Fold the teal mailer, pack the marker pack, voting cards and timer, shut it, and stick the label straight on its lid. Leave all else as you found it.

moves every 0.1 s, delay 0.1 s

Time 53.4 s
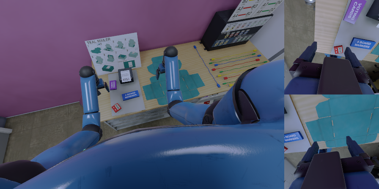C564 R538678376500600500596500529094e544643300 L424683344500600500596500529094e438643267 E483564

hold
E510498
E535493
E569487
E597482
E611479
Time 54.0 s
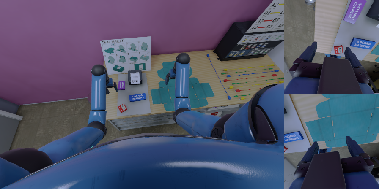C562 R562679366500600500599500512094e555644290 L445684355500600500599500512094e444644277 E494562

E606480
E581485
hold
hold
hold
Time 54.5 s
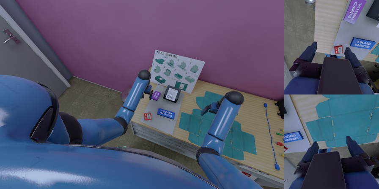C557 R613680324500600500594500467094e573645259 L503685365500600500594500467094e468645296 E520557

hold
hold
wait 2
R492506504502500499460 L510506496500500500460
R484512509503500499460 L520513493500500500460
R477518512500500500460 L524515492500500500460
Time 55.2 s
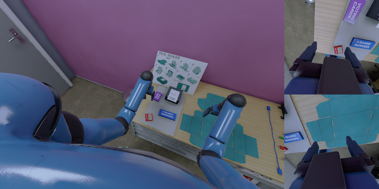C557 R613681323501600501594500466094e572645257 L506686364500600500594500466094e469645296 E521557

R472521515498500501460 L525515492
R470522516498500501460 L525515492
R469523517500499500460 L524515492500499499460
R469523516501499500460 L523514492501499499460
R472521514500500500466 L522513492501500500460
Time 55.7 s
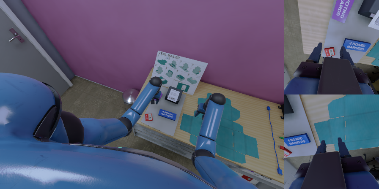C557 R598693331500600500594500466034e567646258 L519695360500600500594500466054e474644295 E521557

R483512509 L514508494500500500460
hold
hold
hold
hold
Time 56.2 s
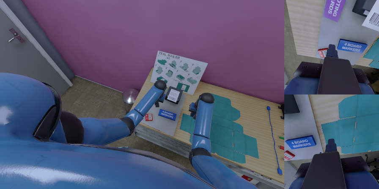C557 R590699335500600500594499466000e564646259 L526699358500600500594500467000e476644295 E521557

hold
B500498500
R500500500 B502492500
B504482499
B506473498
B507465498
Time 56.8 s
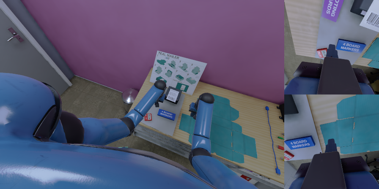C557 R591698335501600500594499466000e567646259 L527698358501600500594500467000e478644295 E521557

B509457498
B510450498
B511444498
B512440497
B513437497
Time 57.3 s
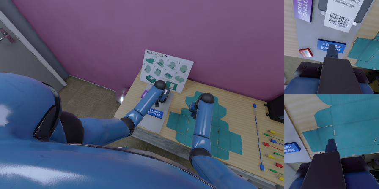C557 R591698335500600500594499466000e565646259 L526698358500600500594500467000e477644295 E521557

B513435497
B513433497
B513434496
B513435496
B512438497
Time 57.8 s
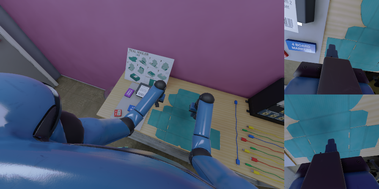C557 R590699335500600500594500466000e564646259 L525699358500600500594500467000e476644295 E521557

B511443498
B510449498
B509455498
B508463498
B506471498
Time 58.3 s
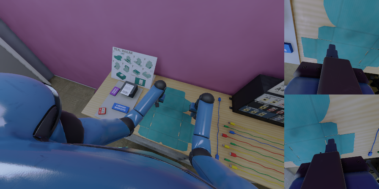C557 R590699335500600500594500466000e564646260 L525698358500600500594500467000e475644295 E521557

B504480499
B502489500
hold
hold
hold
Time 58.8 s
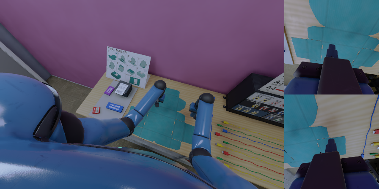C557 R590699335500600500594500466000e563646260 L525698358500600500594500467000e475644295 E521557

hold
hold
hold
hold
hold
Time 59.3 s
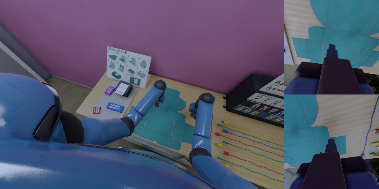C557 R590699335500600500594500466000e564646259 L525698358500600500594500467000e476644295 E521557

hold
R499501500 L499502500
R500508500e500508500 L500508500e500508500
R501516500e500517500 L501515500e500517500
R501520500e500522500 L501519500e500522500
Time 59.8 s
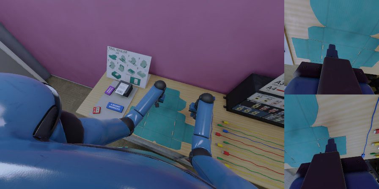C557 R590699335500600500594500466000e565646260 L526699358500600500594500467000e477644295 E521557

R500517500e500519500 L500517500e500519500
R499510500e500511500 L499510500e500511500
hold
L500500499
hold
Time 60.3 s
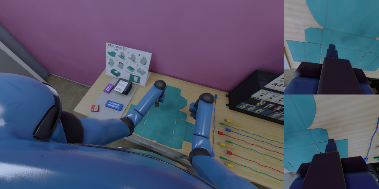C557 R590698335500600500594500466000e564646259 L525698358500600500594500467000e476644295 E521557

hold
hold
R502521500 L501513501
R504539499 L501526500
R503529499 L502531500
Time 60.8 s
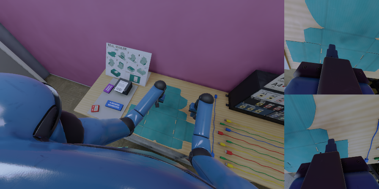C557 R591702335500600500594500466000e565646260 L526701358500600500594500467000e477643295 E521557

R501509500 L502529500
L501524500
L500519500
L500510500
hold
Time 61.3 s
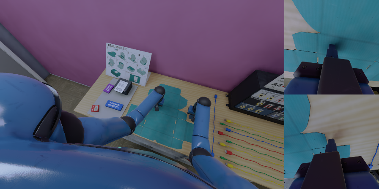C557 R591710335500600500594500466000e565646260 L527714359500600500594500467000e478643297 E521557

hold
hold
hold
hold
hold
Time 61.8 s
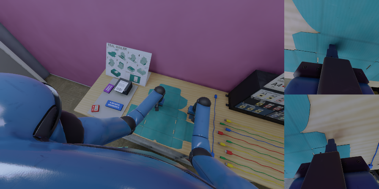C557 R591710335500600500594500466000e565646260 L527714359500600500594500467000e478643297 E521557

R501501502
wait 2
R501500501
hold
R500505502
R499513502500500501500
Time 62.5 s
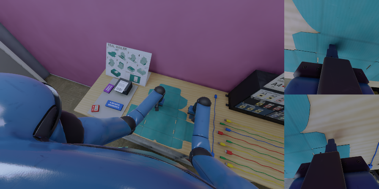C557 R592709335500600500594500466000e565646260 L527714359500600500594500467000e478643297 E521557

R498515503
R497511503
R495506503
R492502504
R492498504
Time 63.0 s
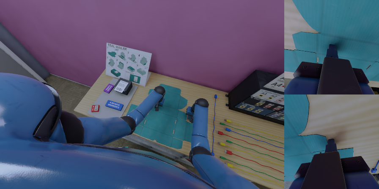C557 R590715336500600500594500466000e565645261 L527714359500600500594500467000e478643297 E521557

R496493503
R494486503
R491480505
R485477507
R478476509
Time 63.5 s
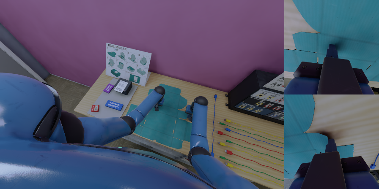C557 R588709337501600500594499466000e564645261 L526714359499600501594501467000e478643298 E521557

R471481512
R465489514
R465499514
R468505513
R473513511501500503500
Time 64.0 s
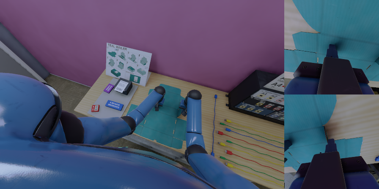C557 R573700342500600500594500466000e560645264 L527714359500600500594500467000e478642297 E521557

R479520509502500506500
R485523507503500508500
R489522505504500509500
R493519504503500508500
R497514503502500506500
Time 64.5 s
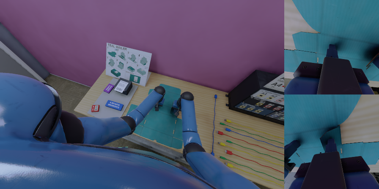C557 R562709346490599504594511467000e559644265 L527714359500600500594500467000e478643297 E521557

R499508502501500504500
R500504501
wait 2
R500503501500500500500
hold
R504495499499500498500
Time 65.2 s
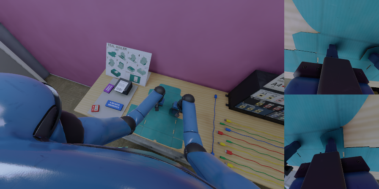C557 R561713347483598506593518467000e560644265 L527714359500600500594500467000e478642298 E521557

R511480497497500493500
R521471491496500490500 L499504499
R531472482496500489500 L499497499
R528483470497500492500 L495494489
R514496458498500496500 L490494471
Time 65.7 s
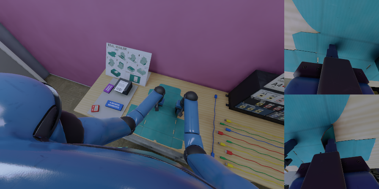C557 R569702342496600502594504466000e559645261 L527714358500600500594500467000e478643296 E521557

R503505450 L484497456
R500507447 L482498451
R500508449 L482499452
R500509451 L483500454
R500509451 L483501455
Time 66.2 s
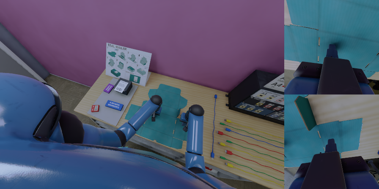C557 R573704317499600501594501466000e556652239 L519712337500600501594500467000e465650279 E521557

R500509451 L483501454
R500509451 L483500454
R500508450 L483499454
R500506461 L487504464
R500503482 L494512483
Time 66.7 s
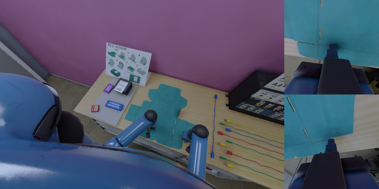C557 R573709289499600500594501466000e549651213 L510712312500600501594500467000e448652261 E521557

L499513497
L501507502
hold
hold
hold
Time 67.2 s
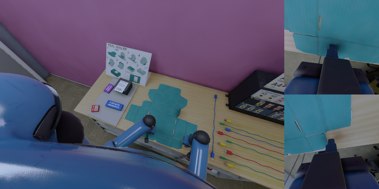C557 R573709285499600500594501466000e547650209 L508714307500600500594500467000e445652259 E521557

R499509501
R498516502500499499500
R498514502
R497508502500500500500
R494503503
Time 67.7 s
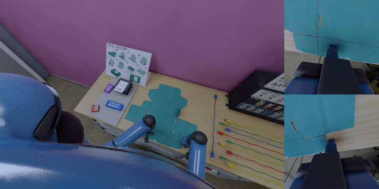C557 R573714285500600500594500467000e548650209 L508714307500600500594500467000e445652260 E521557

R492500504
R494495504
R495489503
R492482504
R488477505
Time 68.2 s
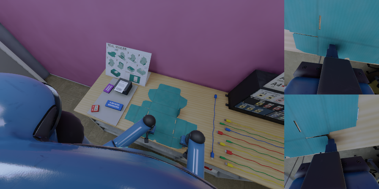C557 R570713286501600500594499467000e548650209 L508714308499600500594501467000e444652260 E521557

R482476508
R475478511
R468485513
R464494515
R466502514
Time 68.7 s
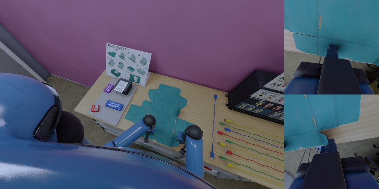C557 R561700289501600500594499467000e552650211 L508714308499600501594501467000e445652260 E521557

R470508512
R477517509502500505500
R482522508503500508500
R487522506503500509500
R491520505503500509500
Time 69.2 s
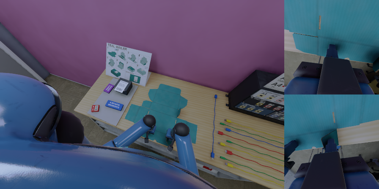C557 R546706294496600502594505467000e555651214 L508714308500600500594500467000e445652260 E521557

R495516503503500508500
R498511502502500505500
R499506501
R500504501500500501500
hold
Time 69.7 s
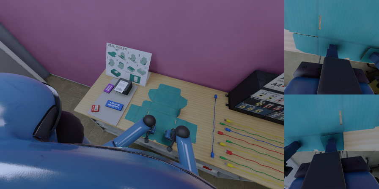C557 R543713296485599506593517467000e555651213 L508714308500600500594500467000e445652260 E521557

hold
hold
R501501500
R507488498498500496500
R517473496496500491500 L501506502
R530470496496500489500 L501500502
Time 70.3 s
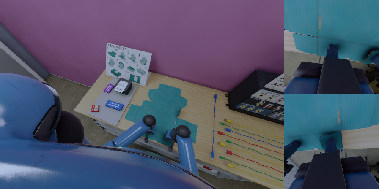C557 R545709295488599504594513467000e555651212 L508714307500600500594500467000e445652259 E521557

R539476500496500489500 L501494505
R533489519 L497493522
R523502538 L492495539
R515508548 L489497547
R510509550500500499500 L489498548
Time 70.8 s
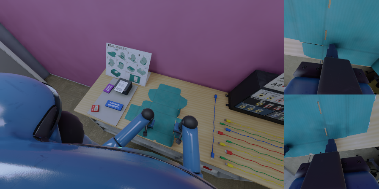C557 R560703305499600500594501467000e553652223 L506712319500600500594500467000e448652261 E521557

R504510549 L489498548
R499510548 L489497548
R496510549 L490497547
R495510549 L490497547
R494511549 L489497548
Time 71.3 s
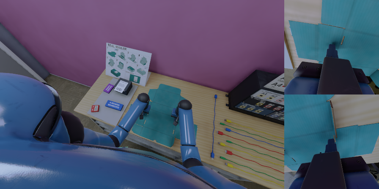C557 R561708332500600500594500467000e555650249 L500711345500600500594500467000e458651274 E521557

R495511546 L489497548
R497513528 L490498547
R499515509 L490498544
R500510499 L494497526
R500507498 L498498508
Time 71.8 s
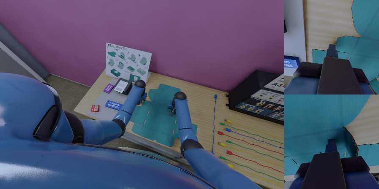C557 R559714347500600500594500467000e556643268 L494709369500600500594500467000e465647294 E521557

hold
hold
hold
hold
L502501501
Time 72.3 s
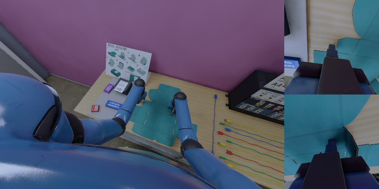C557 R559714348500600500594500467000e556643269 L494709370500600500594500467000e465646296 E521557

hold
hold
hold
L500509501
L500516501
L502514501
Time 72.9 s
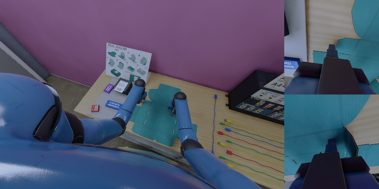C557 R559714348500600501594500467000e556643269 L494711370500600500594500467000e465646296 E521557

L504508500
L507504498
L508501497
L506495498
L505489499
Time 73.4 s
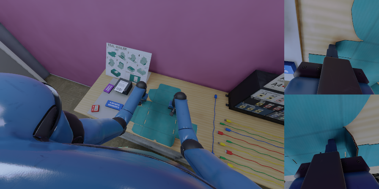C557 R559714348500600500594500467000e556643269 L497715370500600500594500467000e466646297 E521557

L507483498
L511478497
L519476494
L526478491
L532485489
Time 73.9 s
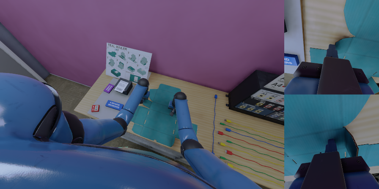C557 R560714348501600500594499467000e556643269 L500704368499600501594501467000e468646296 E521557

L536494488
L535503489
L531509490
L525516492498500496500
L519522494497500492500
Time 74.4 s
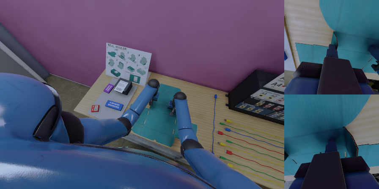C557 R559714348500600501594500467000e556643269 L517701362499600500594501467000e473644296 E521557

L513523496497500491500
L509520497497500491500
L506516499497500493500
L503512500498500495500
hold
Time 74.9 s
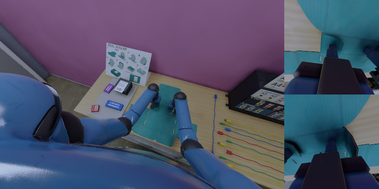C557 R559714348500600501594500467000e556643269 L524712360514599495593485467000e473644297 E521557

L500503500500500499500
hold
hold
hold
L499501501500500501500
L493488503501500505500
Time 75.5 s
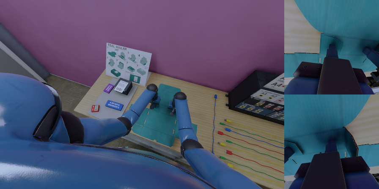C557 R559714348500600501594500467000e556643269 L525713360517598495593483467000e473644297 E521557

R500506498 L484473505503500509500
R500500498 L471470506504500511500
R498494495 L461476502504500511500
R492493480 L461489487
R486497462 L464501470
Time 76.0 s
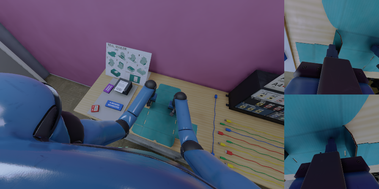C557 R558712345500600500594500467000e555643267 L511701360501600500594499467000e469646292 E521557

R483499452 L466506461500500501500
R483499451 L467507460
R483500452 L467508461
R483500454 L468509463
R483500454 L469510463
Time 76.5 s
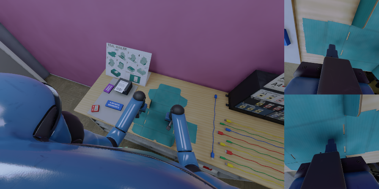C557 R549712321500600501594500467000e553651243 L492705340501600500594500467000e456652272 E521557

R483500454 L468509462
R483500454 L468508462
R484501457 L471507465
R491508473 L482505478
R497514492 L494502493
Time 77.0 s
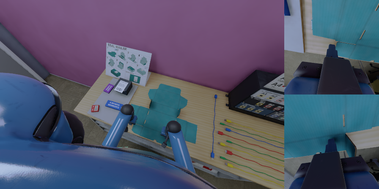C557 R541712297500600501594500467000e556652220 L476709320501600500594500467000e445650248 E521557

R500511501 L500501501
hold
hold
hold
hold
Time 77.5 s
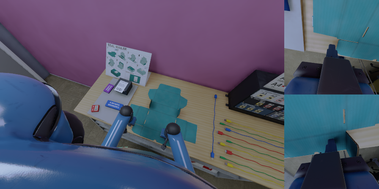C557 R541714296500600500594500467000e556652218 L476709320500600500594500467000e445650246 E521557

hold
hold
L500500502
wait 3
L501509500
L503517500
L504515500
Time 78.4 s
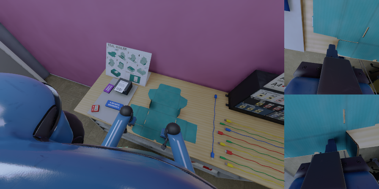C557 R541714296500600500594500467000e556652218 L476711320500600500594500467000e445650247 E521557

L504508500
L506503498
L509500498
L507495499
L505489500
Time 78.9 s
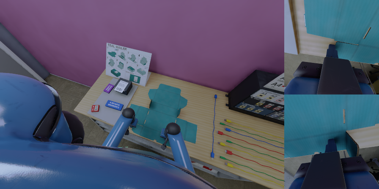C557 R541714296500600500594500467000e556652218 L479715319500600500594500467000e444650247 E521557

R500507502 L507483499
L511478497
L519476495
L526477492
L533484490
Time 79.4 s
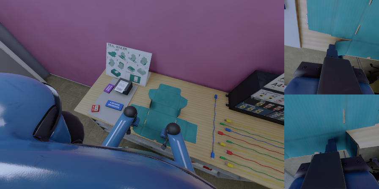C557 R541714296501600500594499467000e557652218 L482705317499600501594502467000e443650249 E521557

L537493488
L535504489
L530509490
L524516492498500496500
L519521495497500492500
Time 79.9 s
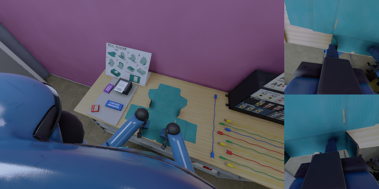C557 R540714296500600500594500467000e556652218 L499702311499600500594501467000e443651256 E521557

L514523496496500491500
L510520497497500491500
L505516499498500492500
L502511500498500495500
L501506501
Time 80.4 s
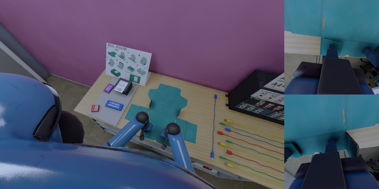C557 R540714296500600500594500467000e556652218 L506712309514599496593485467000e442651255 E521557

L501503501499500499500
hold
hold
hold
L500501501500500501500
L494488504502500505500
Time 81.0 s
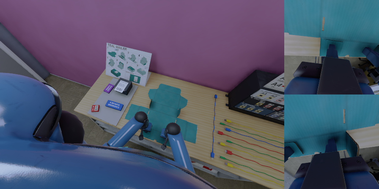C557 R541714296500600500594500467000e556652218 L506713309516598494593483467000e443651255 E521557

L485473508503500509500
L475470516504500510500
L469476522504500510500
L479486516502500507500
L493495507
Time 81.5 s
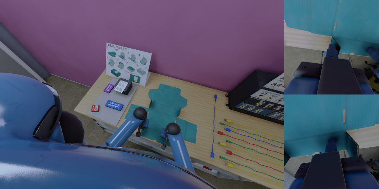C557 R541714296500600500594500467000e556652218 L496702315502600500594498466000e443651255 E521557

hold
hold
hold
hold
R499500503500500500540 L497499493
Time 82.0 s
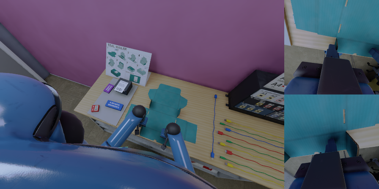C557 R540714296500600500594500467000e556652218 L495700316500600500594500467000e444651255 E521557

R497494506500500500540 L494499484
R496493520500500500540 L492498481
R495495533500500500540 L492498480
R495496539500500500540 L493498480
R495497541500500500540 L494499481
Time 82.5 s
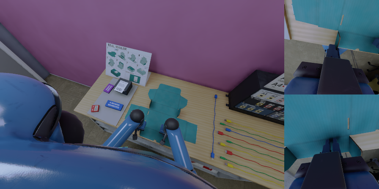C557 R539712304500600500594500467019e554652226 L491699308500600500594500466000e438650249 E521557

R496497541500500500540 L501501483
R496499538501500500532 L507504486
R497508523 L507505496
R499516507 L504503506
R500512499 L505495512
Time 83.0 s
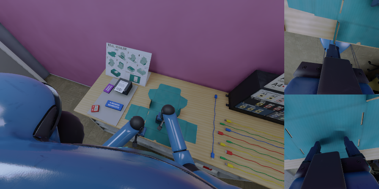C557 R536712323500600500594500467080e551650244 L492700300500600500594500467000e433648247 E521557

R501506498 L506489515
L508487522
L510488527
L512492530
L512497531
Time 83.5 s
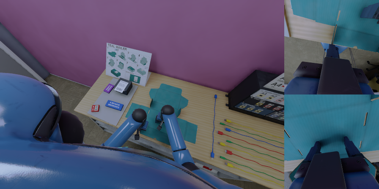C557 R536714324500600501594500467080e551650246 L495695309500600500594500466000e441651253 E521557

L512503532
L511508531
L509513529
L507516524
L504513514
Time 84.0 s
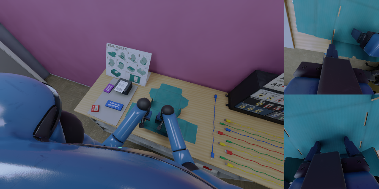C557 R536714324500600501594500466080e551650246 L501694325500600501594500467000e452652265 E521557

L501508504
L499492496501501499500
L500478496504501497500
L507481517505500497500
L515495540504500498500
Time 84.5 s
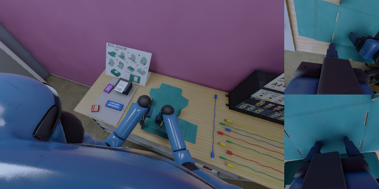C557 R536714324500600501594500467080e551650245 L503690327502600503594499466000e453652265 E521557

L519503551504500499500
L519504552505500499500
L518503551505500499500
L518503551505500499500
L518504551505500499500
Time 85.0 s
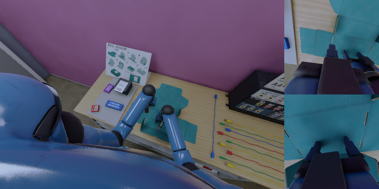C557 R536714324500600501594500467080e551650245 L511690352505599512594499466000e464650282 E521557

L517506549505500498500
L514518540505500498500
L509529527505500499500
L503523510
L498511496
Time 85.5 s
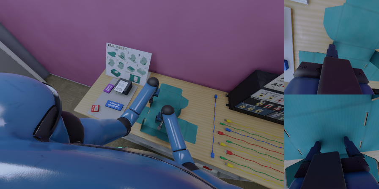C557 R536714324500600501594500466080e551650245 L519697375507598520594500466000e472644296 E521557

L496500488
L494494483
L492492478499500500500
L491492475
L490495472
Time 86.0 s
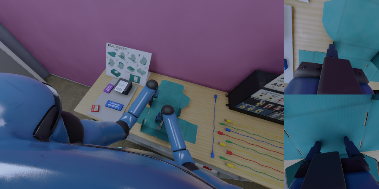C557 R536714324500600500594500467080e551650245 L517695370508597523594500466000e469647291 E521557

L489498470
L489503468
L489507468
L489511469
L489515471
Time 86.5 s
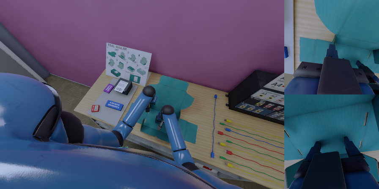C557 R536714324500600501594500467080e551650245 L512693356508597522594500466000e462651279 E521557

L491517475
L493517480
L495512488
hold
hold
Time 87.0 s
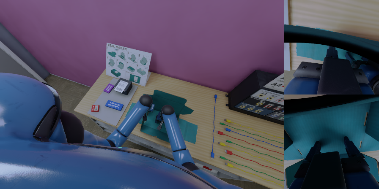C557 R536714324500600501594500467080e551650246 L509698345508597523594500466000e456652269 E521557

hold
R501492498500500500460 L498507496
R501476498500500500460
R503461498502500499460
R506455493504501498500
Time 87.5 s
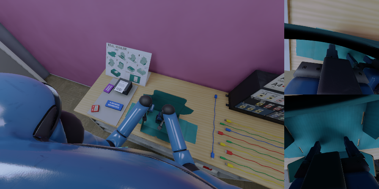C557 R536709323500600501594500467080e551651244 L508698345509597523594500466000e455652268 E521557

R511457485505501498460
R516464478505501498460
R522478469505501497460
R527491463505501497460
R529499460506501498500
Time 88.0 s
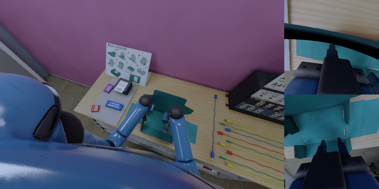C557 R544689314504599510594500465040e553652232 L508698345509597523594500466000e455652268 E521557

R527502462505501498500
R516507477
R506511496
R504509511495501501500
R507506518491501503500
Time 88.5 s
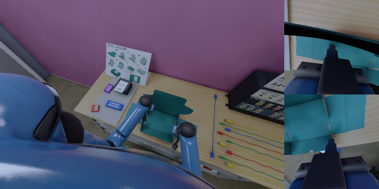C557 R554691300506598517593500464000e555651213 L508698345508597523594500466000e455652269 E521557

R509509522490500504500
R509511522490500504500
R508512520492500503500
R508514518
R507515516
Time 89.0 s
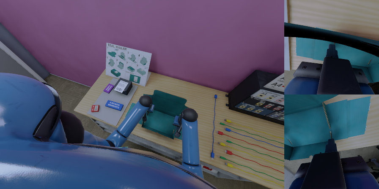C557 R559694311500600502593500463000e554652232 L508698344509597522594500466000e455652269 E521557

R506516515499500500500
R504516511
R502515506
R501511501
hold
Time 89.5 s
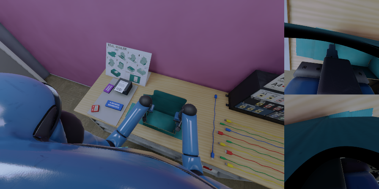C557 R562699318500600501593500463000e555651239 L508698344508597522594500466000e455652268 E521557

hold
L496500493498500502532
L495494488
L497492487497502502500
L498494488495503502500
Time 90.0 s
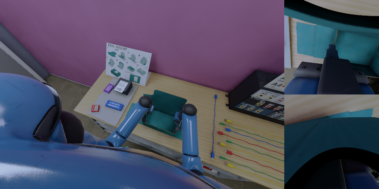C557 R562699318500600501593500463000e555651239 L507697342508597521594500466006e454652267 E521557

R500508499500500500500 L499498493496502502500
R500508500501500499500 L501503499498501501500
R500508500501500499500 L502519503499500500500
L502535505
L502539506
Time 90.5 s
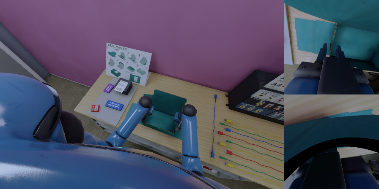C557 R562699319501600503593500463000e555652238 L507699339506598516593500463032e454652267 E521557

L503534506
L502525504
L501515501
L501507500
hold
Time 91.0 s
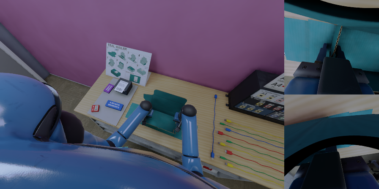C557 R562699319502600503593500463000e555652238 L508714341506598516593500463032e455652269 E521557

hold
L500505500500500500468
hold
hold
hold
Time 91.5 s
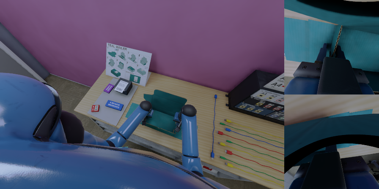C557 R562699319502600503593500463000e555652238 L508714341507598517593500463025e455652268 E521557

L500506501
hold
R500501499
R499489500
R507480498 L500507501
R522482493 L499511501
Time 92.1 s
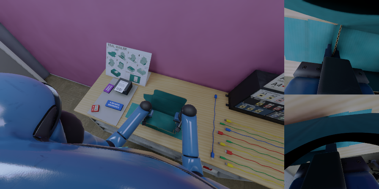C557 R561697318501600503593500463000e555652238 L508713340506598517593500463006e455652268 E521557

R534492487 L499512501
R540502486499500501500
R541510487
R539517487498500500500
R537521487 L499513501
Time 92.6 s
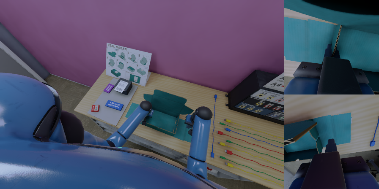C557 R579694312500600503593501464000e556652236 L508714341507598517593500463006e455652269 E521557

R536523488
R536524488
R537525488499500500500
R528520491
R513509497
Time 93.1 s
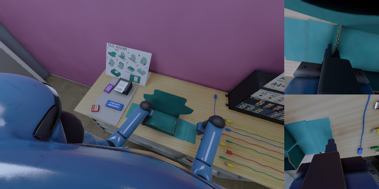C557 R599706304500600501593501464000e558652236 L508714341507598517593500463006e455652269 E521557

R503502502
hold
hold
hold
hold
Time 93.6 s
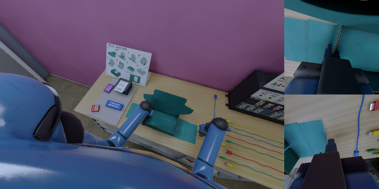C557 R602708302500600501593500464000e559652236 L508714341507598517593500463006e455652269 E521557

R501502504
hold
hold
hold
R499512502499500500500
R498521502
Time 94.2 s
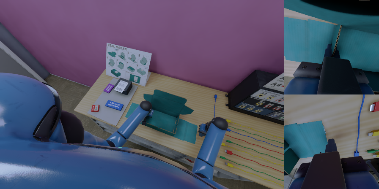C557 R602708303500600501593500464000e559652236 L508714341507598517593500463006e455652269 E521557

R498518503
R497510503
R494504505
R490501506
R491497505
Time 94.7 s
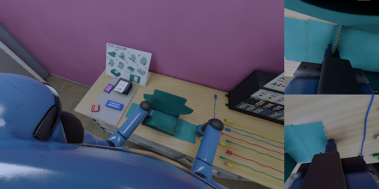C557 R601715304500600500593500463000e559652236 L508714341506598517593500463006e455652269 E521557

R494492504
R492486505
R489482506 L500513501499500500500
R486482508
R483484509
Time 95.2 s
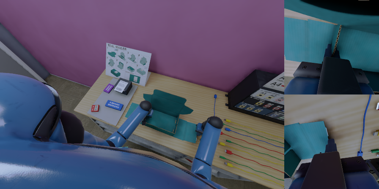C557 R598709305502600500593498463000e557652236 L507714341506598517593500463006e455652269 E521557

R481488510501499506500
R481494510503499510500
R488509507505499515500
R496521504506500517500
R501515502504500511500
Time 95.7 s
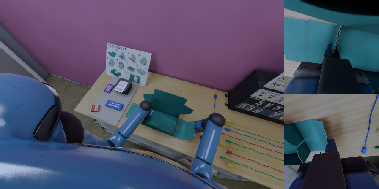C557 R592703307490599503593510464000e558652237 L508714342507598517593500463006e455652270 E521557

hold
hold
hold
R500501502500500500540
R500501502500500500540
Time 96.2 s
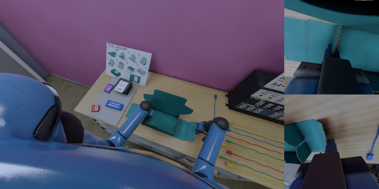C557 R593706307481598507591520465000e559652237 L508714341507598517593500463006e455652269 E521557

R500501502499500500540
R500501502499500500540
R500502502500500500540
R499502502500500500540
R499503502499500500528
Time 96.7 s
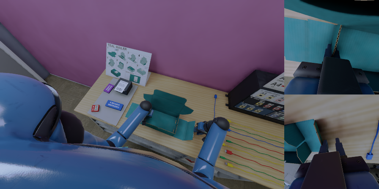C557 R593706307481598508591521464034e559652237 L508714341507598517593500463006e455652269 E521557

hold
hold
hold
R497499503
R493491504500500501500
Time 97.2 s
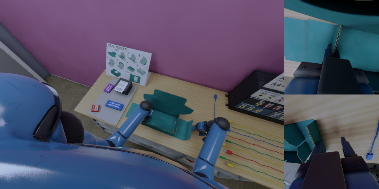C557 R593706307481598508591521464062e559652237 L508714341507598517593500463006e455652269 E521557

R487482507499499500500
R479475510498499497500
R472473513497500494500
R468476515496500491500
R465483516495500489500
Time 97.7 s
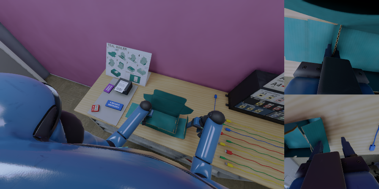C557 R583694311488599505592513464062e558652237 L508714341507598517593500463006e455652269 E521557

R465491517496500490500
R466501516497499494500
R468510515
R475517513503500499500
R484522511510500496500
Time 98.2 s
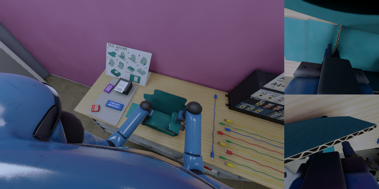C557 R564692318501600500593499464062e556651241 L508714341507598517593500463006e455652269 E521557

R492524508515500494500
R497525506517500494500
R501525505516499494500
R504523505515499494500
R505517506514500495500
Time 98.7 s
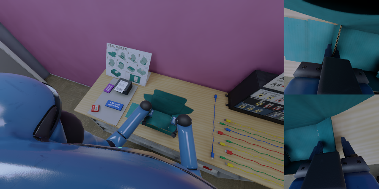C557 R561704321511595528593499464062e554652227 L508714341507598517593500463006e455652269 E521557

R505508506514500495500
R504501507514500494500
R504500508514500494500
R503500507510500496500
R502501504505500498500
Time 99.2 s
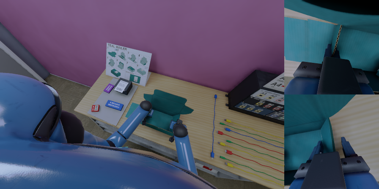C557 R562707323520584551593500464063e555651215 L508714341507598517593500463006e455652269 E521557

hold
hold
R501502502499500500460
R501502502499500500460
R501502502499500500460
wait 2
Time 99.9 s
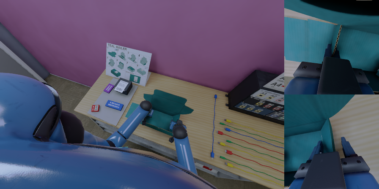C557 R562707323521582553593500464058e555651213 L508714341507598517593500463006e455652269 E521557

R502501501500500499469
R504501501
hold
hold
R506501500498500496500
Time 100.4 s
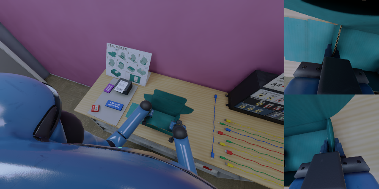C557 R562707323520582554593501464023e555651213 L508714341507598516593500463006e455652269 E521557

R508502500497500493497
R510505499496501491500
R511507498496501491500
R509511498497501493500
R507516499
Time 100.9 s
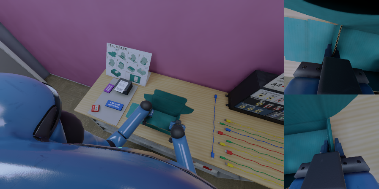C557 R564708323528581551593490464022e556651214 L509714341507598516593500463006e456652269 E521557

R506519499 L499512501503500500500
R506522499 L499512501506500498500
R506521499 L499511501508500497500
R502502503500500500500 L502502503499500500500
hold
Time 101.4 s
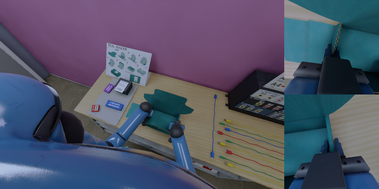C557 R564710323529583548593489464022e556651216 L509714342508598521593500463007e455652268 E521557

L501502502498500501500
hold
hold
hold
R503503498502500498500 L498508497500500500500
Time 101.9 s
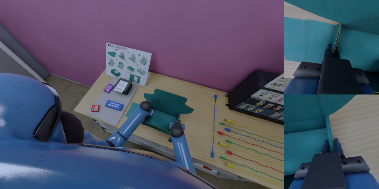C557 R564709323529582549593489464020e555651215 L509713341507598519593500463006e455652268 E521557

R505504496503500497500 L497512494502500499500
R504508496 L497513494505500498500
R503513496 L497513495508500497500
R503517497 L497512495509500497500
R503520497 L497512495508500497500
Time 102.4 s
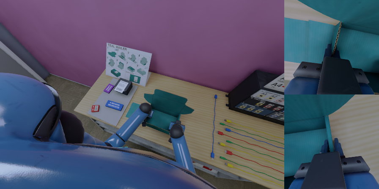C557 R565710323530581550592488464020e556651215 L509713341510596525593500463007e453652266 E521557

R503519497 L497512496506500498500
hold
hold
hold
R505517498504500497506
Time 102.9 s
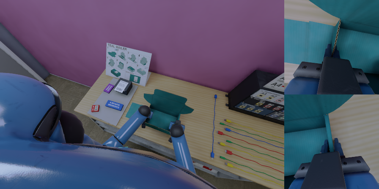C557 R564711323529583548593488465020e556651216 L509713342512594531593500463007e451652263 E521557

hold
hold
hold
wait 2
R503517499506500500500
R499517500508501505500
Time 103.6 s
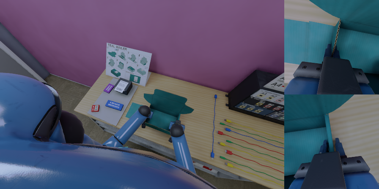C557 R564711323528583548593488465026e556651216 L509713342512594531593500463006e451652263 E521557

R498517501508501506500
hold
hold
hold
R504510500505501498474 L498508496500500500510
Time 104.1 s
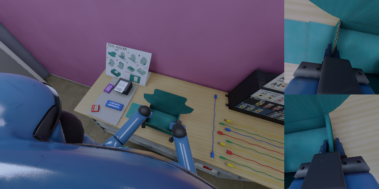C557 R562711323520584551594499465026e555651215 L509713342512594531593500463006e451652263 E521557

R504503502505501499500 L498503496500500500506
R504502502
R503503502506500498500 L498502497
R501504502
hold
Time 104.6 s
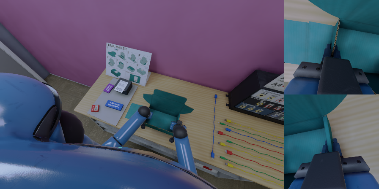C557 R563710323520583552594500465014e555651213 L508713340511594531593501464012e449652261 E521557

hold
L500499500
L500482500
L499463501
L495455504
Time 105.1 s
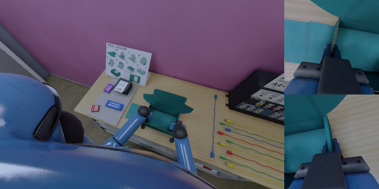C557 R563710323520583553594500465013e555651213 L508710340512594531593500463012e449652261 E521557

R502504501 L489459507
R507502500 L476473513496500502500
R512501498 L463490518491499504500
R514503496 L458505518489499504500
R513505495501500499500 L458515516489500504500
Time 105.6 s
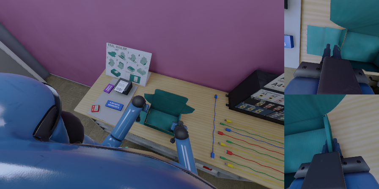C557 R565709322520582554593500464013e554651211 L497693345510596525593500464012e452652263 E521557

R508506497 L460522514489500505500
L462526513490500505500
R502507500 L463528512490500505500
R503509500 L465527511490499505500
R503509499 L478517507494499504500
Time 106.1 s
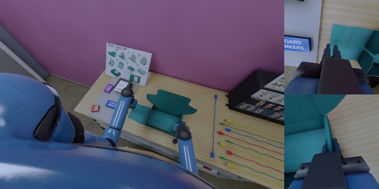C557 R568710321520583553593500464013e554651211 L476704352503600505593499464012e455652272 E521557

R502509499 L493506502498500502500
hold
hold
hold
hold
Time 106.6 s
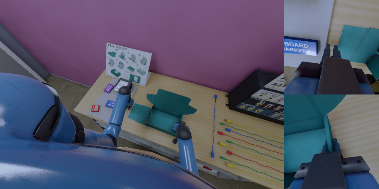C557 R568710322520583552593500464013e554651212 L470709354499600499593500464012e455651276 E521557

L503510503
L505519505501501499500
L504516504
L504508501
L507503498
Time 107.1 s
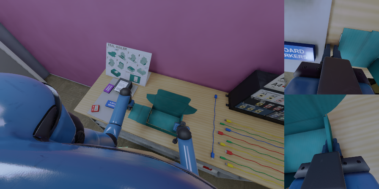C557 R568710321520583552593500464013e554651212 L471714355500600500593500463012e455651277 E521557

L510500496
L508496497
L507491498
L508485497
L511482496
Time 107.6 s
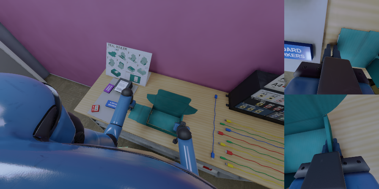C557 R569710321521583552593499464013e554651211 L474713354499600501593501464010e456651276 E521557

L513482495
L515484494
L517487493498500495500
L518493493496500491500
R501509500 L515507494494501487500
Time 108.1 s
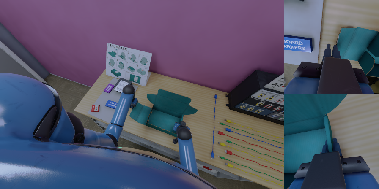C557 R569710321521583552593499464013e554651212 L478703352501600501593499464010e456651276 E521557

L510518496493501484500
L505515499495500489500
hold
hold
hold
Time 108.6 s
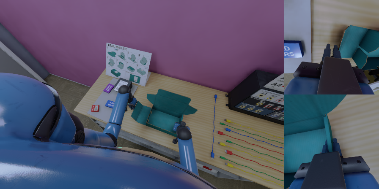C557 R568710321520583553593500464013e554651211 L481706351519598493591479465012e455651277 E521557

L501501500500500500540
L501501500500500500540
L501501500499501500540
L501501500499501500540
L501501500500500500540
L502501500500500501536
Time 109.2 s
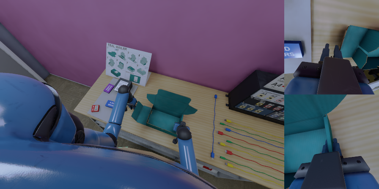C557 R568710321520583553593500464013e554651211 L481706351520598492591479464026e455651277 E521557

hold
hold
hold
hold
L503498499500500500500
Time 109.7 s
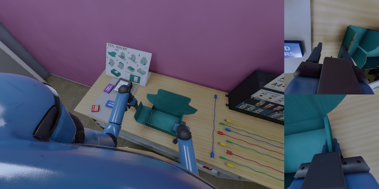C557 R568710321520582553593500464013e554651212 L481706351520598493591479464062e455651277 E521557

L507490498500500499500
L513480495500500501500
L521473492501500504500
L529473489503500507500
L533476488504500510500
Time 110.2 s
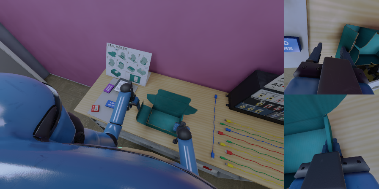C557 R569710321521582553593499464013e554651211 L487698349518598493592481465061e456651276 E521557

L536482487504500510500
L537490487503500509500
L535500487502500507500
L533508488
L527516491504501499500
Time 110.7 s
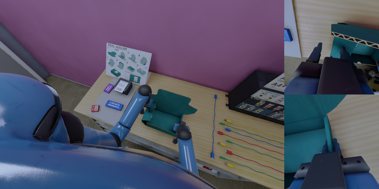C557 R568710321520582553593500464013e554651212 L505690342500600500593500464062e461651278 E521557

L519521495511501495500
L511524499515500493500
L505525502516500493500
L502524504516500494500
L500522505515500494500
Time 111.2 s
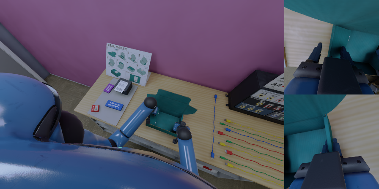C557 R568710322520582553593500464013e554651212 L514701339508598520593500464062e456652269 E521557

L500516506514500494500
L500507506514500495500
L501501507514500495500
L502499507514500495500
L501499506511500496500
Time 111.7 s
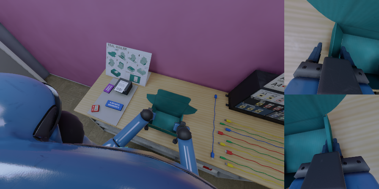C557 R568710322520582553593500464013e553651212 L515707341517588545593500464062e447652260 E521557

hold
hold
hold
L500501502500500500460
L500501502500500500460
L500501501500500500460
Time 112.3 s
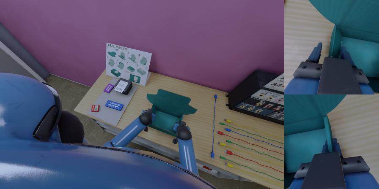C557 R568710321520582553593500464013e553651212 L515706343521582553593500464062e444651257 E521557

L499501501500500501464
L498500502
L497500503
hold
hold
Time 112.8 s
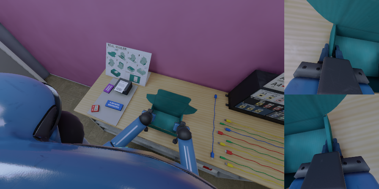C557 R568710322519582553594501465013e553651212 L515707342522582553593499463022e444651258 E521557

L496500503501499502500
L494501503502499505500
L492503503503499508500
L491505504504499509500
L492508504503500508500
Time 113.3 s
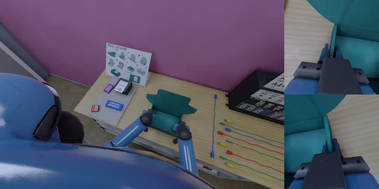C557 R568710322519582553594501465013e553651212 L514707342517582555593504464022e444651258 E521557

L494511504
L495515503
L496519502500499502500
L496520502
hold
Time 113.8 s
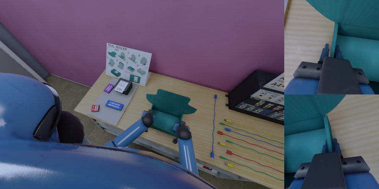C557 R568710322519582553594500465013e553651213 L513710344512582557593511464021e446652260 E521557

hold
R503509499502501498517 L496515503503500501505
hold
hold
hold
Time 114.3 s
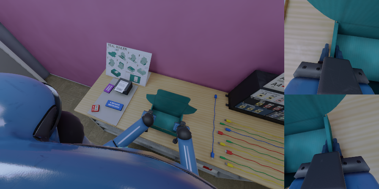C557 R568710322520582553594500465013e554651213 L513710343512583555593511464021e446652260 E521557

hold
hold
R502508499 L498515504503500499500
R500498498496500502500 L501515502502499495500
R499485495489500505500 L504515502501499490500
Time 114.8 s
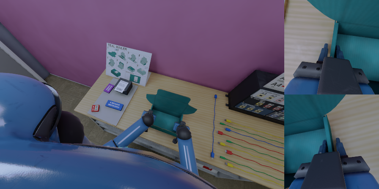C557 R568710322521582553593499465030e554651213 L513711343512583554593511464026e447652260 E521557

R498472497487500505500 L503515502501500492500
R496469497485500506500 L500515503503499497500
R496469497484500506500
R497470497484500506500 L499515503
R498481498489500504500
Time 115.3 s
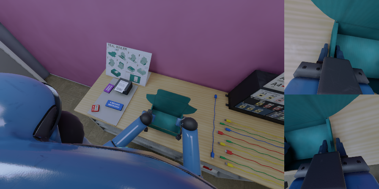C557 R567696318512595530593500464030e554652223 L515710343519584551593501463026e446652259 E521557

hold
R501500502
hold
hold
hold
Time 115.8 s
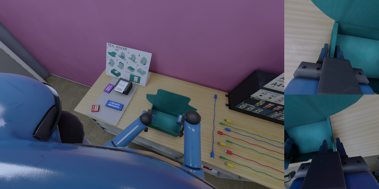C557 R566691317509597521593499465030e554652228 L515711342519584551593501463026e446652259 E521557

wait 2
R502502502
hold
R501501502
hold
R503497500500496499540 L499505504501499501540
R509489495499488496540 L499485504494499503540
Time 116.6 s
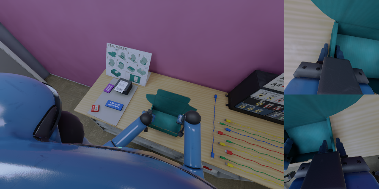C557 R566691317509597521594499465030e554652228 L515711342519584550593501463026e446652259 E521557

R514484489499480493540 L501462504490499504540
R516484486499477491540 L502448501487499504540
R517486484500476491540 L494452500488503505533
R516487484500475491527 L479465504494512506500
R516488484499475491500 L467478509498519507500
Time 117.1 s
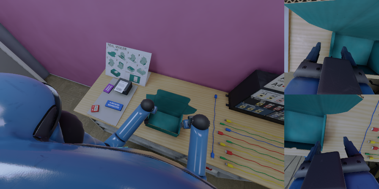C557 R574683310513596525599485504083e553652222 L512690343513594532592501460074e452652265 E521557

R516488485499476490500 L460487512499522509500
R516488486500476490500 L457491513500524509500
R516489486499475491500 L457493512500525509500
R517489485499475491500 L457493511500525509500
R517488485500476490500 L457492512499525509500
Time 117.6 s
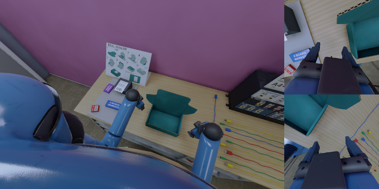C557 R583676302516594531582470548088e549651214 L490684349511596526565513425074e452652264 E521557

R516488485500476490500 L456492513499524510500
R515488486499475491500 L456492513500524510500
R516488486499476491500 L456493512500525509500
R516488485499476490500 L456492513500525509500
R512490488499480492500 L456492513500525509500
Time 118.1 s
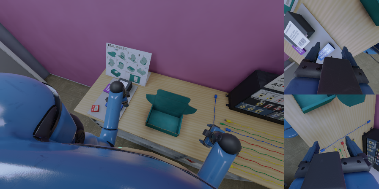C557 R592669294516591539546458579088e543650210 L466680355506598521521519404074e453652268 E521557

R506495494500490496500 L457492513500525509500
R502499499 L457492512499524510500
L456492513500524510500
L464494511500520508500
L481497505500510504500
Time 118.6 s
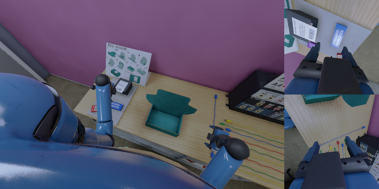C557 R594667291516590541532456584088e541650211 L442676362499598519473518405074e451651277 E521557

hold
hold
hold
hold
hold
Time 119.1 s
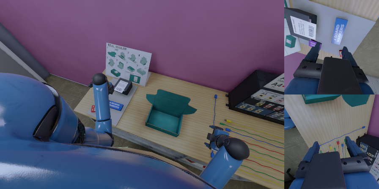C557 R594667291516590541532456584088e541650211 L440675362498598519468517407074e450651279 E521557

R499499499 L500500500
R499499497
hold
hold
hold
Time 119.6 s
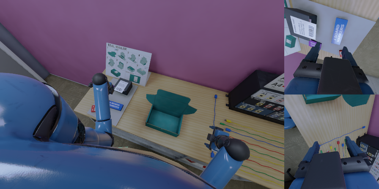C557 R594667291516590541532456584088e540649211 L440675362498598519468517407074e451651279 E521557

R499501500 L500501500
R499506500e500505500 L500506500e500506500
R500514500e500515500 L500515500e500514500
R500521500e500520500 L500521499e500520500
R500525500e499521499 L500524500e500521499
R500525500e499520499 L500524500e500521499
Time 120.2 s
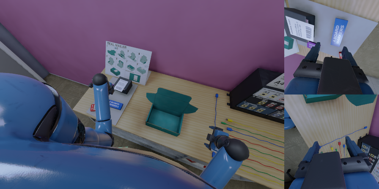C557 R594668291516590541532456584088e540649210 L440676362498598519468517407074e451651279 E521557

R500520500e500521500 L500520500e500521500
R500513500e502520503 L500513500e500519503
hold
hold
hold
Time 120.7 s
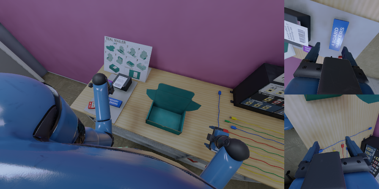C557 R594667291516590541532456584088e540649210 L440675362498598519468517407074e451651279 E521557

hold
hold
L502518494493500499500
L504535490487500499500
L503541492487500499500
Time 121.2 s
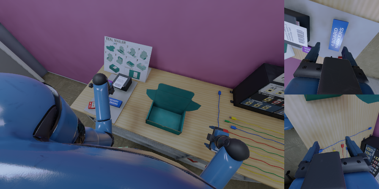C557 R594667291516590541532456584088e540649211 L440678361498599515468514406074e451651279 E521557

L501539495490500499500
L500530497494500499500
L500518499
L500508500
hold
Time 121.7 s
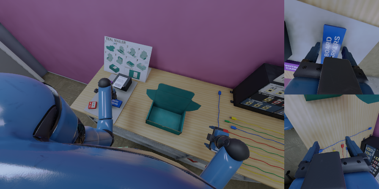C557 R594667291516590541532456584088e540649210 L441696359500600499468499405074e451651281 E521557

L500500500
hold
L500500500500500500468
hold
hold
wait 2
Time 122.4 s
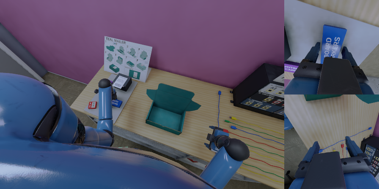C557 R594667291516590541532456584088e540649210 L441697359500600499468499405072e451651281 E521557

hold
L500496500501500500500
L500477501505500500500
L502456502509500501500
L511450499512500500500
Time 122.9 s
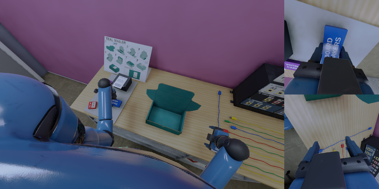C557 R594667291516590541532456584088e540649210 L441693359500600503468503405054e451651280 E521557

L522456495514501499500
L536471489510501497500
L547486485505501495500
L552496483501502495500
L553500482499502495500
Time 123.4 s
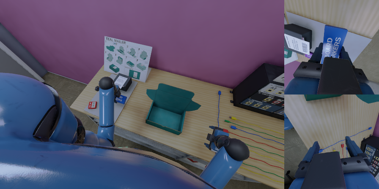C557 R594667291516590541532456584088e540649211 L456674355503598522468522408054e453652271 E521557

L553500482499501494500
L553500481498501494500
L554500480497502495500
L553500481497502496500
L553500482497501497500
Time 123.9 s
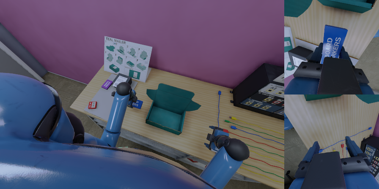C557 R594667291516590541532456584088e540649210 L485673345512597520467522408054e453652267 E521557

L553501481497501497500
L553501481
L553500481498501498500
L552500481497501498500
L552500481497501499500
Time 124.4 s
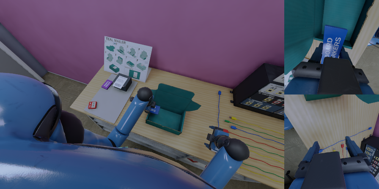C557 R594667291516590541532456584088e540649210 L513673335516598516467520408054e458652271 E521557

L550503482497501501500
L545506483497501503500
L528505489
L510501496499500500500
hold
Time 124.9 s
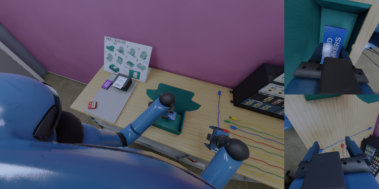C557 R594667291516590541532456584088e540649210 L537675327513598511465515408054e469650277 E521557

hold
L499500500
hold
L500510499498500503500
L498528498494500508500
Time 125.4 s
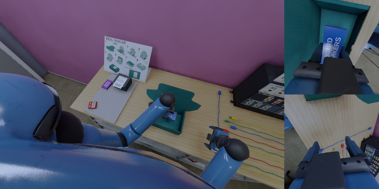C557 R594667291516590541532456584088e540649210 L537675327514598511465515407054e470650277 E521557

L497541498493499510500
L498544499494499508500
L498537498497500504500
L499526499499500501500
L499515499
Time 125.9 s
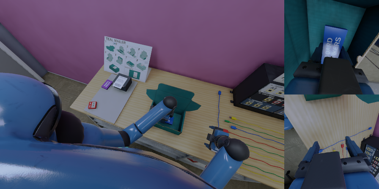C557 R594667291516590541532456584088e540649210 L536695326501600500465501406054e472649279 E521557

hold
L500500500
hold
hold
L500500500500500500522
hold
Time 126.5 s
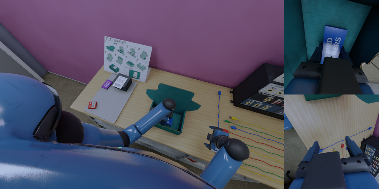C557 R594667291516590541532456584088e540649210 L536699326501600500465501406054e471649279 E521557

hold
hold
hold
hold
L500487500
L500464500501500499500
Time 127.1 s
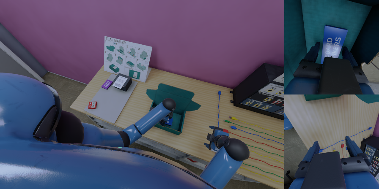C557 R594667291516590541532456584088e540649210 L536699326501600500465501406076e471649279 E521557

L497450503504498495500
L491449507508494490500
L478460513508490489500
L463475520506487492500
L453488524504484495500
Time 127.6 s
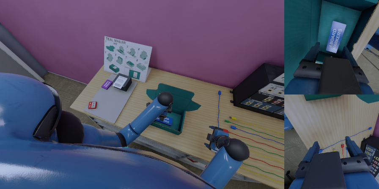C557 R594667291516590541532456584088e540649210 L531677329512599510474513404076e467650277 E521557

L450496526502483498500
L449500526501483500500
L449501525500483500500
L448500525500483500500
L448500525500483501500
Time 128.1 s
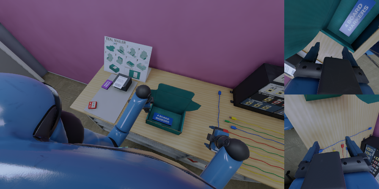C557 R594667291516590541532456584088e540649210 L505673342513598518504518402076e457652272 E521557

L448501525500483501500
L449501527500483501500
L451500530500483501500
L452500532500483501500
L454500534499483501500
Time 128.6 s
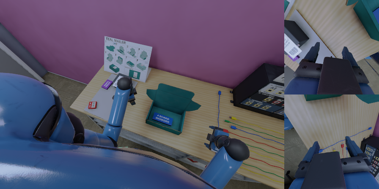C557 R594667291516590541532456584088e540649210 L477673357507598521534517408076e455651275 E521557

L456500537498484501500
L458500538497484501500
L458500538496483500500
L458500538495483500500
L458500537494483499500
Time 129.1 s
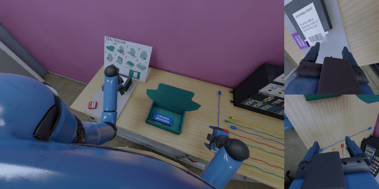C557 R594667291516590541532456584088e540649210 L454674376501599517561513422076e453648293 E521557

L458500536492483499500
L459500536490483499500
L460503536492483499500
L461508536496483500500
L468521529499487500500
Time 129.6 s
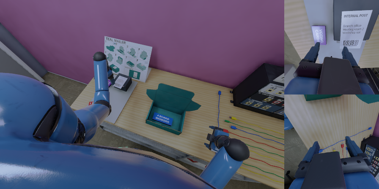C557 R594667291516590541532456584088e540649210 L432674396501600501583500444076e444634318 E521557

L481537517500492500500
L492537507
L497519502
hold
hold
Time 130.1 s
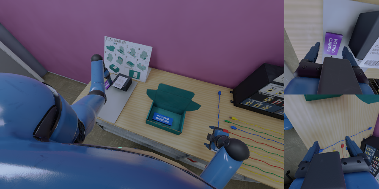C557 R594667291516590541532456584088e540649210 L422688404501600500589499455076e439627326 E521557

hold
hold
L502510499500499500500
L503519497
L502520497
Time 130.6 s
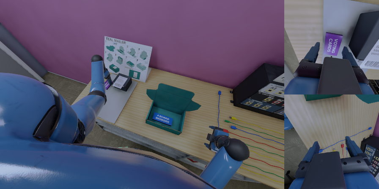C557 R594667291516590541532456584088e540649210 L422690404500600500590500456076e439627326 E521557

L501516499
L500508500
hold
hold
L500500500
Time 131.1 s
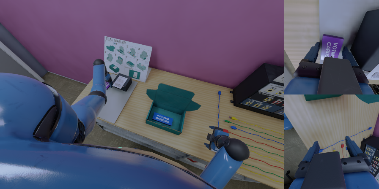C557 R594667291516590541532456584088e540649210 L423697403500600500590500456076e439627326 E521557

L500500500500500501500
hold
hold
L500500500500500500468
hold
hold
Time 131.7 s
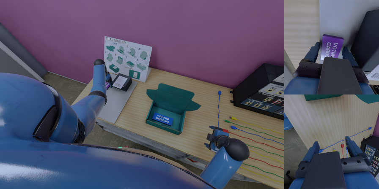C557 R594667291516590541532456584088e540649210 L423697403500600500590500456076e440627326 E521557

hold
hold
hold
L500496500
L500477500
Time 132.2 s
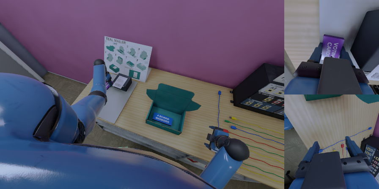C557 R594667291516590541532456584088e540649210 L423697403500600500590500456057e440627326 E521557

L500457499
L503449496500502500500
L508451492501504500500
L519461484503509500500
L529473476506513500500
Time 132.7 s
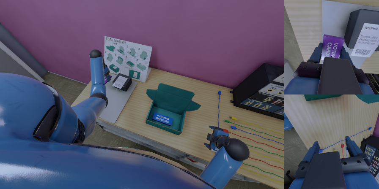C557 R594667291516590541532456584088e540649210 L425674401499600503588502452057e441630323 E521557

L536486470509515501500
L539495467510515501500
L540499466508515501500
L540500466506515500500
L540501465505515500500
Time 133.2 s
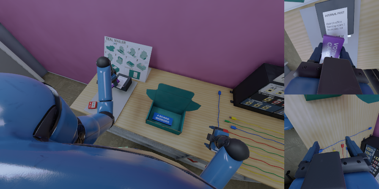C557 R594667291516590541532456584088e540649211 L445669385500598519571513431057e449643304 E521557

L540501465504516500500
L540500465504516500500
L541500465503515500500
L541500465502515500500
L541500466501515499500
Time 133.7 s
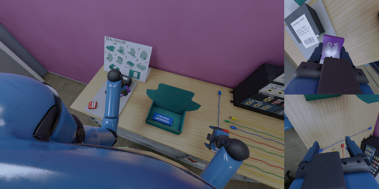C557 R594667291516590541532456584088e540649210 L467669366506597525549520415057e455650283 E521557

L543500468501515499500
L545500470500515499500
L547500472500516499500
L548500474500516499500
L549500476499515500500
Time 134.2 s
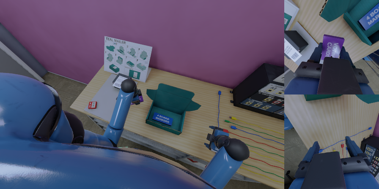C557 R594667291516590541532456584088e540649210 L492669350513596524523521405057e456652272 E521557

L549500477499515500500
L549500477500515500500
L549499477500515500500
L549499476499515500500
L549500476499516500500
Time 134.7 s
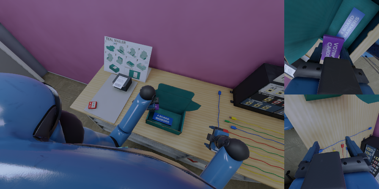C557 R594667291516590541532456584088e540649210 L518669337518596519496520402057e460651273 E521557

L549501476499516501500
L547502477499515502500
L541512480497513505500
L531521483495510508500
L517515490
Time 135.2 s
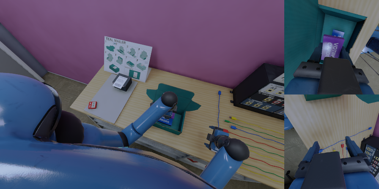C557 R594667291516590541532456584088e540649210 L542673326516598511469515406057e471649278 E521557

L506504497499502502500
L500500499
hold
hold
hold
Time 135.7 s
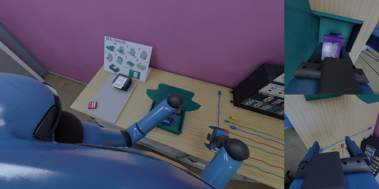C557 R594667291516590541532456584088e540649210 L545675324513599509466512407057e475648279 E521557

L499514500497500504500
L498528499494500509500
L497533499494500509500
L498533499496500506500
L499528499
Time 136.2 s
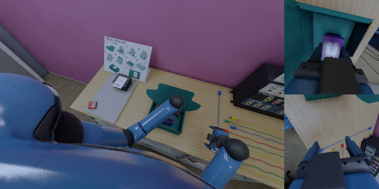C557 R594667291516590541532456584088e540649210 L544687323502600501465502406057e477647281 E521557

L499519500
L499509500500500500500
hold
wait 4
L500499499
hold
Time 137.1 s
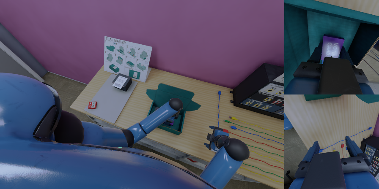C557 R594667291516590541532456584088e540649210 L543694323500600500465500406057e477647281 E521557

hold
hold
L500500500500500500519
hold
hold
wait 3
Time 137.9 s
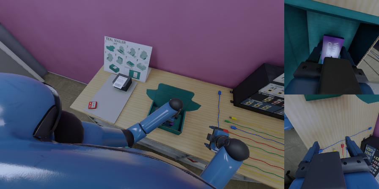C557 R594667291516590541532456584088e540649210 L544694323500600500465500406070e477647280 E521557

hold
hold
L500488500501500499500
L500466500502500497500
L494455502504496493500
L483457506507490489500
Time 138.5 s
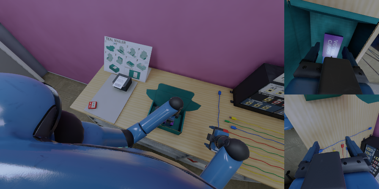C557 R594667291516590541532456584088e540649210 L544687323503600502465503406076e477647280 E521557

L470469509507485489500
L457484511505481493500
L450494513503479496500
L448499513501479498500
L448501513500479499500
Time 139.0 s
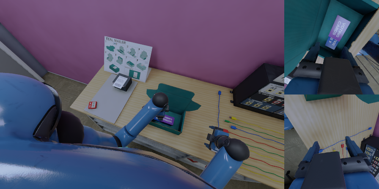C557 R594667291516590541532456584088e540649210 L526673328516598515494516401076e462651273 E521557

L448501513500479500500
L447501512500479500500
L447501512500479500500
L447500512500479500500
L447500512500479501500
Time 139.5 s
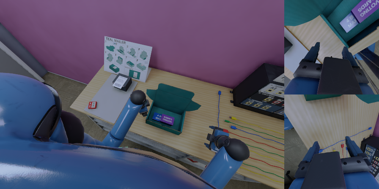C557 R594667291516590541532456584088e540649210 L498673335511597520533516407076e452652264 E521557

L447501512500479501500
L447501512500479500500
L446501511500478500500
L446500511500478500500
L447500512500479500500
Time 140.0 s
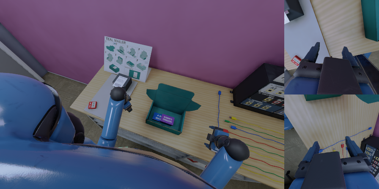C557 R594667291516590541532456584088e540649210 L469673341503597522566515426076e451652258 E521557

L447501512500479500500
L447501512500479500500
L446501512500479500500
L446500511500479499500
L447500511500479499500
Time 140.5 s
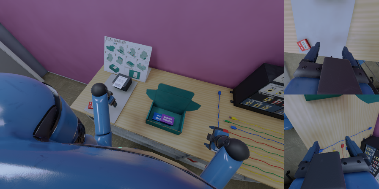C557 R594667291516590541532456584088e540649210 L440673347497597522589513457076e453652263 E521557

L447501511500479499500
L447501511500478499500
L448502511499479498500
L450505510497480498500
L462505507497485498500
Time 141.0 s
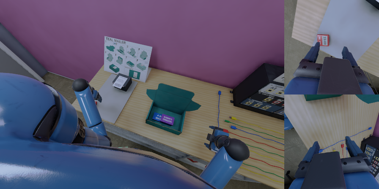C557 R594667291516590541532456584088e540649210 L412674353492598519599509495076e447651276 E521557

L481503503
L495501500500498500500
hold
hold
R500498500 L500498500
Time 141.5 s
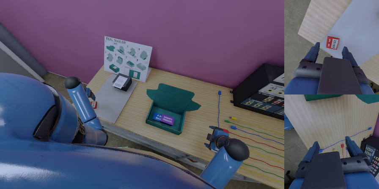C557 R594667291516590541532456584088e540649210 L402675354492598516599507508076e443650282 E521557

R500492500e500493500 L500492501e500492500
R500484500e500484500 L499485501e500484500
R500478500e500479500 L499478500e500479501
R500475499e502480502 L500474499e499479502
R500477499e501480502 L501476499e500480501
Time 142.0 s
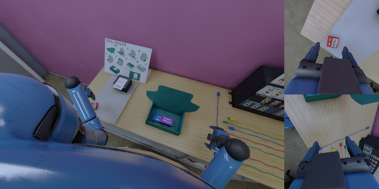C557 R594667291516590541532456584088e540649211 L402675354492598516599507508076e443650282 E521557

R500479500e501480501 L500479500e500480500
R500479501e501480500 L500480500e500480500
R500480500e500480500 L500480500e500480500
R500481500e500480500 L500481500e500480500
R500481500e500480500 L500481500e500480500
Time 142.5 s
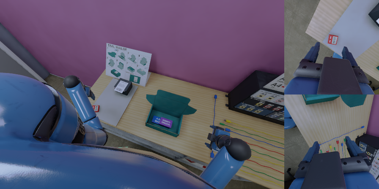C557 R594665291516590541532456584088e541650211 L402673354492598516599507508076e443650282 E521557

R500485500e498479498 L500485500e501480498
R500492500e498485497 L500492500e501486498
hold
hold
hold
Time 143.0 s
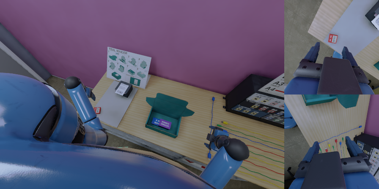C557 R594668291516590541532456584088e540649210 L402676354492598516599507508076e443650282 E521557

hold
L500520499498500499500
L501540499495500498500
L501548499494500497500
L501548499495500497500
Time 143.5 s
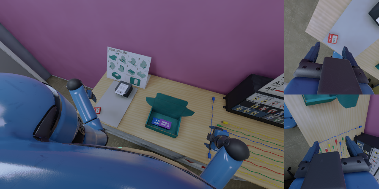C557 R594667291516590541532456584088e540649211 L402684354494599512600506508076e443650281 E521557

L501548498495500498500
L501547498495500498500
L501546499495500498500
L501545500496500498500
L501533500
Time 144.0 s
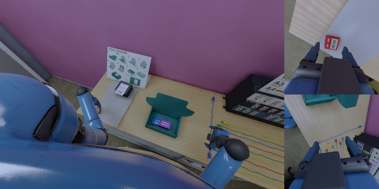C557 R594667291516590541532456584088e540649210 L403711353499600502600501508076e442650283 E521557

L500519500
L500508499
L500502499
hold
hold
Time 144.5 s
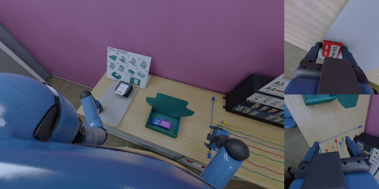C557 R594667291516590541532456584088e540649210 L403721353500600500600500508076e442649285 E521557

L500499500500500500468
hold
hold
L500500500
hold
hold
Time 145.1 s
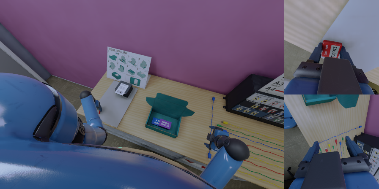C557 R594667291516590541532456584088e540649210 L403721353500600500600500508058e442649285 E521557

L500496500
L500476500
L502456500500502500500
L511451498500507500500
L523457494500513500500
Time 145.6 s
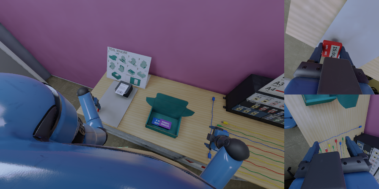C557 R594667291516590541532456584088e540649210 L404709353499600501600501505057e442650283 E521557

L537472492499520500500
L548486490499524499500
L553495489500525499500
L554499489500525500500
L554500489500525500500
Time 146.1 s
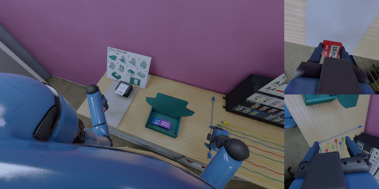C557 R594667291516590541532456584088e540649210 L426698349499600501594501466057e449652274 E521557

L553500489500525499500
L553500489499525499500
L554500488499525499500
L554500489500525499500
L554500489500525499500
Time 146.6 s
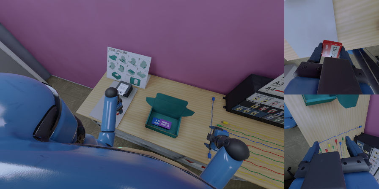C557 R594667291516590541532456584088e540649210 L456698343499600500568501427057e453652265 E521557

L554500489500526499500
L554500488500526499500
L554500488499525499500
L554500489499525499500
L554500490500525499500
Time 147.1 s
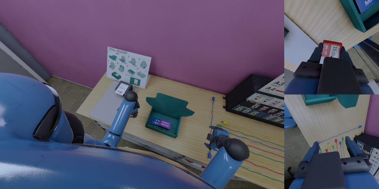C557 R594667291516590541532456584088e540649211 L485698337499600500527500404057e452652265 E521557

L554500489500525500500
L554499489500525500500
L554500489499525499500
L552503489499524499500
L547505490500522499500
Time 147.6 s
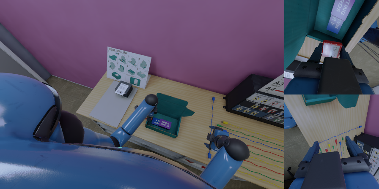C557 R594667291516590541532456584088e540649210 L514699332499600500480500402057e459651273 E521557

L529504494500514499500
hold
hold
hold
hold
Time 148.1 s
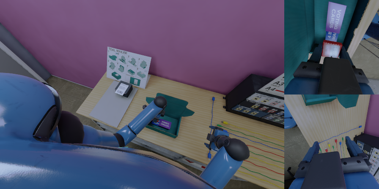C557 R594667291516590541532456584088e540649210 L524700330500600500464500407057e465650276 E521557

L501514499
L501529499
L501534499
L501532499
L500526499
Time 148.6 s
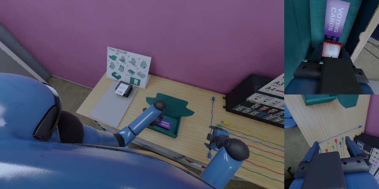C557 R594667291516590541532456584088e540649210 L524712329500600500464500407057e465651276 E521557

L500519499
L500509500
L500502500
hold
hold
L500500500500500500531
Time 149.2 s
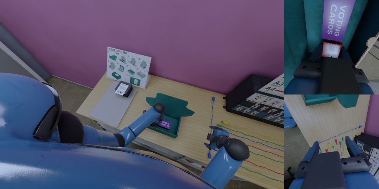C557 R594667291516590541532456584088e540649210 L524719329500600500464500407057e465651276 E521557

hold
hold
hold
hold
hold
hold
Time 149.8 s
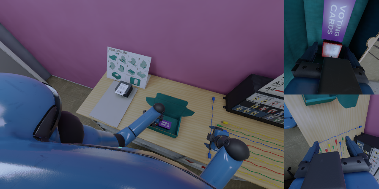C557 R594667291516590541532456584088e540649210 L524719329500600500464500407088e465650276 E521557

hold
R495500511498499501500 L500487500
R486501531495499502500 L500465499
R481501545494500503500 L500450500
R479501549493500503500 L500446501
R479501550493499503500 L500446501501500499500
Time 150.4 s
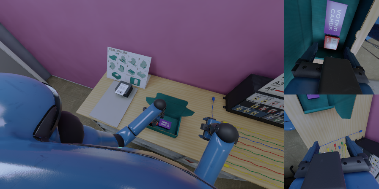C557 R588668305513593534533463587088e549652219 L524703329501600501464501407088e465651276 E521557

R479501549493499503500 L501446501504500495500
R483500537495499503500 L500446502508500491500
R491499516498500502500 L496446503511500488500
L484454504511500489500
R500499498 L467470506508500492500
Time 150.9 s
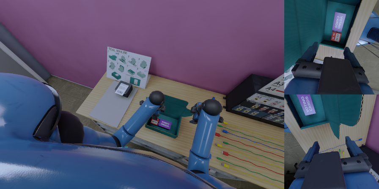C557 R579668323509596525534473590088e557651240 L523674330515598514466519408088e462651273 E521557

L458485513502502492500
L460494525495505488500
L468500536490506483500
L477502543489506481500
L484510540491504482500
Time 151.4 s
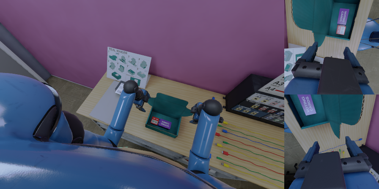C557 R580668323509596526533473590088e557651241 L504668343540592507465522409088e456652272 E521557

L489525529495502485500
L494527515498501491500
L498514504
L500503500501500500500
hold
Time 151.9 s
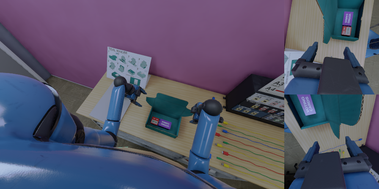C557 R580668323509596526533473590088e557651241 L500677354556583499465522409088e455651279 E521557

hold
hold
hold
L500500500
hold
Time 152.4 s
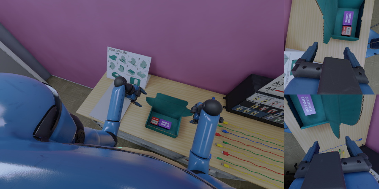C557 R580668323509596526533473590088e557651240 L500677354556583499465523409088e455651279 E521557

hold
hold
R503523505497500501500 L508510500
R505542509495500501500 L515520501
R504531507496500501500 L517523501499500500500
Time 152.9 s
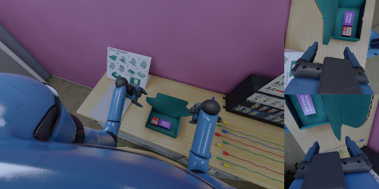C557 R580675324508597523534476591088e557651241 L502680354556583499465523409088e455651279 E521557

L516521501
R500500500 L509513500
hold
L499499499
hold
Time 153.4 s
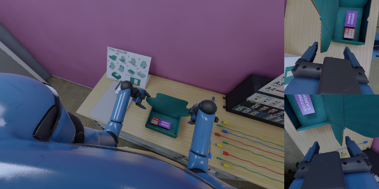C557 R581680325507598520534478592088e557651241 L507687354556583499465522409088e456651279 E521557

hold
hold
R500500500500500500460 L500500500500499500460
R500500500500500500460 L500500500500499500460
R500500500500500500460 L500499500500500500460
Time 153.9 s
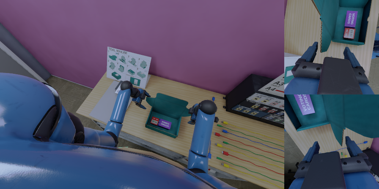C557 R581680325507598520534478592088e557651241 L507687354556583499466522408088e456651278 E521557

L500499500
R500499500500500500460 L500500500500500500460
R500499500500500500460 L500500500500500500460
R500500500500500500460 L500500499500500500460
R500500499500500500461 L500500499500500500460
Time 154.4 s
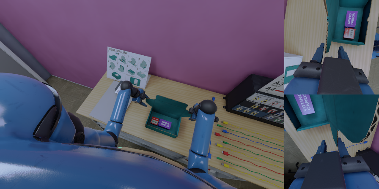C557 R581680326507598521534478592031e557651241 L507687355556583499466522409048e456651278 E521557

L500499500500500500460
L500499500500500500469
hold
L500500500
R499501498501507501500 L499501497499493498500
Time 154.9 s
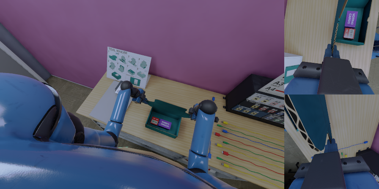C557 R581680325507598520534479592002e557651241 L507687354556583499466522409006e456651278 E521557

R496502493502519503500 L498502492499481496500
R493503490503527505500 L498503487498473494500
R492503489503530506500 L499503485498471493500
R491503490502530506500 L501503485498471493500
R490502492502530506500 L503503486497470494500
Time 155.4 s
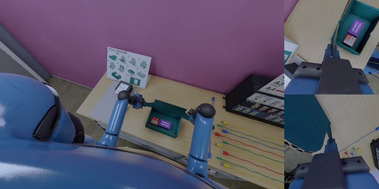C557 R578681321508597521569480569002e556652237 L507688349559578521508520402006e452652263 E521557

R489502493502530506500 L504503486497470494500
R488502495502530506500 L506503486497471493500
R487502496502529506500 L507503487498471493500
R487501497502528506500 L508503488498472494500
R488501498502527506500 L509502489497474494500
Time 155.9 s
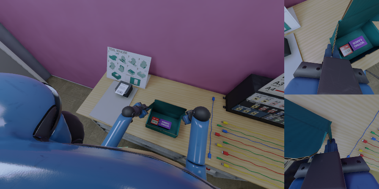C557 R572682318508597521597488520002e555652232 L509689343548573549561512422006e442649246 E521557

R488501500502527506500 L510502491497474494500
R488501502502527506500 L511502491497474494500
R487500503502528506500 L512501492497472493500
R488501502503526506500 L512502493499474493500
R491506497508515502500 L507506493506485493500
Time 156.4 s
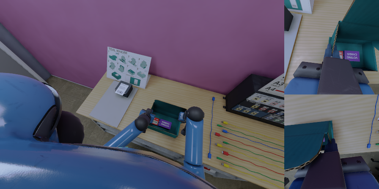C557 R565683318508597521595499469002e554652231 L515689338526571565593501462006e435649251 E521557

R494510491513505497500 L500510492513495493500
R495512487515500494500 L497512491515500494500
R495512487515500494500 L497512491515501495500
R496513490515500495500 L498513492515500495500
R497514492515500494500 L499514494515500494500
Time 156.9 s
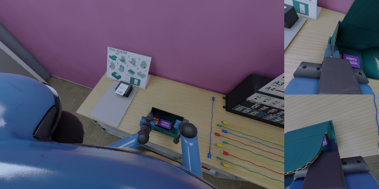C557 R562689314517588545592502460002e554651211 L515695335527549583595497470006e429648254 E521557

R498515493515500494500 L499515496515500494500
R498513493513499495500 L499513496514501495500
R498507495507499497500 L500508497508501497500
L500503498
hold
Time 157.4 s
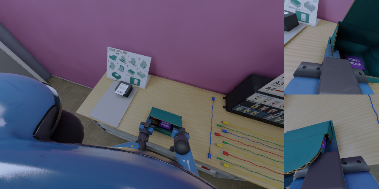C557 R561695310524574563592503461002e559646194 L514700333531527591595496469006e428648257 E521557

hold
R499500501500500501540
R499500501500500501540
R499500500499500500540
R499499500499499500540
R499500500499499500540
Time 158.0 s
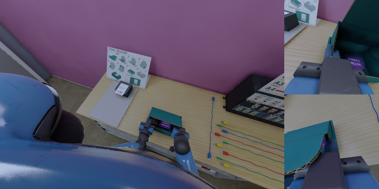C557 R561695310524574563592504461003e559646194 L514700333531527591595496469006e428648257 E521557

R500500500500500500540
R500500500500500500540
R501500500500500500536
hold
hold
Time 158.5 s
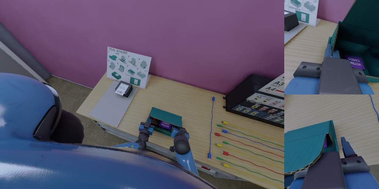C557 R561695310523574563592503462069e559646194 L514700332531527591595496469006e428648257 E521557

R501497496
R504485484
R511475474
R524480475
R536490481
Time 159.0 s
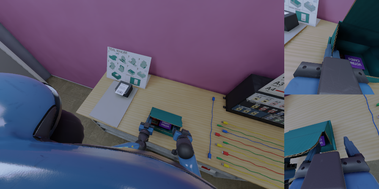C557 R563689304523574563592504462078e558643187 L514700332531527591595496469006e428648257 E521557

R534488490497494496500
R524476499493484490500
R514469505491476486500
R506467508489473484500
R501467510488472484500
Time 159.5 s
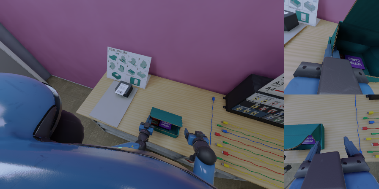C557 R578678300519577561598490482078e540642189 L514700332531527591595496469006e428648257 E521557

R499468510487472486500
R495473510485473487500
R488479512483474488500
R480486515487474487500
R474493518494472484500
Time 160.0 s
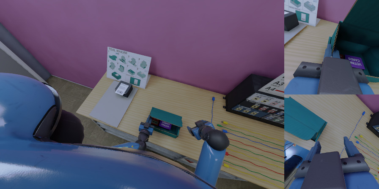C557 R575662305512587548586467538078e549650210 L514700332531527591595496469006e428648257 E521557

R470498518496471483500
R468500516493471484500
R466501518492475486500
R464501521493481489500
R459501523495488493500
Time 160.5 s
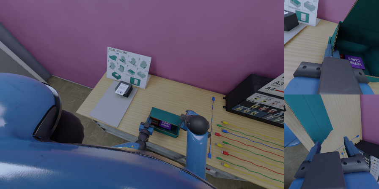C557 R559661315515589543543455578078e554652222 L514700333531527591595496469006e428648257 E521557

R455500525
R465502517
R483505503500500501500
R495510493498499502500
R497516489494500503500
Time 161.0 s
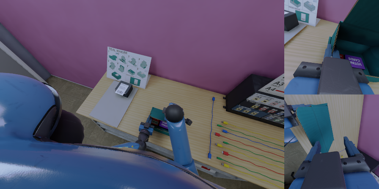C557 R541662323516590541531456584078e552652235 L514700332532527591595496468006e428648257 E521557

R497522489491500504500
R498527492490500504500
R499531495490500504500
R500533497490500504500
R501532500489500504500
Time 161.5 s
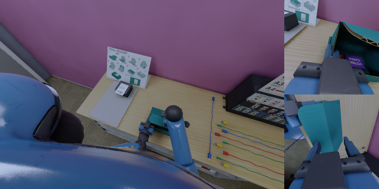C557 R539674319510596526534472590078e552652234 L514700332532527591595496468006e428648257 E521557

R502530503489500504500
R503528507491500503500
R504525509493500502500
R505521512495500502500
R506520514497500501500
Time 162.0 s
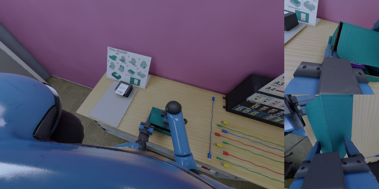C557 R540688321503600507535492594078e552651241 L514700332531528591595496468006e428648257 E521557

R505515511
R503510504
R501506501
hold
L500499500500500500510
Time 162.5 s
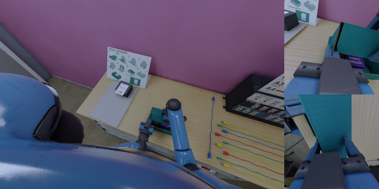C557 R541693325502600505534494594079e552651245 L514700332531528591595496469006e428648257 E521557

L500499500500500500508
hold
hold
L502499500
L499499495495500502500
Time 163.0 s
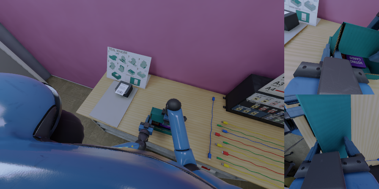C557 R542693325503600505534494594079e552651245 L514700332531528591595496469014e428648257 E521557

L494500488486500505500
L492499483480500506500
L491498480478500506500
L492499479477500507500
L493501480478500507500
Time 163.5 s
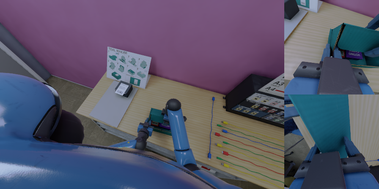C557 R541694325502600505534495594079e551651245 L511700325527557578595496470014e422646255 E521557

R502504499502499500500 L481499489484501505500
R505507496506495498500 L462496502492500502500
R505510494508495497500 L464496507
R502512493508498497500 L482498503
R500514493508500498500
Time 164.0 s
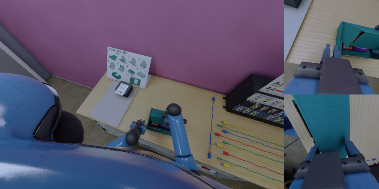C557 R543696324505599515529484594079e553651239 L498699322524572565596495471014e418642244 E521557

R500515494507500498500
R500516494506500498500
R500516494504501499500
R500512496502501500500
hold
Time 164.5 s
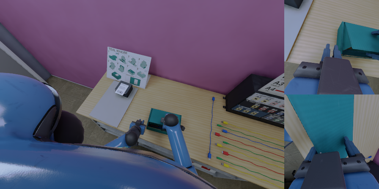C557 R542702322509595529527470591079e554652227 L498699323523572565596495471014e417642243 E521557

hold
R501504498496500501515 L501500501500500500516
R499504494490499503500
R497504490484497505500
R496503490483497505500
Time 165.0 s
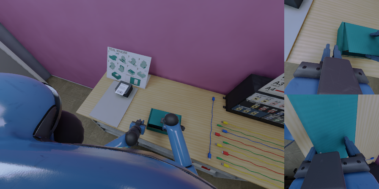C557 R542703320507597523527477593081e554652228 L498699323523572566596495471014e417642243 E521557

R497505491483499505500
R498506496486500504500
R499506497489500503500 L499497501501501500500
R499507497493500502500 L499481506505502498500
R500506498 L498467512511504496500
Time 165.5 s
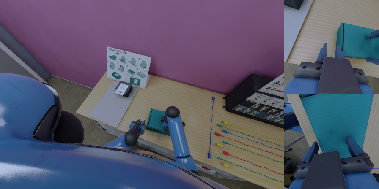C557 R540705317500600500526500597094e552652237 L497697323524571566595495470030e417642242 E521557

R500504498 L496472523517506499500
L493485533521507503500
L490492538522507507500
R500500499 L489495539522507509500
R500486498 L487496538521506511500
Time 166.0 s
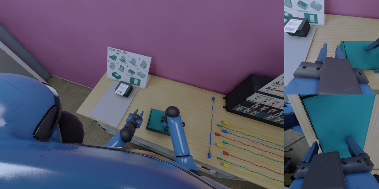C557 R541706317500600500526500597094e552651239 L494686339531546583591512460030e421641234 E521557

R501471499499501501500 L485496536521506512500
R507471503500510501500 L483496534520506513500
R514481506501520501500 L481496533519506514500
R519487508502524501500 L480495532518506514500
R520488508503525501500 L479496531517506515500
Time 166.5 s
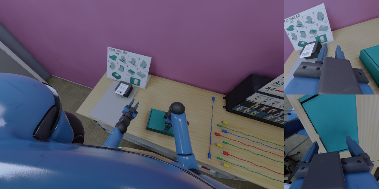C557 R545694319498600501545500589094e553651240 L485684358534520592578548461030e440645232 E521557

R520487508503526501500 L477497530516507516500
R520487508503526501500 L476496528516507517500
R519487508503525501500 L475496525515508517500
R519487508503525501500 L474497523514509517500
R519487508503525502500 L473498521513510518500
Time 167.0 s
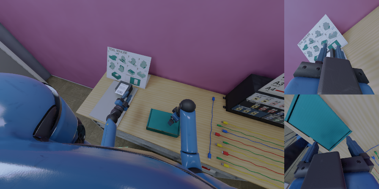C557 R555687323498600507582498558094e554651241 L472682373543505590552580470030e454650244 E521557

R520487508503525502500 L473498519513511518500
R520487507503525501500 L472499515512512517500
R520487507503525501500 L471500512511513517500
R520487507503526501500 L469499509510514517500
R520487507503526501500 L469499507508516516500
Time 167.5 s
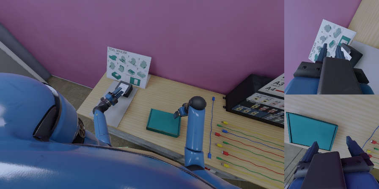C557 R567680327499599514599499513094e556651244 L456682381562503579517597484030e452652265 E521557

R520487507502525501500 L469500503507518514500
R519487507502524501500 L468501500505520512500
R513492505502515501500 L468501498503522509500
R504498502501505500500 L470500496501522506500
R500500500 L481499496499515504500
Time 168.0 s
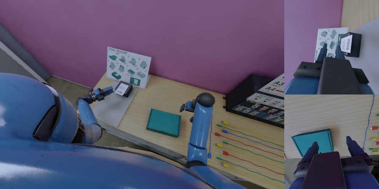C557 R575675330503598517597501475094e558650249 L438682381585511552491599494030e435647288 E521557

L494499498
hold
L502499500
hold
hold
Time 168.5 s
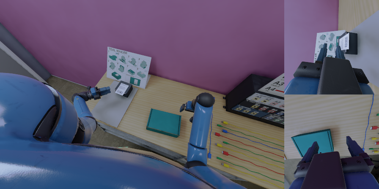C557 R575675330504598518597501474094e558650249 L435682381589514544488599494030e428643297 E521557

R499504501e500504500 L500505500e500504500
R500512500e500512500 L500513500e500512500
R500519499e500519500 L500519500e500518501
R500522500e500521499 L500522500e499520501
R500522500e500521500 L500521500e499520501
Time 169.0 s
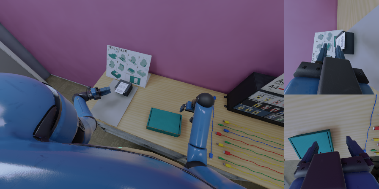C557 R575675330504598517597501475094e558648248 L435683381589514544488599494030e428642297 E521557

R500517500e500520501 L500517500e501521499
R500509500e500513502 L500509500e501514498
hold
hold
hold
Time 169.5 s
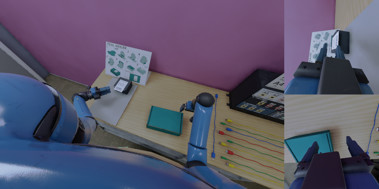C557 R575675330504598518597501475094e558650249 L435682381589514544488599494030e428643296 E521557

hold
L499513501500501500500
L501525502500502500500
L511521506
L521511510
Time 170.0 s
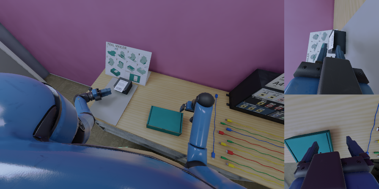C557 R575675330504598518597501475094e558650249 L436689381589514543488599494030e425640301 E521557

L521503510
L516500507
L509499503
hold
L499500500
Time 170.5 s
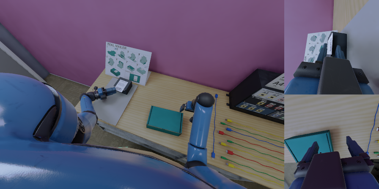C557 R575675330504598518597501475094e558650249 L444690385589514543487599494030e428640303 E521557

hold
L500500501
L502500502
L503499504
L502499503
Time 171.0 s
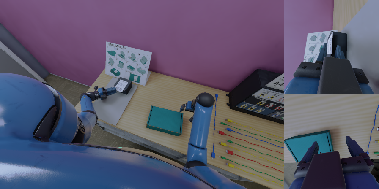C557 R575675330504598518597501475094e558650249 L444691386589514543488599494030e428640303 E521557

hold
hold
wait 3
R500500500500500500460 L500500500500500500470
R500499500500500500460
R500499500500500500460
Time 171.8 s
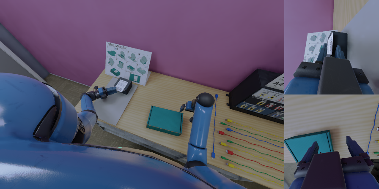C557 R575675330504598517597501475094e558650249 L445690387589514543488599494030e428639304 E521557

R500500500500500500460
R500500499500500500460
R500500499500500500460
R500500500500500500468 L500502500500500500500
hold
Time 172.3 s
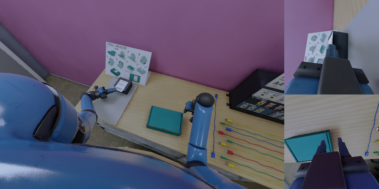C557 R575675330504598518597501475034e558650249 L445690387589513543488599494000e428639305 E521557

hold
hold
L501492500
L502476500
L505464500
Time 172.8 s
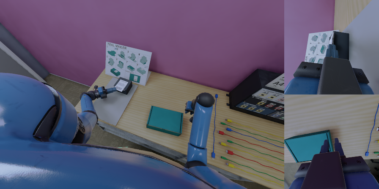C557 R575675330504598517597501475022e558650248 L445687387589513543488599494000e429640303 E521557

L520465500
L537472501501499499500
L548484502501498498500
L551495502501498498500
L552499500501498498500
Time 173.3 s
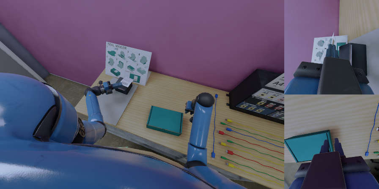C557 R575675331504598517597501475022e558650249 L462674388589513544489599495000e440647292 E521557

L552499496501498497500
L551499490
L550499486501499498500
L549500482501498498500
L548500478
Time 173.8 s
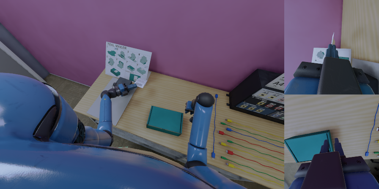C557 R575675330504598517597501475022e558650249 L490673384588509547492600496000e450651281 E521557

L545499473501498499500
R500500499 L541499469501498498500
L538500464501498498500
R499499498 L535500461
R499499498 L532500458501499498500
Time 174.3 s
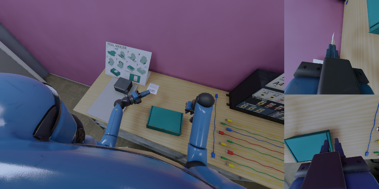C557 R575675330504598517597501475022e558650248 L513673367586506550494600497000e452652262 E521557

R499500498 L529499457501499498500
L526499455501499498500
R500500499 L524499454501498498500
L521500453
R499499498 L518499454501499498500
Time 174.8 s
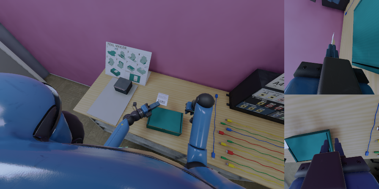C557 R575675329504598517597501475022e558650248 L528673343585503553497600498000e443650246 E521557

L512499464
R500500499 L507500476
L505499482501500499500
L504500482
L504500482
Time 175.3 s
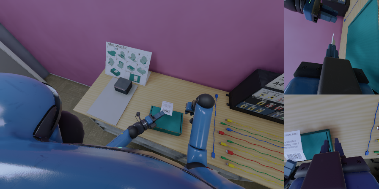C557 R575675329504598517597501475022e558650247 L533673327584501554499600499000e430647243 E521557

R499500499 L504500482
R499500499501501500500 L504501483500499499500
L504502484
L504503483
R500499500 L503503484501499500500
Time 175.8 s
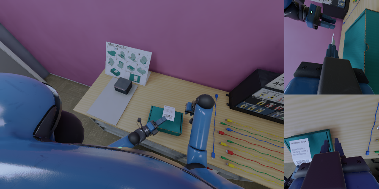C557 R575675329504598518596501474022e558650247 L536673318584500555500600499000e423645246 E521557

L503502484
R500500499 L502502489
L500501496
hold
L500500500
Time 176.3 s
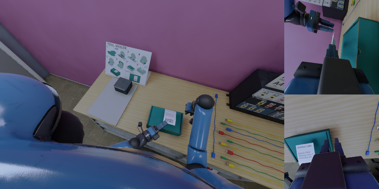C557 R575675328504598518596501474022e558650246 L537674312583500555500600500000e419645251 E521557

hold
L501512501
L501530502
R500513500495499501500 L501534501
R500530499488499503500 L501529500
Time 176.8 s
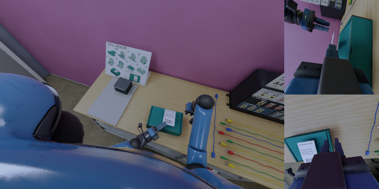C557 R575675328504598517597501474022e558650246 L537683313583500555500600500000e422646252 E521557

R500527499489500503500 L501518500
R500512499 L500507501
hold
hold
hold
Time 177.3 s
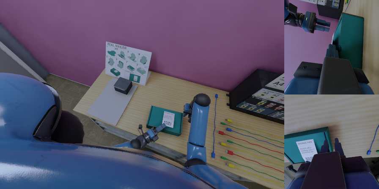C557 R575684328501600506597501474022e558649250 L537689313583500555500600500000e426647253 E521557

hold
R479500506
R457500512499500500500
R448500513
R450502512499500501500
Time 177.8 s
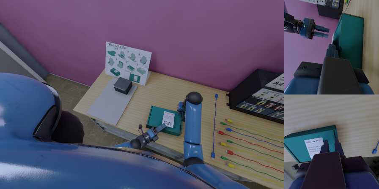C557 R563684331501600505597500474022e556649251 L537689313583500555500600500000e425647253 E521557

R458512510497500501500
R469522507496500501500
R484522503497500501500
R495516501
R500508500
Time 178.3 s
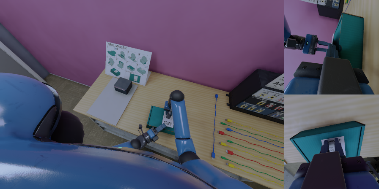C557 R546693335500600500597500474022e552647256 L537689313583500555500600500000e426647253 E521557

hold
L500500499500500500500
hold
hold
L500499500500500500514
hold
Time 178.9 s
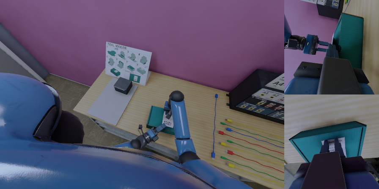C557 R546693335500600500597500474022e552648256 L537689313583500556500600500000e426647254 E521557

hold
hold
hold
hold
L500503500
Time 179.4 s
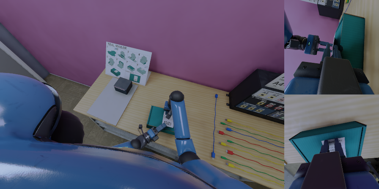C557 R546693335500600501597500474022e552648257 L537688313583500556500600500013e426647254 E521557

L500502500
L497500498
L482500488
R500502499 L466499478
R500497498 L464495477
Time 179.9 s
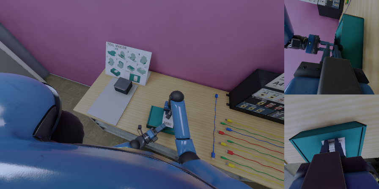C557 R546693335500600500597500474022e552648256 L534688311583500556500600500014e422646253 E521557

R499493496 L472489482
R497494487 L482481488
R495500478 L491477493
R496506483 L497484497
R499509493 L499494499
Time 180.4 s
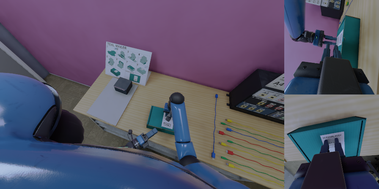C557 R545691329500600500597500474022e552649251 L521681302583500556500600500014e406638254 E521557

R500506499 L500499500
R500502501
R500497500
R499492497
R497494487
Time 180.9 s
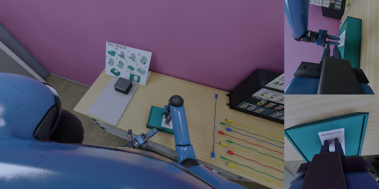C557 R544693328500600500597500474022e552649249 L521679302583500556500600500014e405638255 E521557

R494500478
R495506483
R498508493
R500506499
R500502501
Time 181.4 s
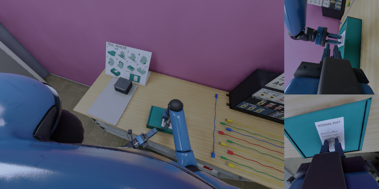C557 R542693321500600500597500474022e552651244 L521679302583500556500600500014e405638255 E521557

R500496500
R499491497
R497494487
R494501478
R496506483
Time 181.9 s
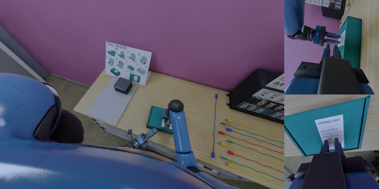C557 R542691318500600500597500474022e552651241 L521679301583500556500600500014e405638254 E521557

R498508493
R500506499
R500503501
hold
hold
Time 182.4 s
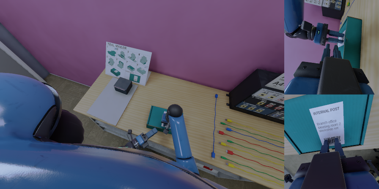C557 R541694314500600500597500474022e553652237 L521679302583500556500600500014e405638255 E521557

R501481503506500500540 L495497502500500500540
R503461503511500500540 L491494504500500500540
R511455497513500499540 L489493504500500500540
R521461490513500499540 L489493503500500500540
R532474482509500498530 L490493502500500499540
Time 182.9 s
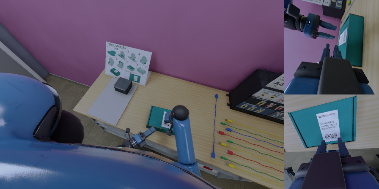C557 R544678313501599516597504474047e553652232 L517677303583500556500600500024e404636248 E521557

R541485477505500497500 L490493503500500499529
R545491476 L490493504
R542494477501500499500 L491495504
R526497485 L494498502
L497500501500501501500
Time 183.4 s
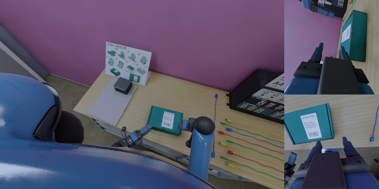C557 R564672302502597524597504475070e552652219 L511674305583500556500600500054e406633234 E521557

hold
L500500500500500500500
hold
hold
hold
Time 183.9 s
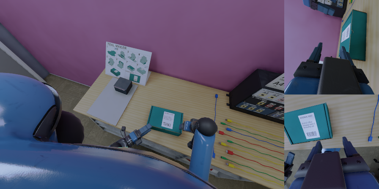C557 R565672301503597523597503475070e552652218 L511674305583500556500600500060e408633231 E521557

hold
hold
hold
L500499500
hold
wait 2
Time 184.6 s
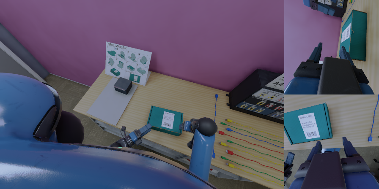C557 R565672301503597523597503475070e552652218 L511673305583500556500600500060e407632231 E521557

hold
hold
hold
hold
hold
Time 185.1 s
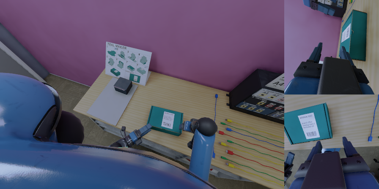C557 R565672301503597523597503475070e552652218 L511673305583500556500600500060e407632231 E521557

hold
hold
hold
hold
hold
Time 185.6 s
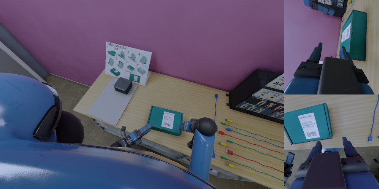C557 R565672301503597523597503475070e552652218 L511673305583500556500600500060e407632231 E521557

done
